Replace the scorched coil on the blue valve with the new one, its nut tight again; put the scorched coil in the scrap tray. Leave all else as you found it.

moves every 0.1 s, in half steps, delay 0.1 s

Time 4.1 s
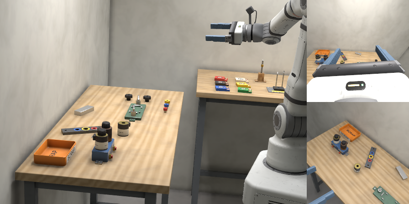C517 R557570730404507526524475594110e626528631

hold
R491504494498496498500
R477512486491490494500
R463520476486482488500
R454526470481476487500
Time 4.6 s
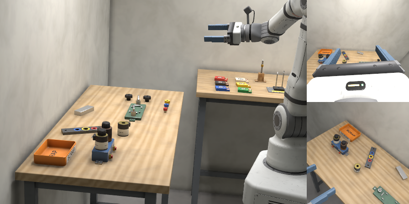C517 R554571728403510522519478596110e627528631

R449528464481474483500
R446532461480472481500
R446530461482472479500
R446532461482474479500
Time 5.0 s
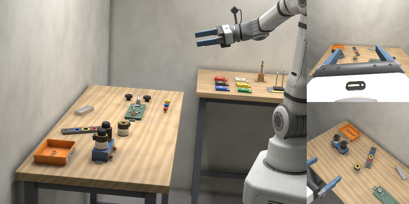C517 R543578720403525499497492600110e626527639

R444532461482474477500
R444532459483474475500
R444534461485474472500
R446534461489476472500
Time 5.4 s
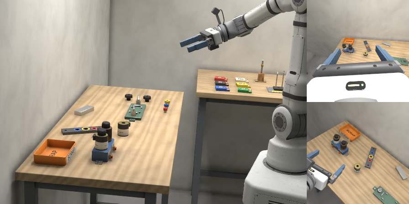C517 R533584713410539481481504598110e624527646

R446534459491476471500
R444534459491476471460
R442536460492478469460
R440538460496478466460
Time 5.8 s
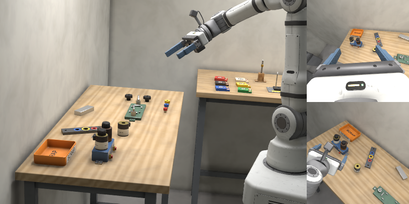C517 R520592704426556462466518592102e615528656

R440538458500480465460
R438538458502482467460
R436540459506484466462
R434542459510486466500
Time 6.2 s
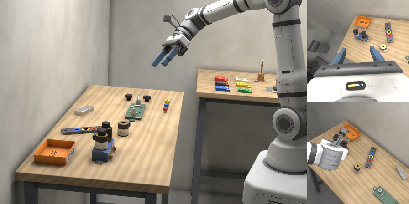C517 R509599696444570455460525588071e607530661

R432544459512488465500
R432546459516490467500
R430550460519492468500
R428552460523494469500
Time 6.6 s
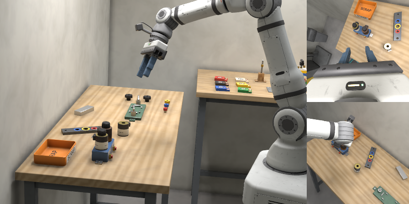C517 R495608688467585459459526587046e593534665

R426554462525498471500
R426556462528500473500
R431560464530504476500
R433564467533506478500
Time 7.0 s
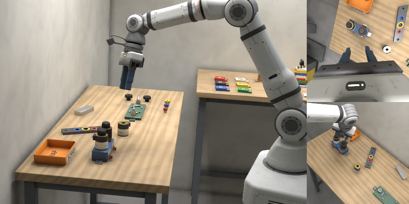C517 R480619680486596475462519591046e575542664

R441564474531508482500
R452562480528508485500
R469556487523506490500
R482548493515504493500
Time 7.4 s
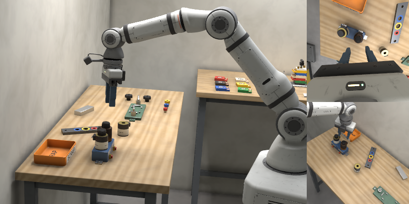C517 R468632675498600495469504595046e560552659

R493532497508502497500
R498514498
hold
R502498500
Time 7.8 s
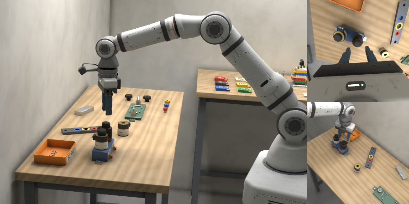C517 R467637675500600500470500595046e555556658

hold
R500504500
R498520498
R495538497
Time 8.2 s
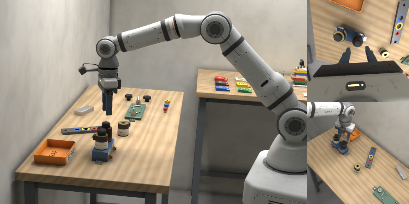C517 R467638675500600500470500595046e555556658

R496550499
R500550498
R502544500500502500500
R500530500
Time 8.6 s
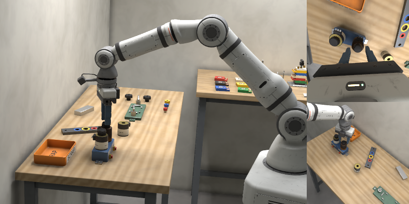C517 R466647674500600500470500596046e552558658

R500516500
hold
hold
R500498500500500500460
R500500500500500500460
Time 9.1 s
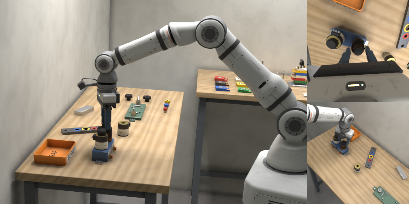C517 R466650674500600500471500596046e551560658

R500500500500500500460
R500500500500500500460
hold
hold
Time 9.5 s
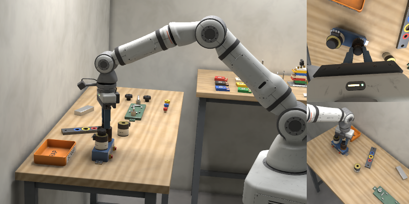C517 R466651674500600500471500596028e551560658

hold
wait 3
R500498500500454500500
R500498500498410500500
R500498500498386500500
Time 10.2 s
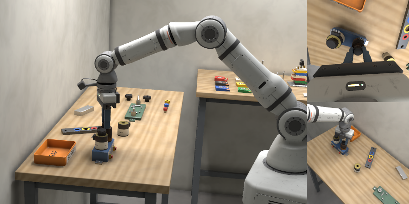C517 R466651674500600500462500593027e551560658

R500498500498386500500
R500498500496384501500
R500498500496384501500
R500498500496384501500
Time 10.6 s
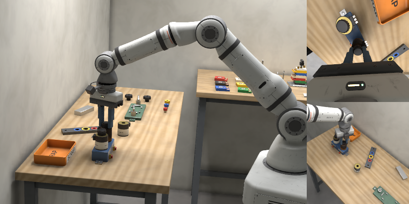C517 R466650674500600501404499528027e552559658

R500498500496386499500
R500498500496384499500
R500498500496384499500
R500498500496384499500
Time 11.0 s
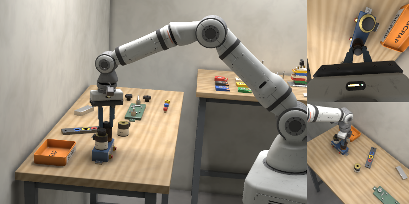C517 R466650674499600501413500450027e552559658

R500498500498386498500
R500498500498386498500
R500498500498384498500
R500498500498384498500
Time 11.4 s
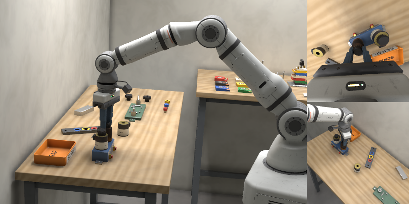C517 R466650674499600501475501403027e552559658

R500498500496384499500
R500498500496384499500
R500498500496384499500
R500498500496384499500
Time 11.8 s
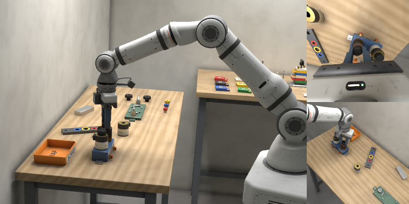C517 R466650674499600501544501410027e552559658

R500498500498384498500
R500498500498384498500
R500498500497386496500
R500498500497386496500
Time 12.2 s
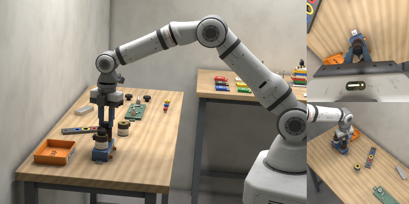C517 R466650674499600501595501469027e552559658

R500498500497384496500
R500498500497384496500
R500498500497384496500
R500498500498384498500
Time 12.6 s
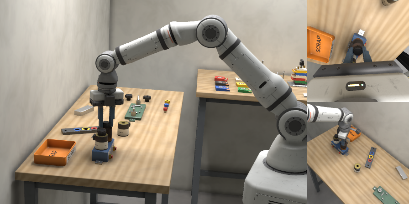C517 R466650674499600501588501547027e552559658

R500498500498392498500
R500498500500430498500
R500498500500470498500
hold
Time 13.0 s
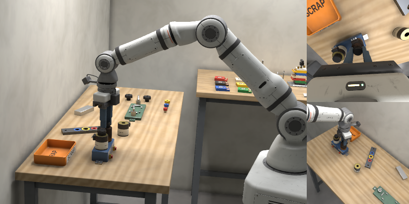C517 R466650674499600501538500592027e552559658

hold
R500500500500502498511
hold
hold
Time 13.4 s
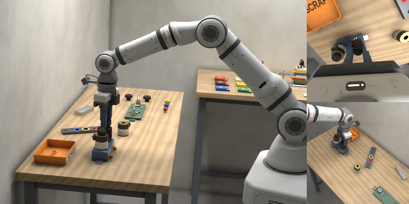C517 R466650674499600501535500594027e552559658

hold
R502500500500508500500
R502498500500546500500
R502498500500588500500
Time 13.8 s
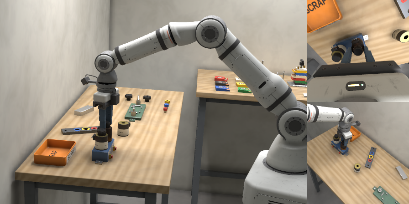C517 R466650674500600500540500592038e552559658

R500500500500614500500
R500500500502620500500
R500500500502620498500
R500498500502620498500
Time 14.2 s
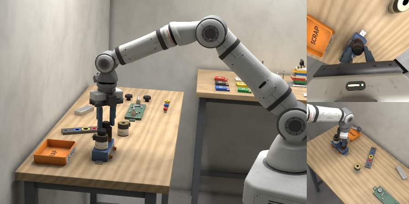C517 R466650674500600500593500538038e551559658

R500500500502620500500
R502500500502620500500
R502500500500620500500
R500500500500622500500
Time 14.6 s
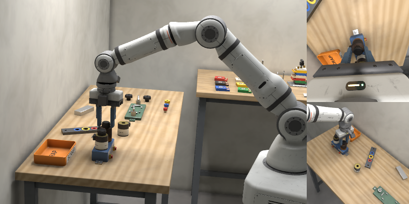C517 R466650674500600500594500466038e551560658

R500500500502622500500
R500498500502620500500
R500498500502620500500
R500498500502620500500
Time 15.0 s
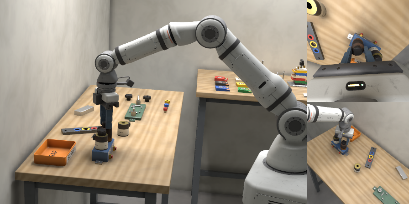C517 R466650674500600500528500404038e552559658

R500500500502620500500
R500500500500620500500
R500500500500620500500
R500500500500620500500
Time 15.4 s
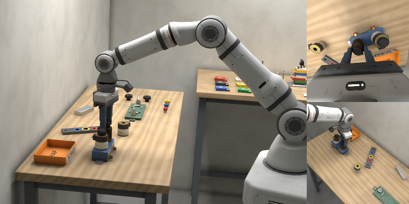C517 R466650674500600500457500410038e552559658

R500500500502620500500
R502500500502620500500
R502498500502620500500
R500498500500620500500
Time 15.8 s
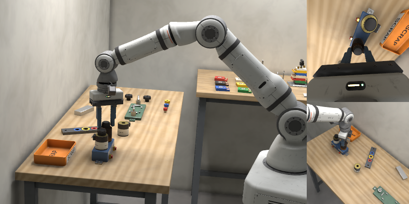C517 R466650674500600500404500472038e552559658

R500498500500620500500
R500500500502622500500
R500500500502620500500
R500500500502620500500
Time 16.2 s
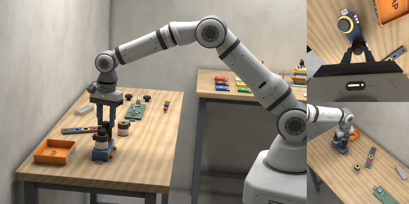C517 R466650674500600500421500561038e552559658

R500500500500620500500
R502500500502614500500
R502500500502574500500
R500498500500530500500
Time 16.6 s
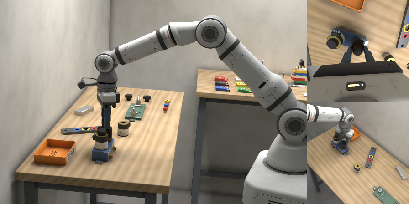C517 R466650674500600500488500599038e552559658

hold
R500500500500500500462
hold
hold
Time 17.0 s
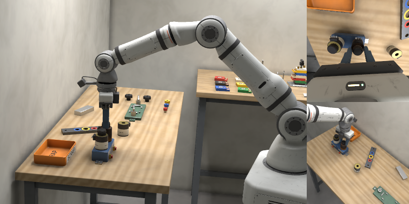C517 R466650674500600500494500600036e551560658

hold
hold
hold
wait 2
R500498500500454500500
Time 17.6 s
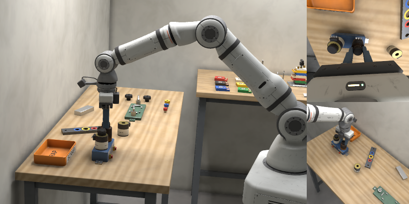C517 R466650674500600500494500600029e551559658

R500498500498406500500
R500498500498382500500
R500498500498380500500
R500498500498380500500
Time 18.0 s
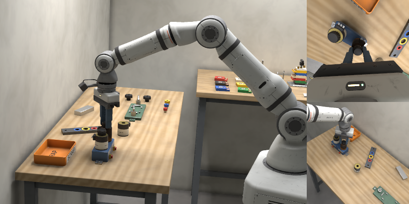C517 R466650674500600501430499571029e552559658

R500498500496380501500
R500498500496380499500
R500498500496380499500
R500498500498380498500
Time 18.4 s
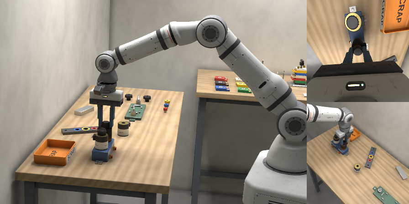C517 R466650674499600501400499496029e552559658

R500498500498380498500
R500498500498378498500
R500498500498378498500
R500498500498380500500
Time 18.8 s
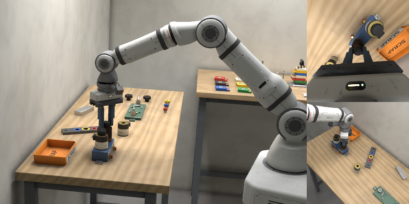C517 R466650674500600500429500430029e552559658

R500498500498380500500
R500498500498380500500
R500498500498380500500
R500498500496380501500
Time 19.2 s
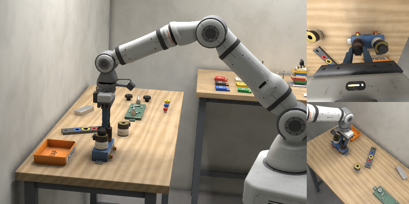C517 R466650674500600501514501401029e552559658

R500498500496380499500
R500498500496380499500
R500498500498380498500
R500498500496378499500
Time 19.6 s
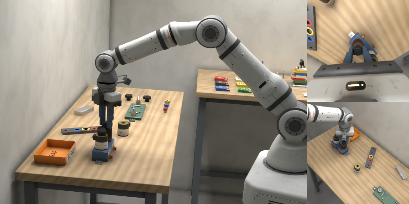C517 R466650674500600501577501436029e552559658

R500498500496378499500
R500498500498380498500
R500498500498380498500
R500498500498380498500
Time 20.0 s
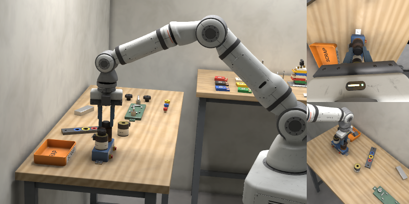C517 R466650674500600501599500514029e552559658

R500498500498380498500
R500498500498380500500
R500498500498386500500
R500498500498426500500
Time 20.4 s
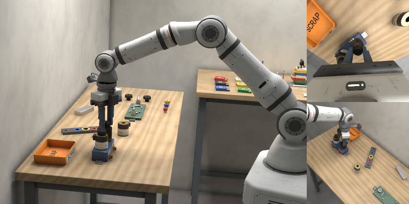C517 R466650674500600501556500583029e552559658

R500498500498470500500
hold
hold
R500500500498500500510
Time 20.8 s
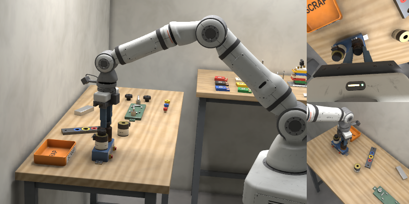C517 R466650674500600501536499593029e552559658

R500500500498500500509
hold
hold
R502500500500508500500
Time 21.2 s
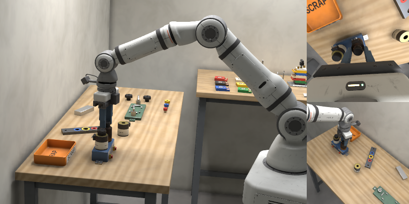C517 R466650674500600500536500593038e552559658

R502498500500546500500
R500498500500588500500
R500498500502614498500
R500500500502620498500
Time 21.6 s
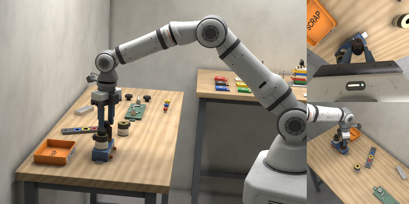C517 R466650674500600500569500572038e552559658

R500500500502620500500
R502500500502620500500
R502500500502620500500
R500500500502620500500
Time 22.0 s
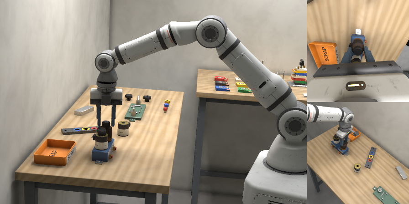C517 R466650674500600500600500497038e552559658

R500500500502620500500
R500498500500620500500
R500500500500620500500
R500500500502620500500
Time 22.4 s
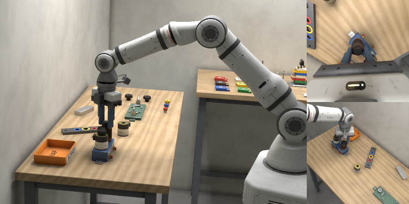C517 R466650674500600500565500424038e552559658

R500500500502620500500
R500498498502620500500
R502498500500622500500
R500500500500622500500
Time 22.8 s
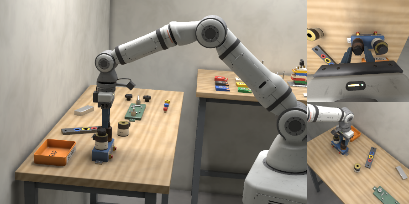C517 R466650674500600500487500401038e552559658

R500500500500620500500
R500500500502620500500
R500498500502620500500
R500498500502620500500
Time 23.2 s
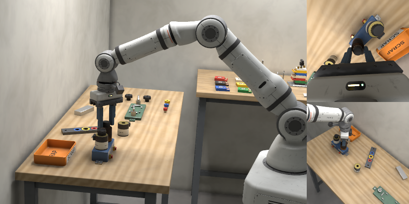C517 R466650674500600500417500444038e552559658

R500500500500620500500
R502500500500620500500
R502500500502620500500
R500498500502620500500
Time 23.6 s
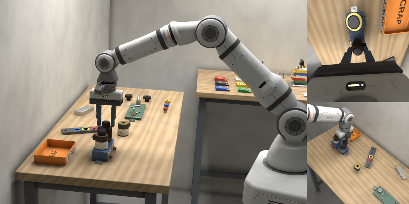C517 R466650674500600500403500524038e552559658

R500500500502620500500
R500500500500620500500
R500500500500620500500
R500500500502614500500
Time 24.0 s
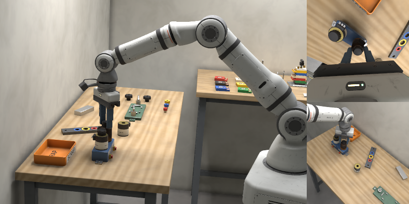C517 R466650674500600500462500592038e552559658

R500500500502574500500
R500498500500530500500
hold
R502498500500500500462
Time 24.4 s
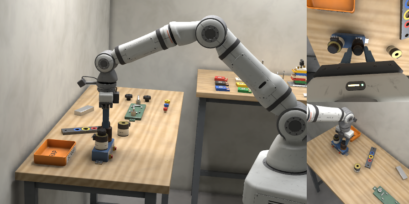C517 R466650674500600500494500600038e552559658

R502500500
hold
hold
hold
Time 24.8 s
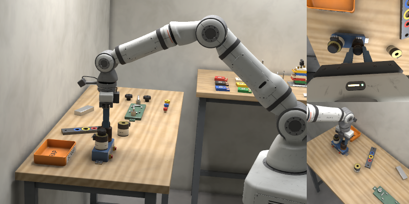C517 R466650674500600500494500600028e552559658

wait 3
R500500500500454500500
R500500500498408500500
R500500500498382500500
R500500500498380500500
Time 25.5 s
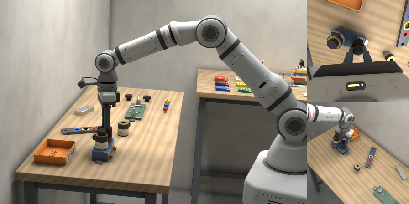C517 R466650674500600500455500590027e552559658

R500500500498380500500
R500500500498380500500
R500500500498380500500
R500500500498378500500
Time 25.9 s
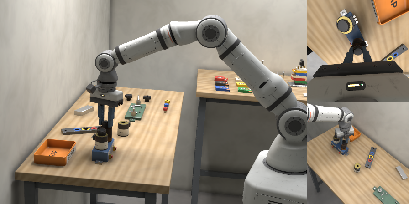C517 R466650674500600501407499537027e552559658

R500500500498378498500
R500500500498380498500
R500500500498380498500
R500500500498380500500
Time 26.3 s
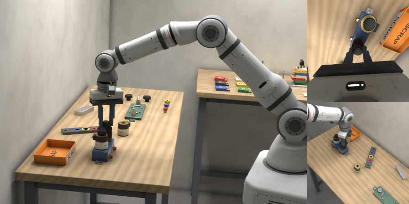C517 R466649674500600501410500455027e552559658

R500500500498380500500
R500500500498380498500
R500500500496380499500
R500500500496380499500
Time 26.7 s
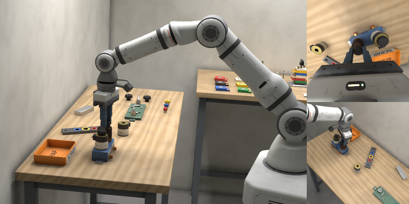C517 R466649674500600501483501401027e552559658

R500500500496380499500
R500500500496378499500
R500500500496378499500
R500500500496380499500
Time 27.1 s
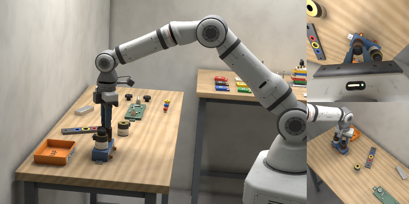C517 R466649674499600501562501422027e552559658

R500500500498380498500
R500500500498380498500
R500500500498380498500
R500500500498380498500
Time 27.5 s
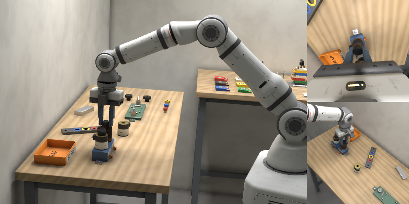C517 R466649674499600500599501483027e552559658

R500500500498380498500
R500500500498380498500
R500500500498378498500
R500500500498386498500
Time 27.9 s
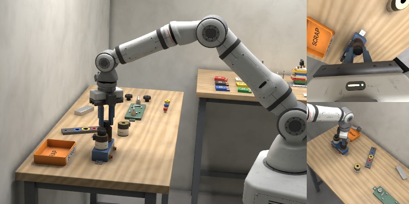C517 R466649674500600500579500561027e552559658

R500500500498426500500
R500500500500470500500
hold
hold
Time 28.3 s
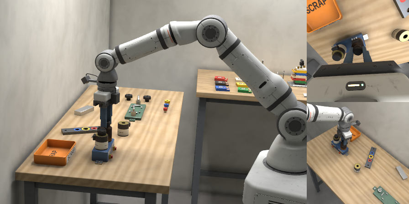C517 R466649674500600501536499593027e552559658

R500500500500500500511
hold
hold
hold
R500500500500508500500
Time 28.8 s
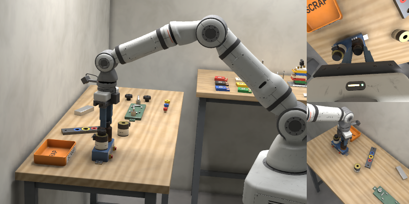C517 R466649674500600501536499593038e552559658

R500500500500544500500
R500500500500584500500
R500498500500608500500
R502498500500614500500
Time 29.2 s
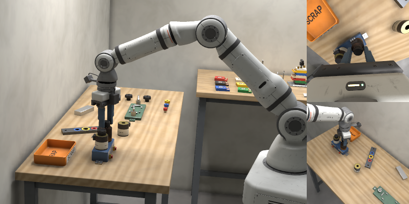C517 R466649674500600500568500573038e552559658

R502500500502614500500
R500500500502614498500
R500500500502614498500
R500500500502614500500
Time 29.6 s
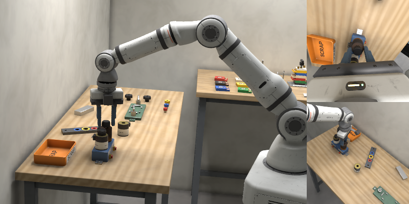C517 R466649674500600500599500513038e552559658

R502500500502614500500
R500498500500614500500
R500500500500616500500
R500500500502616500500
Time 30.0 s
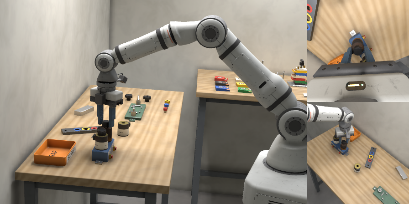C517 R466649674500600500572500431038e552559658

R500498500502614500500
R500498500502614500500
R500500502500614500500
R502500500500614500500
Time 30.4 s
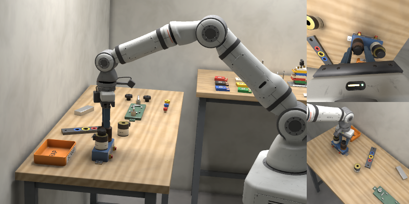C517 R466649674500600500500500400038e552559658

R500500500502614500500
R500498500502614498500
R500500498502614500500
R500500500500614500500
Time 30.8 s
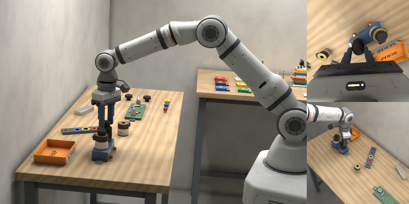C517 R466649674500600500429500429038e552559658

R502500500500614500500
R500498500502614500500
R500500500502614500500
R500498500502614500500
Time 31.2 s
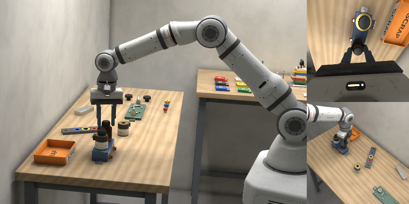C517 R466649674500600500400500491038e552559658

R502500502500616500500
R500500500502616500500
R500500500502614500500
R500498498502606500500
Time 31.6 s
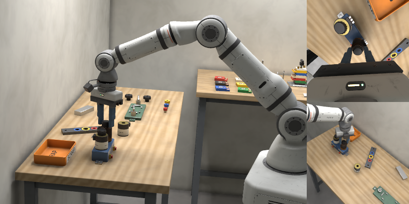C517 R466649674500600500424500565038e552559658

R502500500500570500500
R502500500500530500500
R500500500
R500498500500500500462
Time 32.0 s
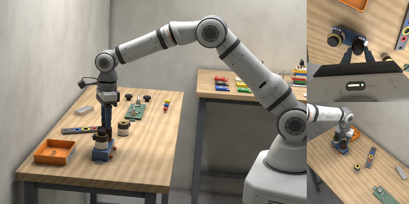C517 R466649674500600500466500594038e552559658

hold
hold
R500500500
hold
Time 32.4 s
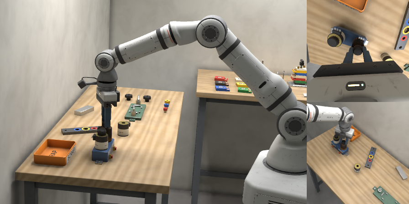C517 R466649674500600500466500594028e552559658

hold
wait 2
R500500500500456500500
R500500500498410500500
R500500500498386500500
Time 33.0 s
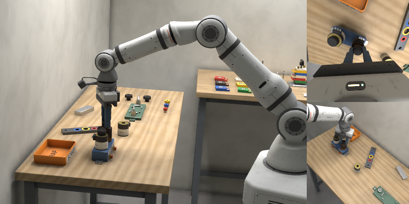C517 R466649674500600500449500586027e552559658

R500498500498386500500
R500498500498386500500
R500498500496386501500
R500498500496386501500
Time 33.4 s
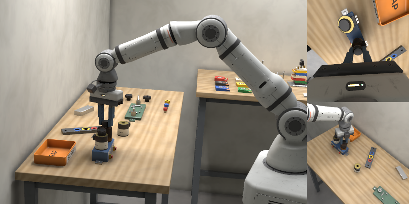C517 R466649674500600501406499533027e552559658

R500498500496386499500
R500498500498384498500
R500498500498384498500
R500498500498386498500
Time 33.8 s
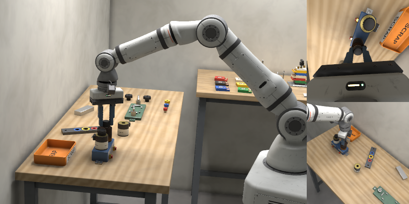C517 R466649674499600501410500456027e552559658

R500498500498386498500
R500496500498386498500
R500496500498384498500
R500496500498384498500
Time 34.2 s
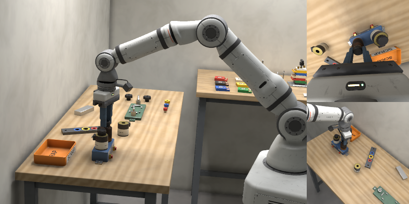C517 R466649674499600501469500405027e552559658

R500496500498386498500
R500496500498386498500
R500496500498386498500
R500496500496384499500
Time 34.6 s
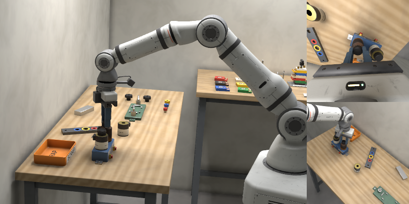C517 R466649674500600501546501411027e552559658

R500496500496384499500
R500496500496386499500
R500494500498386498500
R500494500498386498500
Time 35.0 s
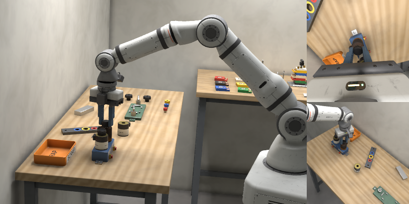C517 R466649674499600501596501471027e552559658

R500494500498384498500
R500494500498384498500
R500496502498392498500
R502500500498430498500
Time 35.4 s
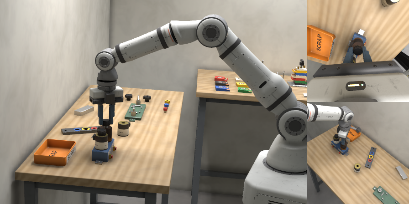C517 R466648674500600500582500557027e552559658

R502500500
R500500500500494500500
hold
R500500500
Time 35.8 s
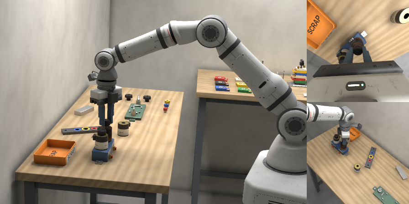C517 R466648674500600500568500573027e552559658

hold
R506488501500500502500
R513468502501500504500
R535470504501498504500
R566502506
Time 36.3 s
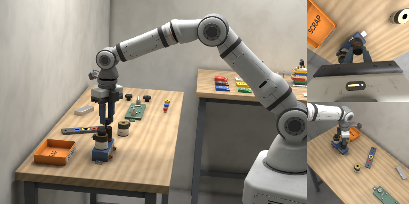C517 R467646674499600500568501574027e554557658

R587538509500496498500
R593560508500494498500
R583572508499494496500
R564582507499494496500
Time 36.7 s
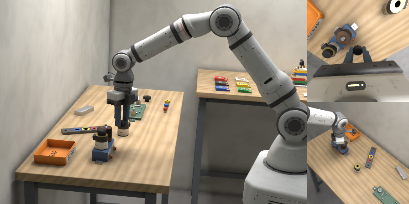C517 R482651676499600500566501575027e563549658

R541582505500494498500
R518574501
R506558499
R500544500
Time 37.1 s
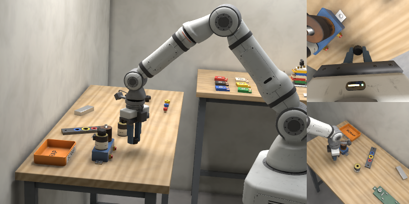C517 R491667677500600500563500578027e562550660

R502528500
hold
R500502500
hold
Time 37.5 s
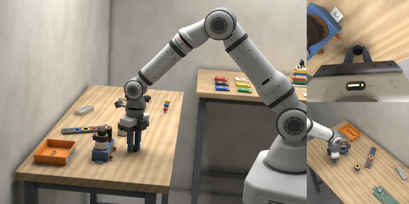C517 R491673677500600500563500578027e559553660

hold
R500502500500500500519
hold
hold
hold
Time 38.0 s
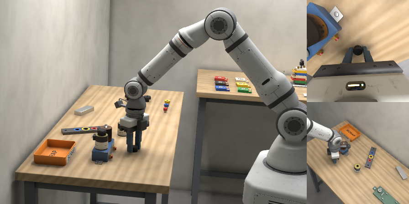C517 R491673677500600500563500578037e559553660

hold
hold
R500486500
R500460500
R498440500507498507500
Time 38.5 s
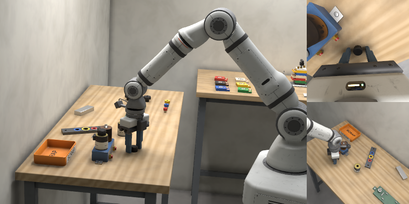C517 R491673677500600500563500578046e559553660

R492432503515494516500
R486434500520490523514
R475434498523490526500
R462440495521490529500
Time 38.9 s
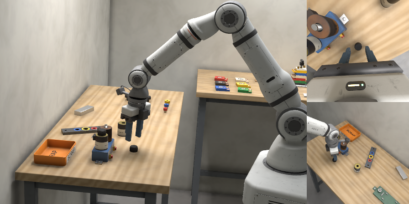C517 R490660677491599508560499580046e567546657

R449448489519488529500
R440460484517486527500
R438472483514486524500
R442484482510486521500
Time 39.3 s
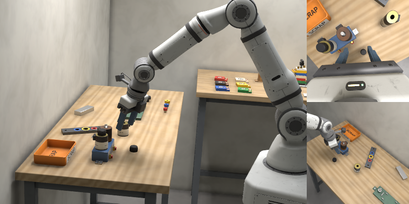C517 R481649675470593520554499584060e573541652

R452492484507488517500
R470496489504492511500
R485498495
R496500499500500502500
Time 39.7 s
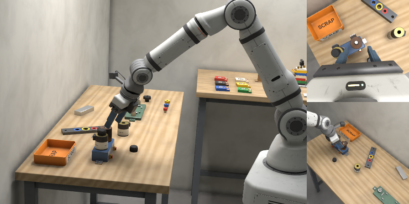C517 R471647672458588522547500588060e571542650

R500500500
hold
hold
hold
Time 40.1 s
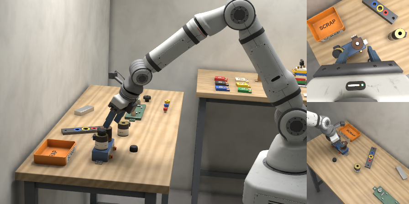C517 R471647672457588523547500588060e571542650

R491518504
R483536509
R476550512
R476548512
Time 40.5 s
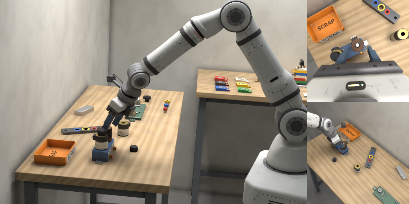C517 R468653673457588523547500588060e566546651

R480540512
R485530509
R493516505
R498506500
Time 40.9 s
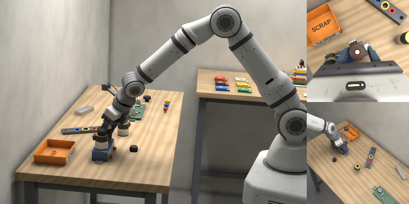C517 R464660675458588523547500588060e561550653

hold
R500498500500500500460
R500500500500500500460
R500500500500500500460
R500500500500500500460
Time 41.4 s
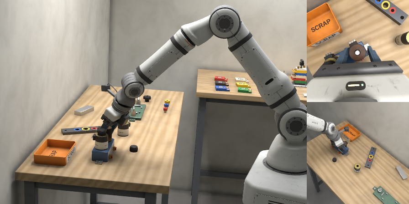C517 R464660675457588523547500588058e561550653

R500498500500500500460
R502498500500500500460
hold
hold
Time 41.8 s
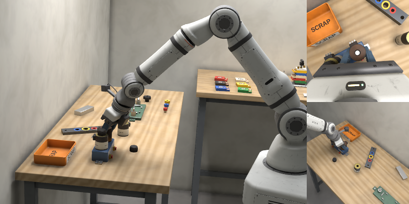C517 R464660675457588523547500588041e561550653

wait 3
R500496500
hold
hold
R500476500
R500454500
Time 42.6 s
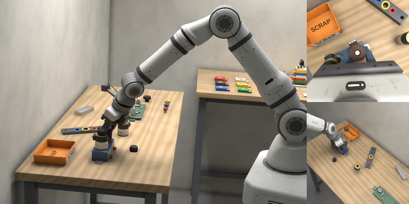C517 R464659675458588523547500588041e561550653

R500428500
R500414500
R498396498
R491390494
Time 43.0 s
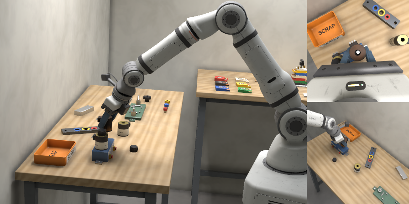C517 R464647675458588523547500588041e566546652

R460410479
R424442461
R397474449
R392490444
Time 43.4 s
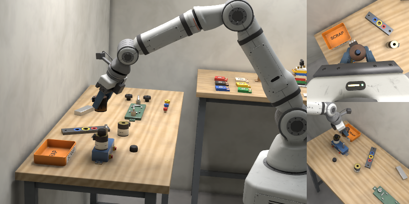C517 R457630671458588523547500588041e567545650

R394502444
R397514445
R406538452
R424562461
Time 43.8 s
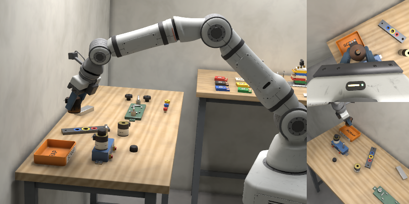C517 R436630660458588523547500588041e551559645

R455586477
R484596493
R500590500
R504572501
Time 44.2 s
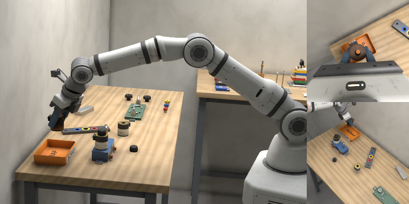C517 R425648655458588523547500588041e539574643

R502540500
hold
R502496500
hold
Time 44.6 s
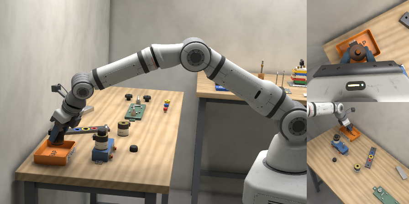C517 R425656655458588522547500588041e538576643

hold
R502518500
R502540500
R502554500
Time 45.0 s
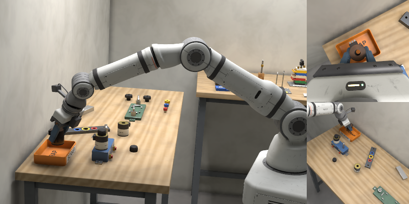C517 R425657655457588522547500588041e538576643

R500548500
R502536500
R502524500
R502512500
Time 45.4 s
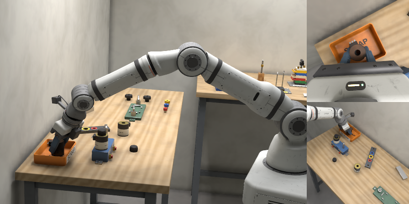C517 R425668655458588522547500588041e535581643

hold
hold
R500504500500500500519
hold
hold
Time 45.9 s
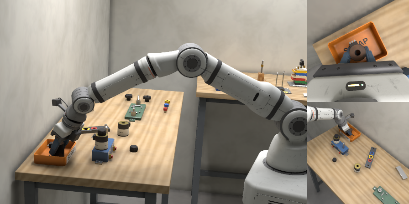C517 R425668655457588522547500588041e535581643

hold
hold
hold
R500494500
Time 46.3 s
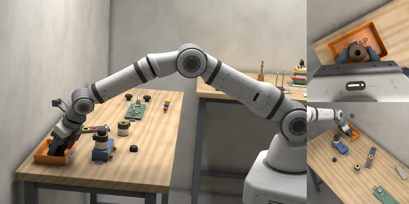C517 R425669655457588522547500588060e535581643

R500472500
R502446502500502500500
R508428509496516501500
R518426521492532499506
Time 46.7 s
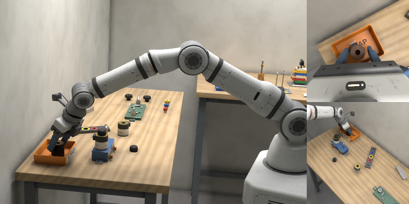C517 R425662655458588523548500588060e536579643

R534442541486548500500
R547460557484558501500
R557480567484562499500
R559488569484564499500
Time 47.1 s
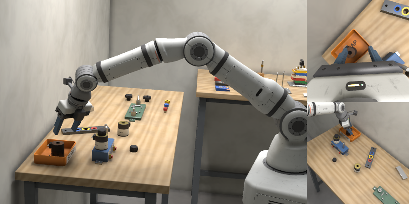C517 R434651665467590527578509562066e542570647

R559496569484564499500
R559498569482562499500
R559500569482562499500
R561500568484562499500
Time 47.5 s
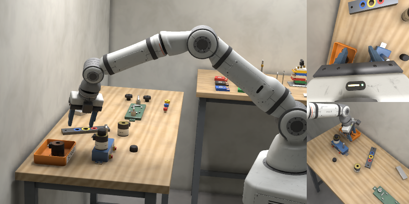C517 R444651677478594527595515527066e544567651

R561500566484562501500
R560500564484562499500
R558500565482564499500
R556500565482564499500
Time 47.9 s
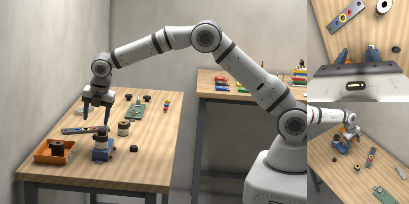C517 R458651693491597522596515476066e549563661

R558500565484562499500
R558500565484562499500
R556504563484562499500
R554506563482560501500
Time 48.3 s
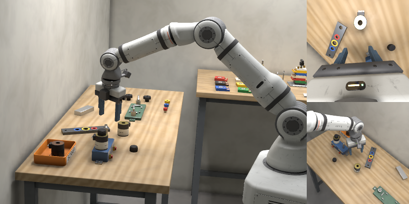C517 R468651704497599513579510440066e552562668

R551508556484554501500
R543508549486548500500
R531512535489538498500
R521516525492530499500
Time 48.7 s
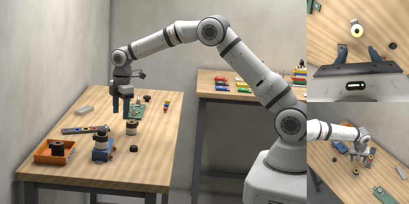C517 R478653715499600503552502415066e556561676

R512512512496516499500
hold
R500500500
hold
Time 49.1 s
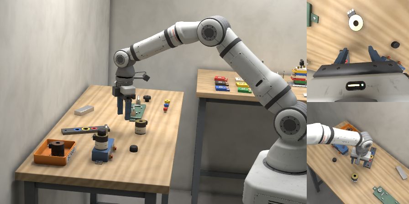C517 R480655718500600500543500410066e556562679

hold
hold
R524506510
R551514523
R573526534500502502500
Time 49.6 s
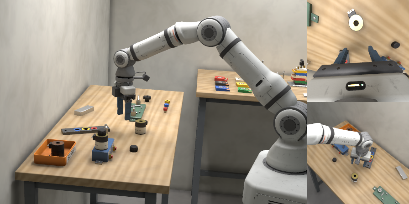C517 R481656718501600500544500410066e557562679

R575536533
R559548526
R535548516
R515544505
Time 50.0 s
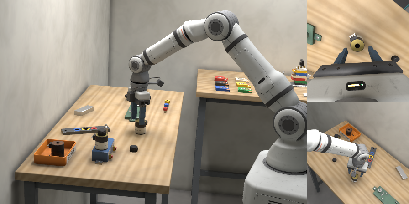C517 R495664725499600500543500410066e563558683

R504532501
R500518502
R500506500
hold
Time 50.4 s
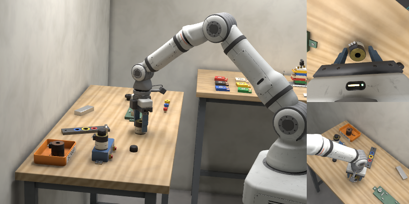C517 R496670725500600500543500410066e562560684

R502498498500500500460
R500500500500500500460
R500500500500500500460
R500500500500500500460
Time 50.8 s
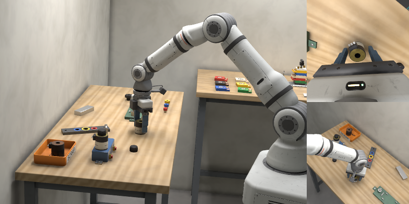C517 R496670725500600500543500410061e562560684

R500498500500500500460
R500498500500500500460
R500500500500500500490
R500500500500500500490
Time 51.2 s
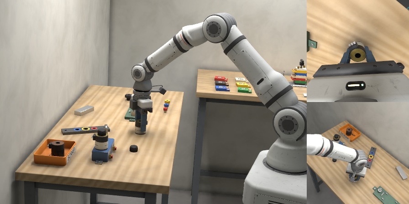C517 R496670725500600500543500410041e562560684

R500500500500500500490
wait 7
R500502500
hold
hold
R500476500500494498500
R498448500500484498500
R495424495500464500500
R492418487498444502500
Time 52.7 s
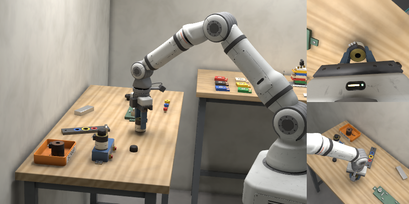C517 R496664725501600500550500413041e564557682

R485422472498430500500
R477426461500424500500
R468438447500424500500
R465450439498424500500
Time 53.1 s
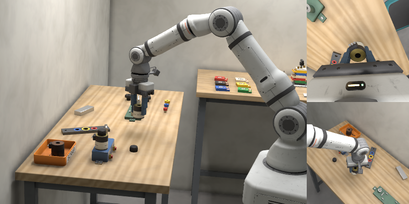C517 R493650720500600500581500441041e566553678

R459464432498424500500
R459472430498424502500
R458480426500424502500
R456484427500424500500
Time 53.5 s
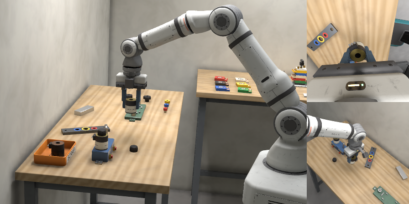C517 R486643707500600500600500490041e564551672

R456488425498424500500
R456488427498426500500
R458488426498426502500
R458488426500426500500
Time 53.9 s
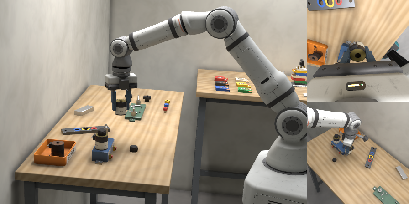C517 R476640690500600500588500548041e559553663

R461492432498432500500
R465496443498440500500
R474500456498452502500
R482504467500464502500
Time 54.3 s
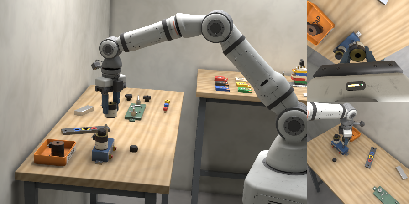C517 R469639679501600500561500579041e556555659

R491504481500480500500
hold
hold
hold
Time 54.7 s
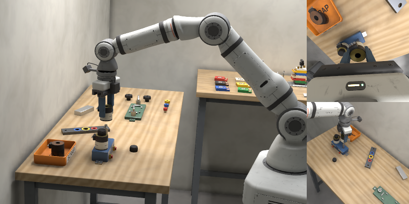C517 R466640674500600500547500588041e554557658

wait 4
R502496500
hold
hold
hold
R500510500
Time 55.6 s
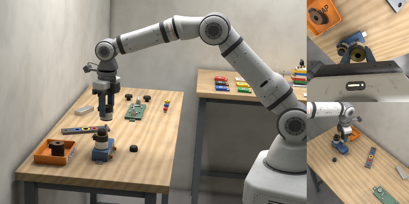C517 R466640674500600500547500588041e554557658

R500522500
R500528500
R502526500
R502526500
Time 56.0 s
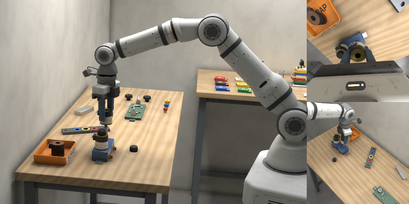C517 R466644674500600500547500588041e553558658

R502528500
R500536500
R502542500
R502544500
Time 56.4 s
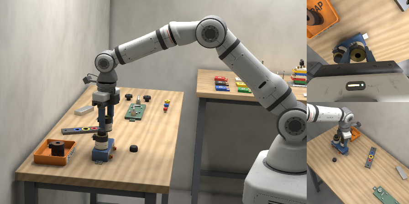C517 R466652674500600500547500588041e551560658

R502540500
R502530500
R502522500
hold
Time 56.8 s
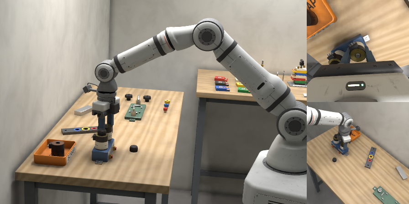C517 R466659674500600500547500588041e549562658

R502504500
hold
hold
R502500500500500500519
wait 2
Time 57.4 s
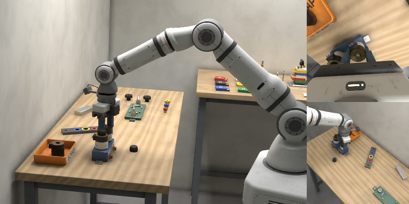C517 R466660674500600500547500588041e549562659

hold
hold
hold
hold
R500500500
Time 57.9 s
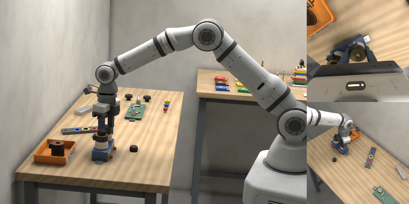C517 R466660674500600500547500588050e549562658

hold
hold
R500486500
R500460500
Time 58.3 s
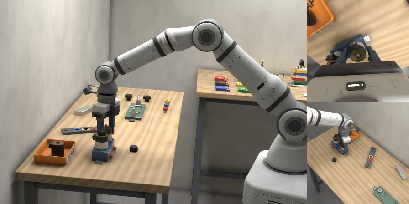C517 R466659674500600500547500588060e549562658

R504434501500502502500
R513418504501504506500
R540432505501508508500
R574464507501512506500
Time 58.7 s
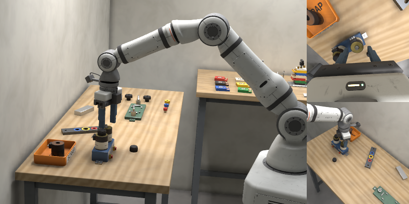C517 R468647675497600501549501587060e553557658

R595506509500514500486
R595538509499516496500
R579558508499516494500
R554568505499512494500
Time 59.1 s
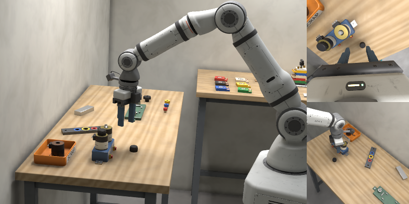C517 R486649676497600501557501582047e566547658

R531566503499508494500
R514558501499506496500
R506538501500504498500
R502516500
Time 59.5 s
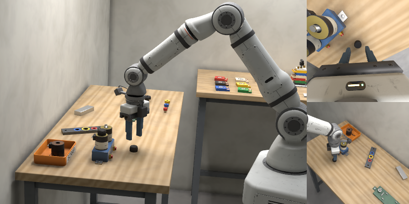C517 R492663677500600500562500578046e564549659

hold
hold
hold
R500514500
R500530500
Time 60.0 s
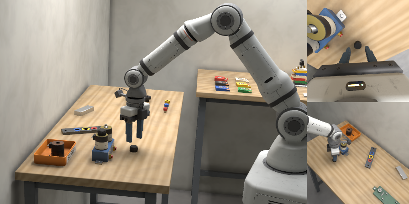C517 R492664677500600500562500578046e563549659

R500540500
R500536500
R502530500
R502524500
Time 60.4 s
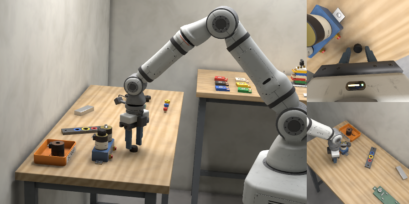C517 R492671677500600500562500578046e560552660

R500514500
hold
hold
R500498500500502500460
R500500500500502500460
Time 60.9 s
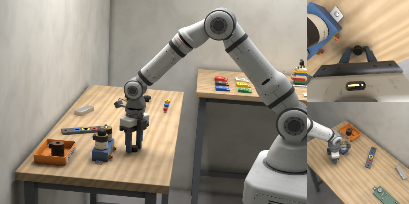C517 R491673677500600500562500578046e559553660

R500500500500500500460
R502500500500500500463
hold
hold
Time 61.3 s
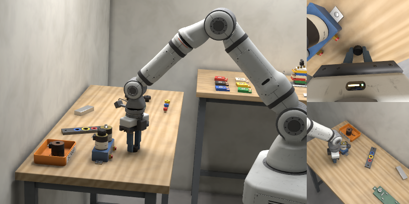C517 R492673677500600500563500578027e559553660

hold
hold
R498470500500498500500
R496438501500494500500
R488408500500488500500
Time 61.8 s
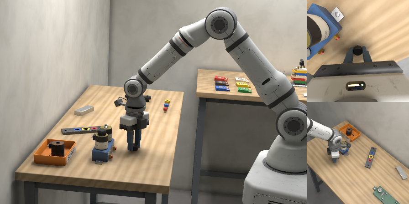C517 R491668677500600500562500579027e561551660

R475398498500482500500
R448402495500478502500
R425418491500476502500
R411442490500476500500
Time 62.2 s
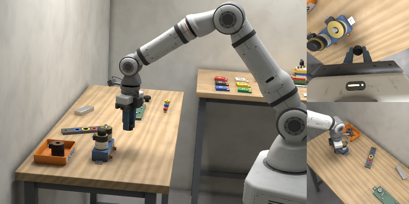C517 R485650676499600501552500586027e565548658

R411464491500478500500
R428486493498482500500
R448498493498488500500
R471502497500494500500
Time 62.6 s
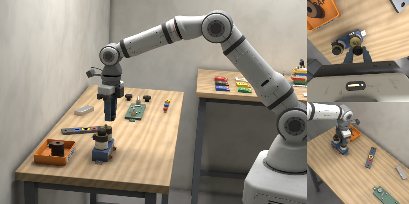C517 R467644674500600500538500592027e554557658

hold
hold
hold
R500508500
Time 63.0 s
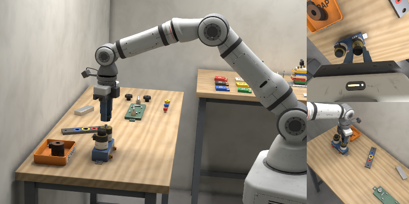C517 R466644674500600500538500593027e553558658

R500516500
R502522500
R502520500
R500516500
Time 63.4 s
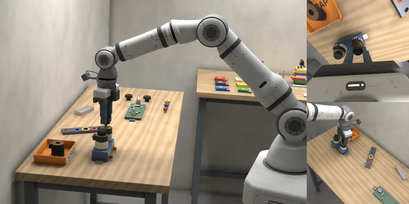C517 R466648674500600500538500593027e552559658

R500512500
hold
hold
R500502500500546500500
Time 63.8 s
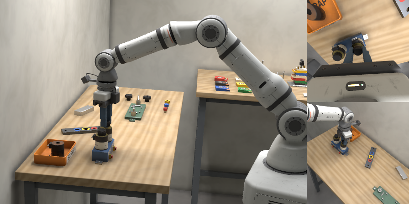C517 R466649674500600500538500593027e552559658

R500502500500592500500
R500502500500618500500
R500502500502620500500
R500502500502622500500
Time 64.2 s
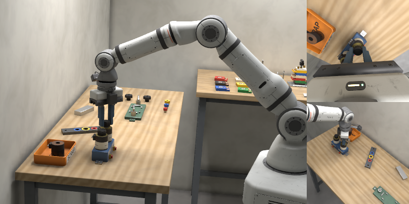C517 R466649674500600500589500546027e552559658

R500502500502622500500
R500502500502622498500
R500502500502622498500
R500502500502620498500
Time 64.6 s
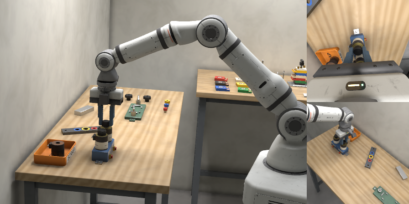C517 R466649674499600499593501464027e552559658

R500502500502620498500
R500502500502620498500
R500502500501620496500
R500502500501620496500
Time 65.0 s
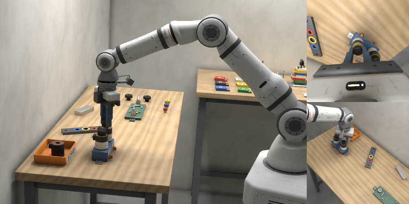C517 R466649674499600499536500407027e552559658

R500502500501620496500
R500502500502620498500
R500502500502620498500
R500502500502622498500
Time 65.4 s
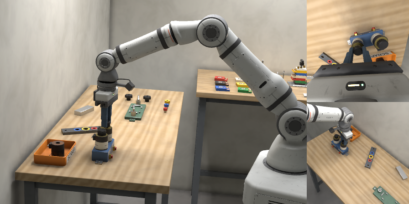C517 R466649674499600500465499406027e552559658

R500502500502622498500
R500502500501620496500
R500502502501620496500
R500502502501620496500
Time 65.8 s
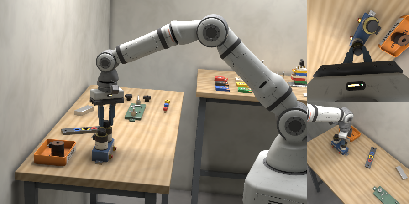C517 R466649674499600500407498464027e552559658

R500502502501620496500
R500502502501620496500
R500502502501620496500
R500502502501622496500
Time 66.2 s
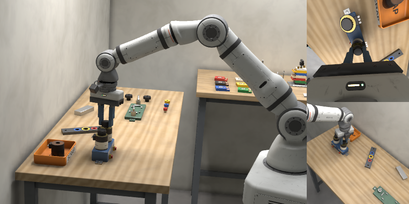C517 R466649674499600500416499554027e552559658

R500502502499622496500
R500502502500620498500
R500502502500612498500
R500502500500574498500
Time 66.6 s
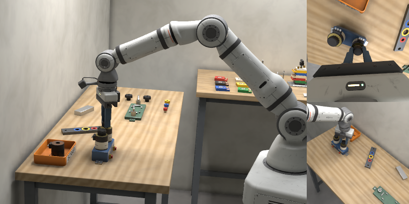C517 R466649674499600500473499596027e552559658

R500502500500532498500
hold
hold
R500502500500500498511
hold
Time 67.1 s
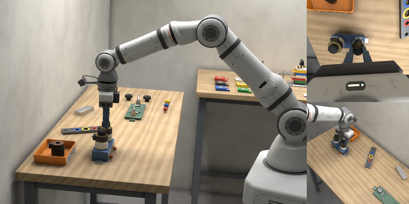C517 R466649674499600500496500600027e552559658

hold
hold
R502498500500492498500
R502498500500452500500
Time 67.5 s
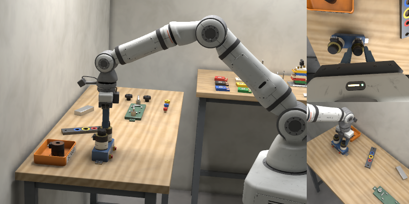C517 R466650674500600500496500600038e552559658

R500500500498410500500
R500500500498386500500
R500500500498380500500
R500500500498380500500
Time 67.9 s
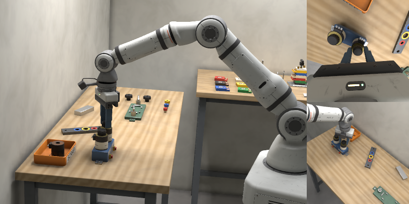C517 R466650674500600500439500580038e552559658

R500498500498380500500
R500498500498380500500
R502500500498380500500
R502500500498380500500
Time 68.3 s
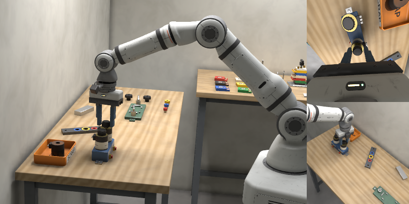C517 R466650674500600500400500508038e552559658

R500500500498380500500
R500498500498378502500
R500498500498380502500
R502498500500380500500
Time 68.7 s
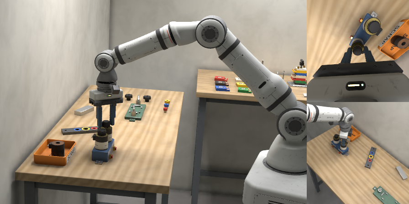C517 R466650674500600500421500439038e552559658

R500500500500380500500
R500500500498380500500
R500500500498380500500
R500498502498380500500
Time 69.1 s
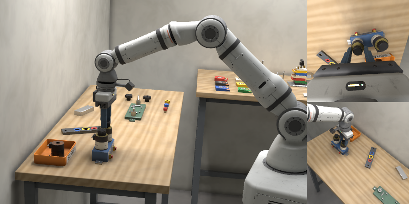C517 R466649674500600500502500400038e552559658

R500500500500378500500
R502498500498380500500
R502500500498380500500
R500498500498380500500
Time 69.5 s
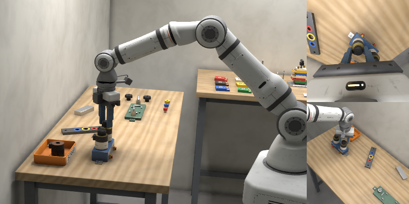C517 R466649674500600500569500427038e552559658

R500500500498380502500
R500500500498380502500
R502500500498380500500
R500498500500380500500
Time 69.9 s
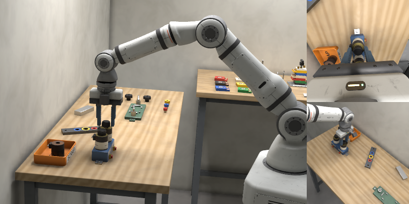C517 R466649674500600500599500512038e552559658

R500498500500380500500
R500498500498380502500
R500500500498386500500
R500500500498426500500
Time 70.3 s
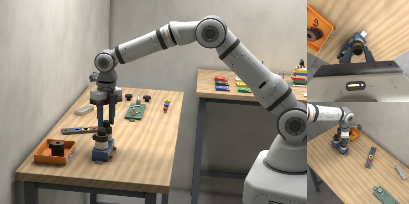C517 R466649674500600500566500575038e552559658

R500500500500468500500
hold
R502498500500500500462
hold
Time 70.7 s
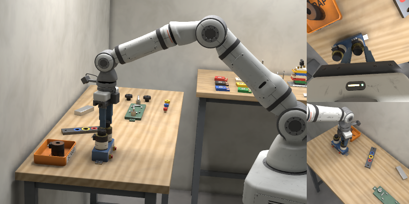C517 R466649674500600500537500593038e552559658

hold
R500500500
hold
hold
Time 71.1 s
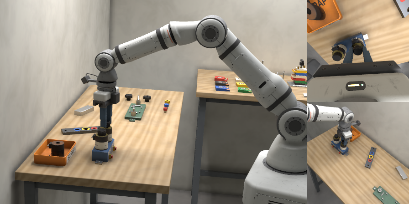C517 R466649674500600500537500593029e552559658

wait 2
R500500500500546500500
R500500500502594500500
R500500500502620500500
R500500500502620500500
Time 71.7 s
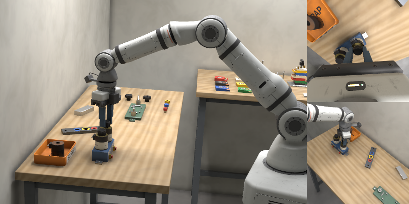C517 R466649674500600500563500577029e552559658

R500500500502620500500
R500500500502620498500
R500500500502620498500
R500500500504620497500
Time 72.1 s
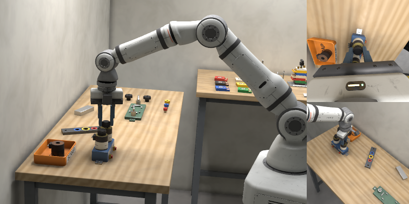C517 R466649674499600499600501505029e552559658

R500500500504620497500
R500500500502620498500
R500500500500620498500
R500500500500620498500
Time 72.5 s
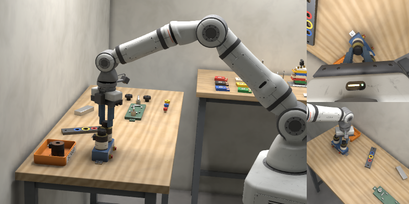C517 R466649674499600500563501422029e552559658

R500500500500622498500
R500500500500622498500
R500500500502620498500
R500500500502620498500
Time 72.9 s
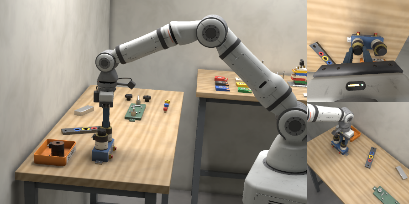C517 R466649674499600500484500401029e552559658

R500500500502620498500
R500500500502620500500
R500500500502620498500
R500500500502620498500
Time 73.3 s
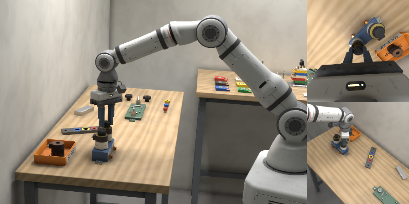C517 R466649674499600500423499437029e552559658

R500500500502620498500
R500500500502622498500
R500500500504622497500
R500500500504620497500
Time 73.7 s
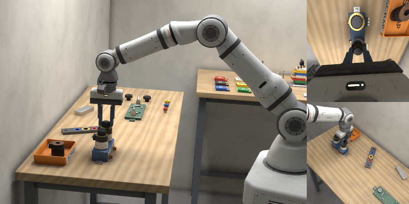C517 R466649674499600499401499515029e552559658

R500500500502620498500
R500500500500620498500
R500500500500620498500
R500500500500612498500
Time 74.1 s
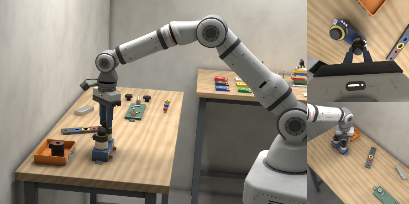C517 R466649674499600500445499584029e552559658

R500500500500574498500
R500500500500532498500
hold
hold
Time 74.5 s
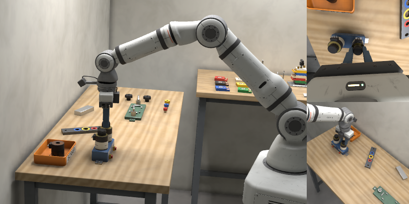C517 R466650674500600500495500600029e552559658

R500500500500500500510
R500500500500500500509
hold
hold
R500500500500492500500
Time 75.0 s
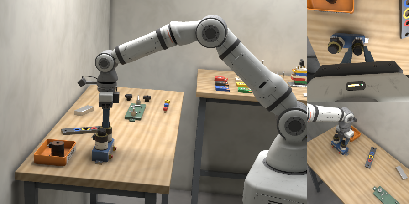C517 R466650674500600500496500600038e552559658

R500500500500454500500
R500500500500410500500
R502498500498386500500
R502498500498380500500
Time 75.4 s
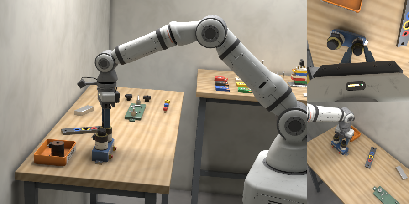C517 R466650674500600500466499594038e552559658

R500500502498380500500
R500500500498380500500
R500500500498380500500
R502498500500380500500
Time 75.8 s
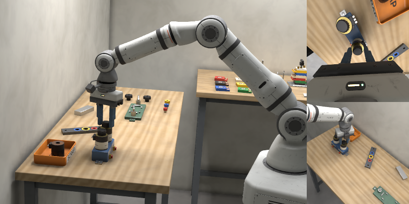C517 R466650674500600500404500529038e552559658

R500500500500380500500
R500500500498380500500
R500500500498380500500
R502498500498380500500
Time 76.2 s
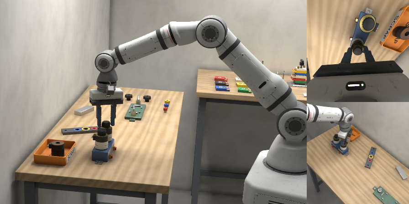C517 R466650674500600500414500448038e552559658

R500498498498378500500
R500500500498378500500
R500500502498380500500
R502500500500380500500
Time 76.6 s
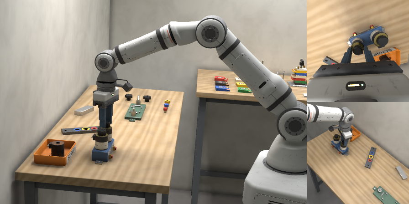C517 R466650674500600500482500402038e552559658

R500500500500380500500
R500500500498380500500
R500500500498380500500
R502500500498380500500
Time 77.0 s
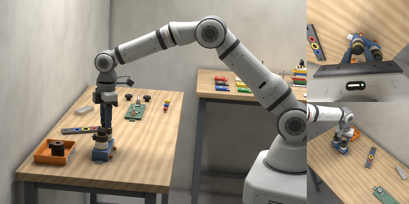C517 R466650674500600500552500414038e551560658

R502500498498380502500
R500498500498380500500
R500498502498380500500
R500500500498380500500
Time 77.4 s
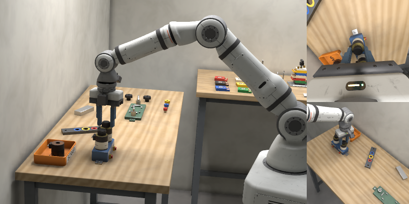C517 R466649674500600500600500491038e551560658

R502500500498380502500
R500500500498380502500
R500498500500380500500
R500500500500386500500
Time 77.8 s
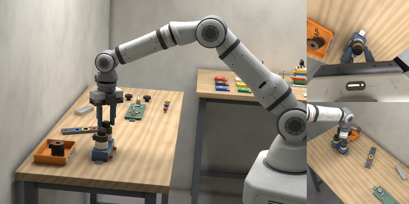C517 R466650674500600500580500560038e552559658

R500500500498426500500
R500500500498470500500
R500500500500494500500
R502500500500500500462
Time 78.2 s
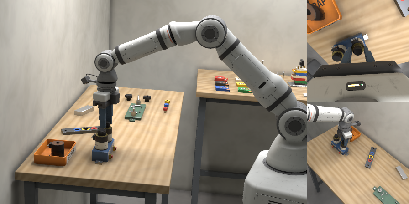C517 R466650674500600500538500593038e551560658

R502498500
hold
hold
hold
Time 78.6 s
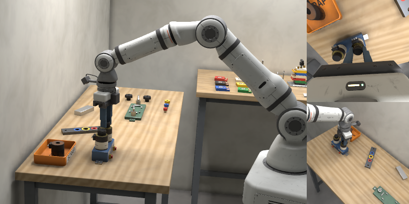C517 R466650674500600500538500593028e552559658

hold
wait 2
R500500500502546500500
R500500500502592500500
R500500500502618500500
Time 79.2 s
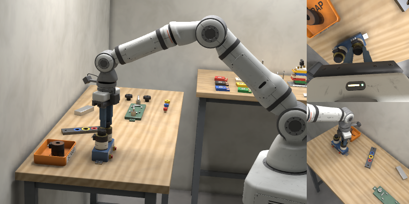C517 R466650674500600500563500577027e552559658

R500500500502620500500
R500500500504620497500
R500500500502620498500
R500500500502620498500
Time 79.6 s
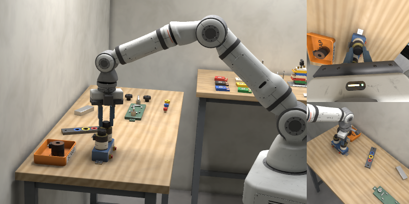C517 R466650674500600500600500505027e552559658

R500500500502620498500
R500500500502620498500
R500500500502622498500
R500500500500622500500
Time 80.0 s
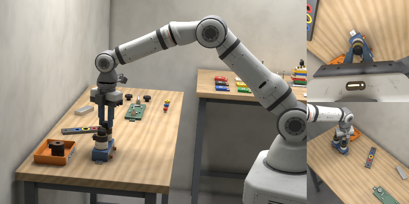C517 R466650674500600500578500437027e552559658

R500500500500620500500
R500500500502620500500
R500500500502620500500
R500500500502620500500
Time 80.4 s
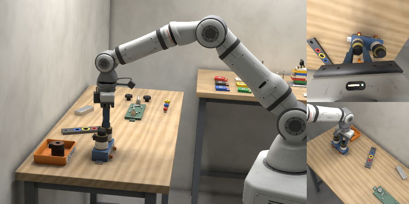C517 R466650674500600500505500400027e552559658

R500500500502620500500
R500500500502620498500
R500500500502622498500
R500500500502622498500
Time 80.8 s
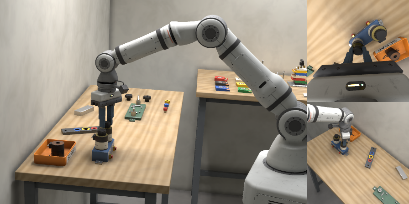C517 R466650674499600499430499429027e552559658

R500500500502620498500
R500500500502620498500
R500500500502620498500
R500500500501620496500
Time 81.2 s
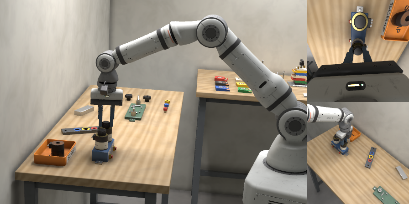C517 R466650674499600500400499505027e552559658

R500500500501620496500
R500500500502620498500
R500500500502620498500
R500500500502620498500
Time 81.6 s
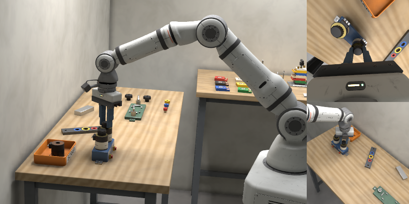C517 R466650674499600500436499577027e552559658

R500500500502614498500
R500500500500576498500
hold
hold
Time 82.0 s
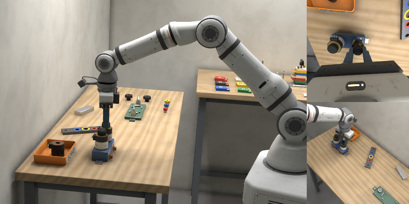C517 R466650674500600500496500600027e552559658

R500500500500500500500
hold
hold
R500500500500500500511
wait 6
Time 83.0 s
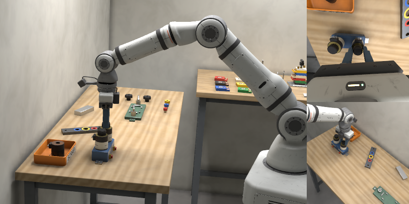C517 R466650674500600500496500600037e552559658

R500498500
R500498500500476500500
R500500500500434500500
R500500500500400500500
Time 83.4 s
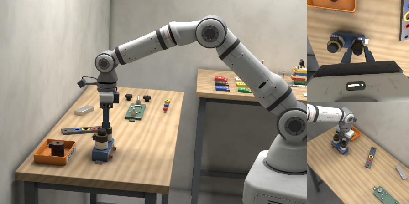C517 R466650674500600500485500599038e552559658

R500500500498388500500
R500498500498386500500
R502500502498386500500
R502500500498386500500
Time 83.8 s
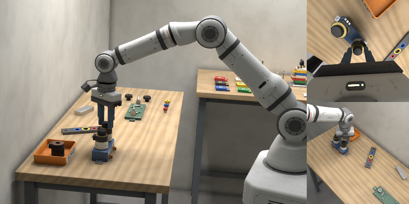C517 R466650674500600500420500560038e551560658

R500500500498386500500
R500498500498386500500
R500500500500386500500
R502500500500386500500
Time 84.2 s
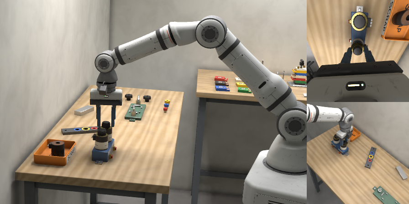C517 R466650674500600500401500486038e551560658

R500500500498384500500
R500498500498384500500
R500498500498386500500
R502500498498386500500
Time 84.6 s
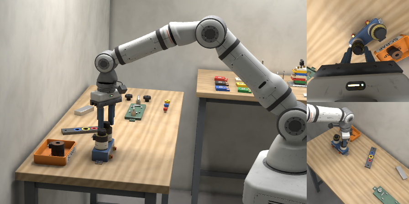C517 R466650674500600500450500414038e552559658

R500500500498386500500
R500500502498386500500
R500500500498386500500
R502500500498386500500
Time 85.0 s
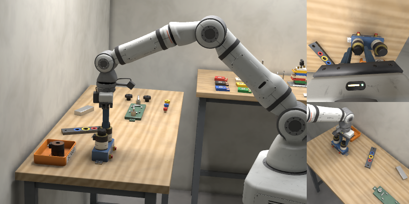C517 R466650674500600500517500401038e551560658

R500500500500386502500
R500498500500386502500
R500498500498386500500
R500498500498386500500
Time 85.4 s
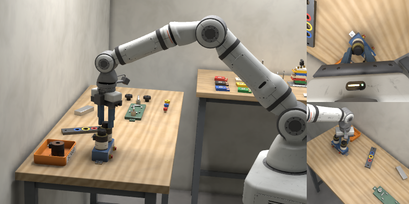C517 R466650674500600500587500451038e551560658

R500500500498386500500
R502500500498386500500
R502500500498386500500
R500500500498386500500
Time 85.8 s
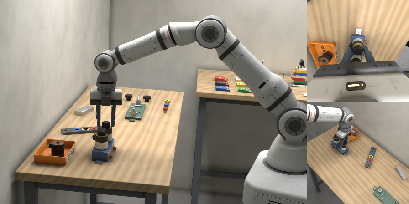C517 R466650674501600500596500528038e551560658

R500500500500384502500
R500500500500408502500
R502500500500452500500
R500498500
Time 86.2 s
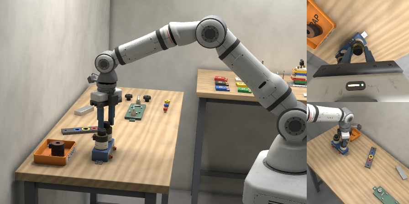C517 R466650674500600500564500577038e552559658

hold
R500500500500500500462
hold
hold
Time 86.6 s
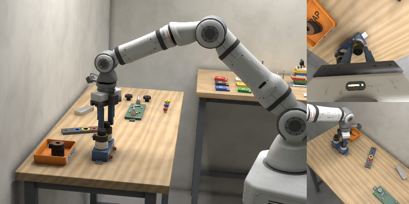C517 R466650674500600500562499578035e551560658

hold
hold
hold
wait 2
R500498500500546500500
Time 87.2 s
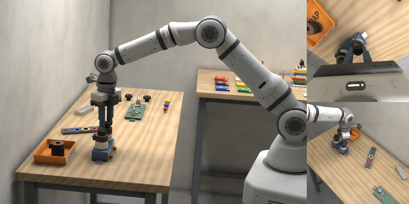C517 R466650674500600500562499578027e551560658

R500498500500590500500
R500498500502614500500
R500498500502614500500
R500498500502616500500
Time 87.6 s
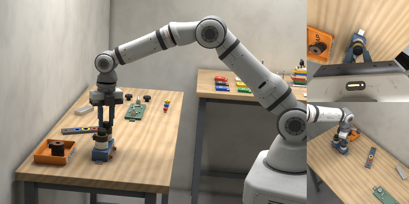C517 R466650674500600499598500521027e551560658

R500498500502616500500
R500498500504616497500
R500498500504616497500
R500498500504616497500
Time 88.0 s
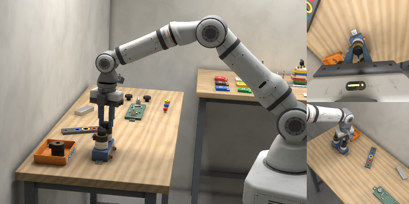C517 R466650674499600499588500452027e552559658

R500498500502616498500
R500498500502616498500
R500498500502618498500
R500498500502618498500
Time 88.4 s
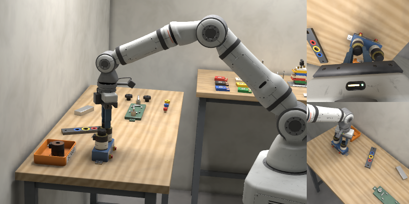C517 R466650674499600500516500401027e552559658

R498498500502616498500
R498498500502616498500
R498498500502616498500
R498498500502616498500
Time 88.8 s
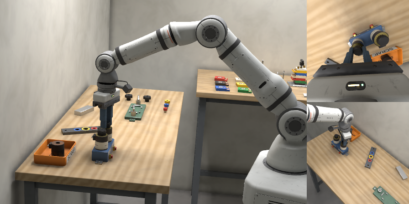C517 R466650674499600500448500415027e552559658

R498498502502616498500
R500498502502616498500
R500498502502614498500
R500498502502600498500
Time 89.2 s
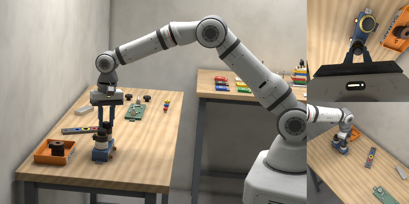C517 R466650674499600499401499488027e552559658

R500498502502584498500
R500498502502576498500
R500498502502574498500
R500498502501574496500
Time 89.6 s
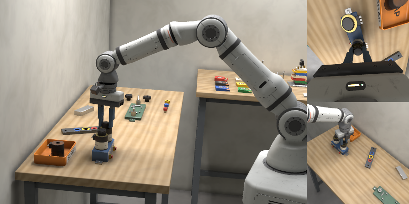C517 R466650674498600499407499537027e552559658

R500498502501570496500
R500498502502550498500
R500498500
hold
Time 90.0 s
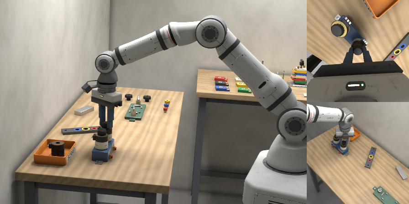C517 R466650674500600500426500568028e552559658

hold
R498498500500504500518
hold
hold
R500500500500504500500
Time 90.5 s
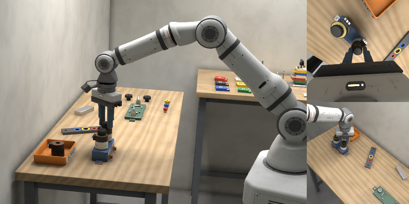C517 R466650674500600500427500569036e551560658

hold
hold
R500486500
R500462500
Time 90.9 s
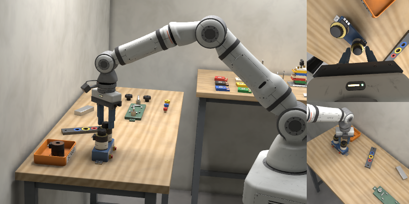C517 R466650674500600500428500570046e552559658

R500444500501500506500
R500438500503500518500
R502440500505500528540
R508438499506500533540
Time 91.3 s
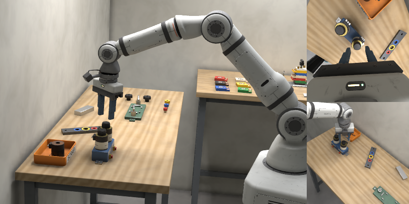C517 R466640674492600502428493570046e556555657

R514438498506500535540
R520438496506500533540
R522444496506500532540
R520452496505500528540
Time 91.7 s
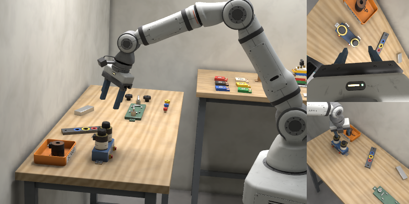C517 R469627674469595506432474569069e571543655

R518462497504500524537
R514470498503500518500
R510480498502500512500
hold
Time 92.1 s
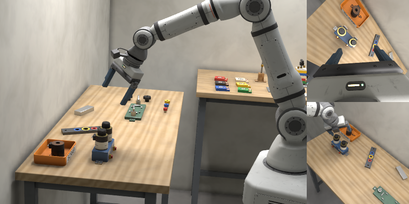C517 R472620673454588509438461568110e584535652

hold
R500500500
hold
hold
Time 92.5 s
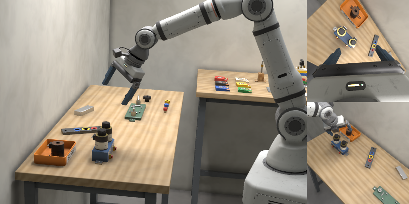C517 R472620673454588509438461568110e585535652

hold
hold
hold
hold
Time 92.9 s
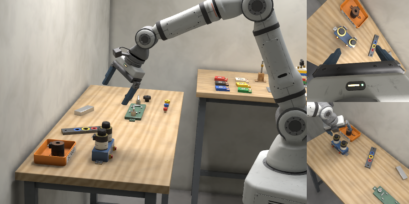C517 R473619673454588509438461568110e585535652

hold
hold
hold
hold
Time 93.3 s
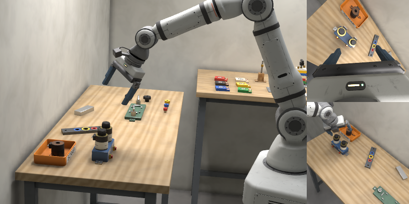C517 R473619673454588509438461568110e585535652

done
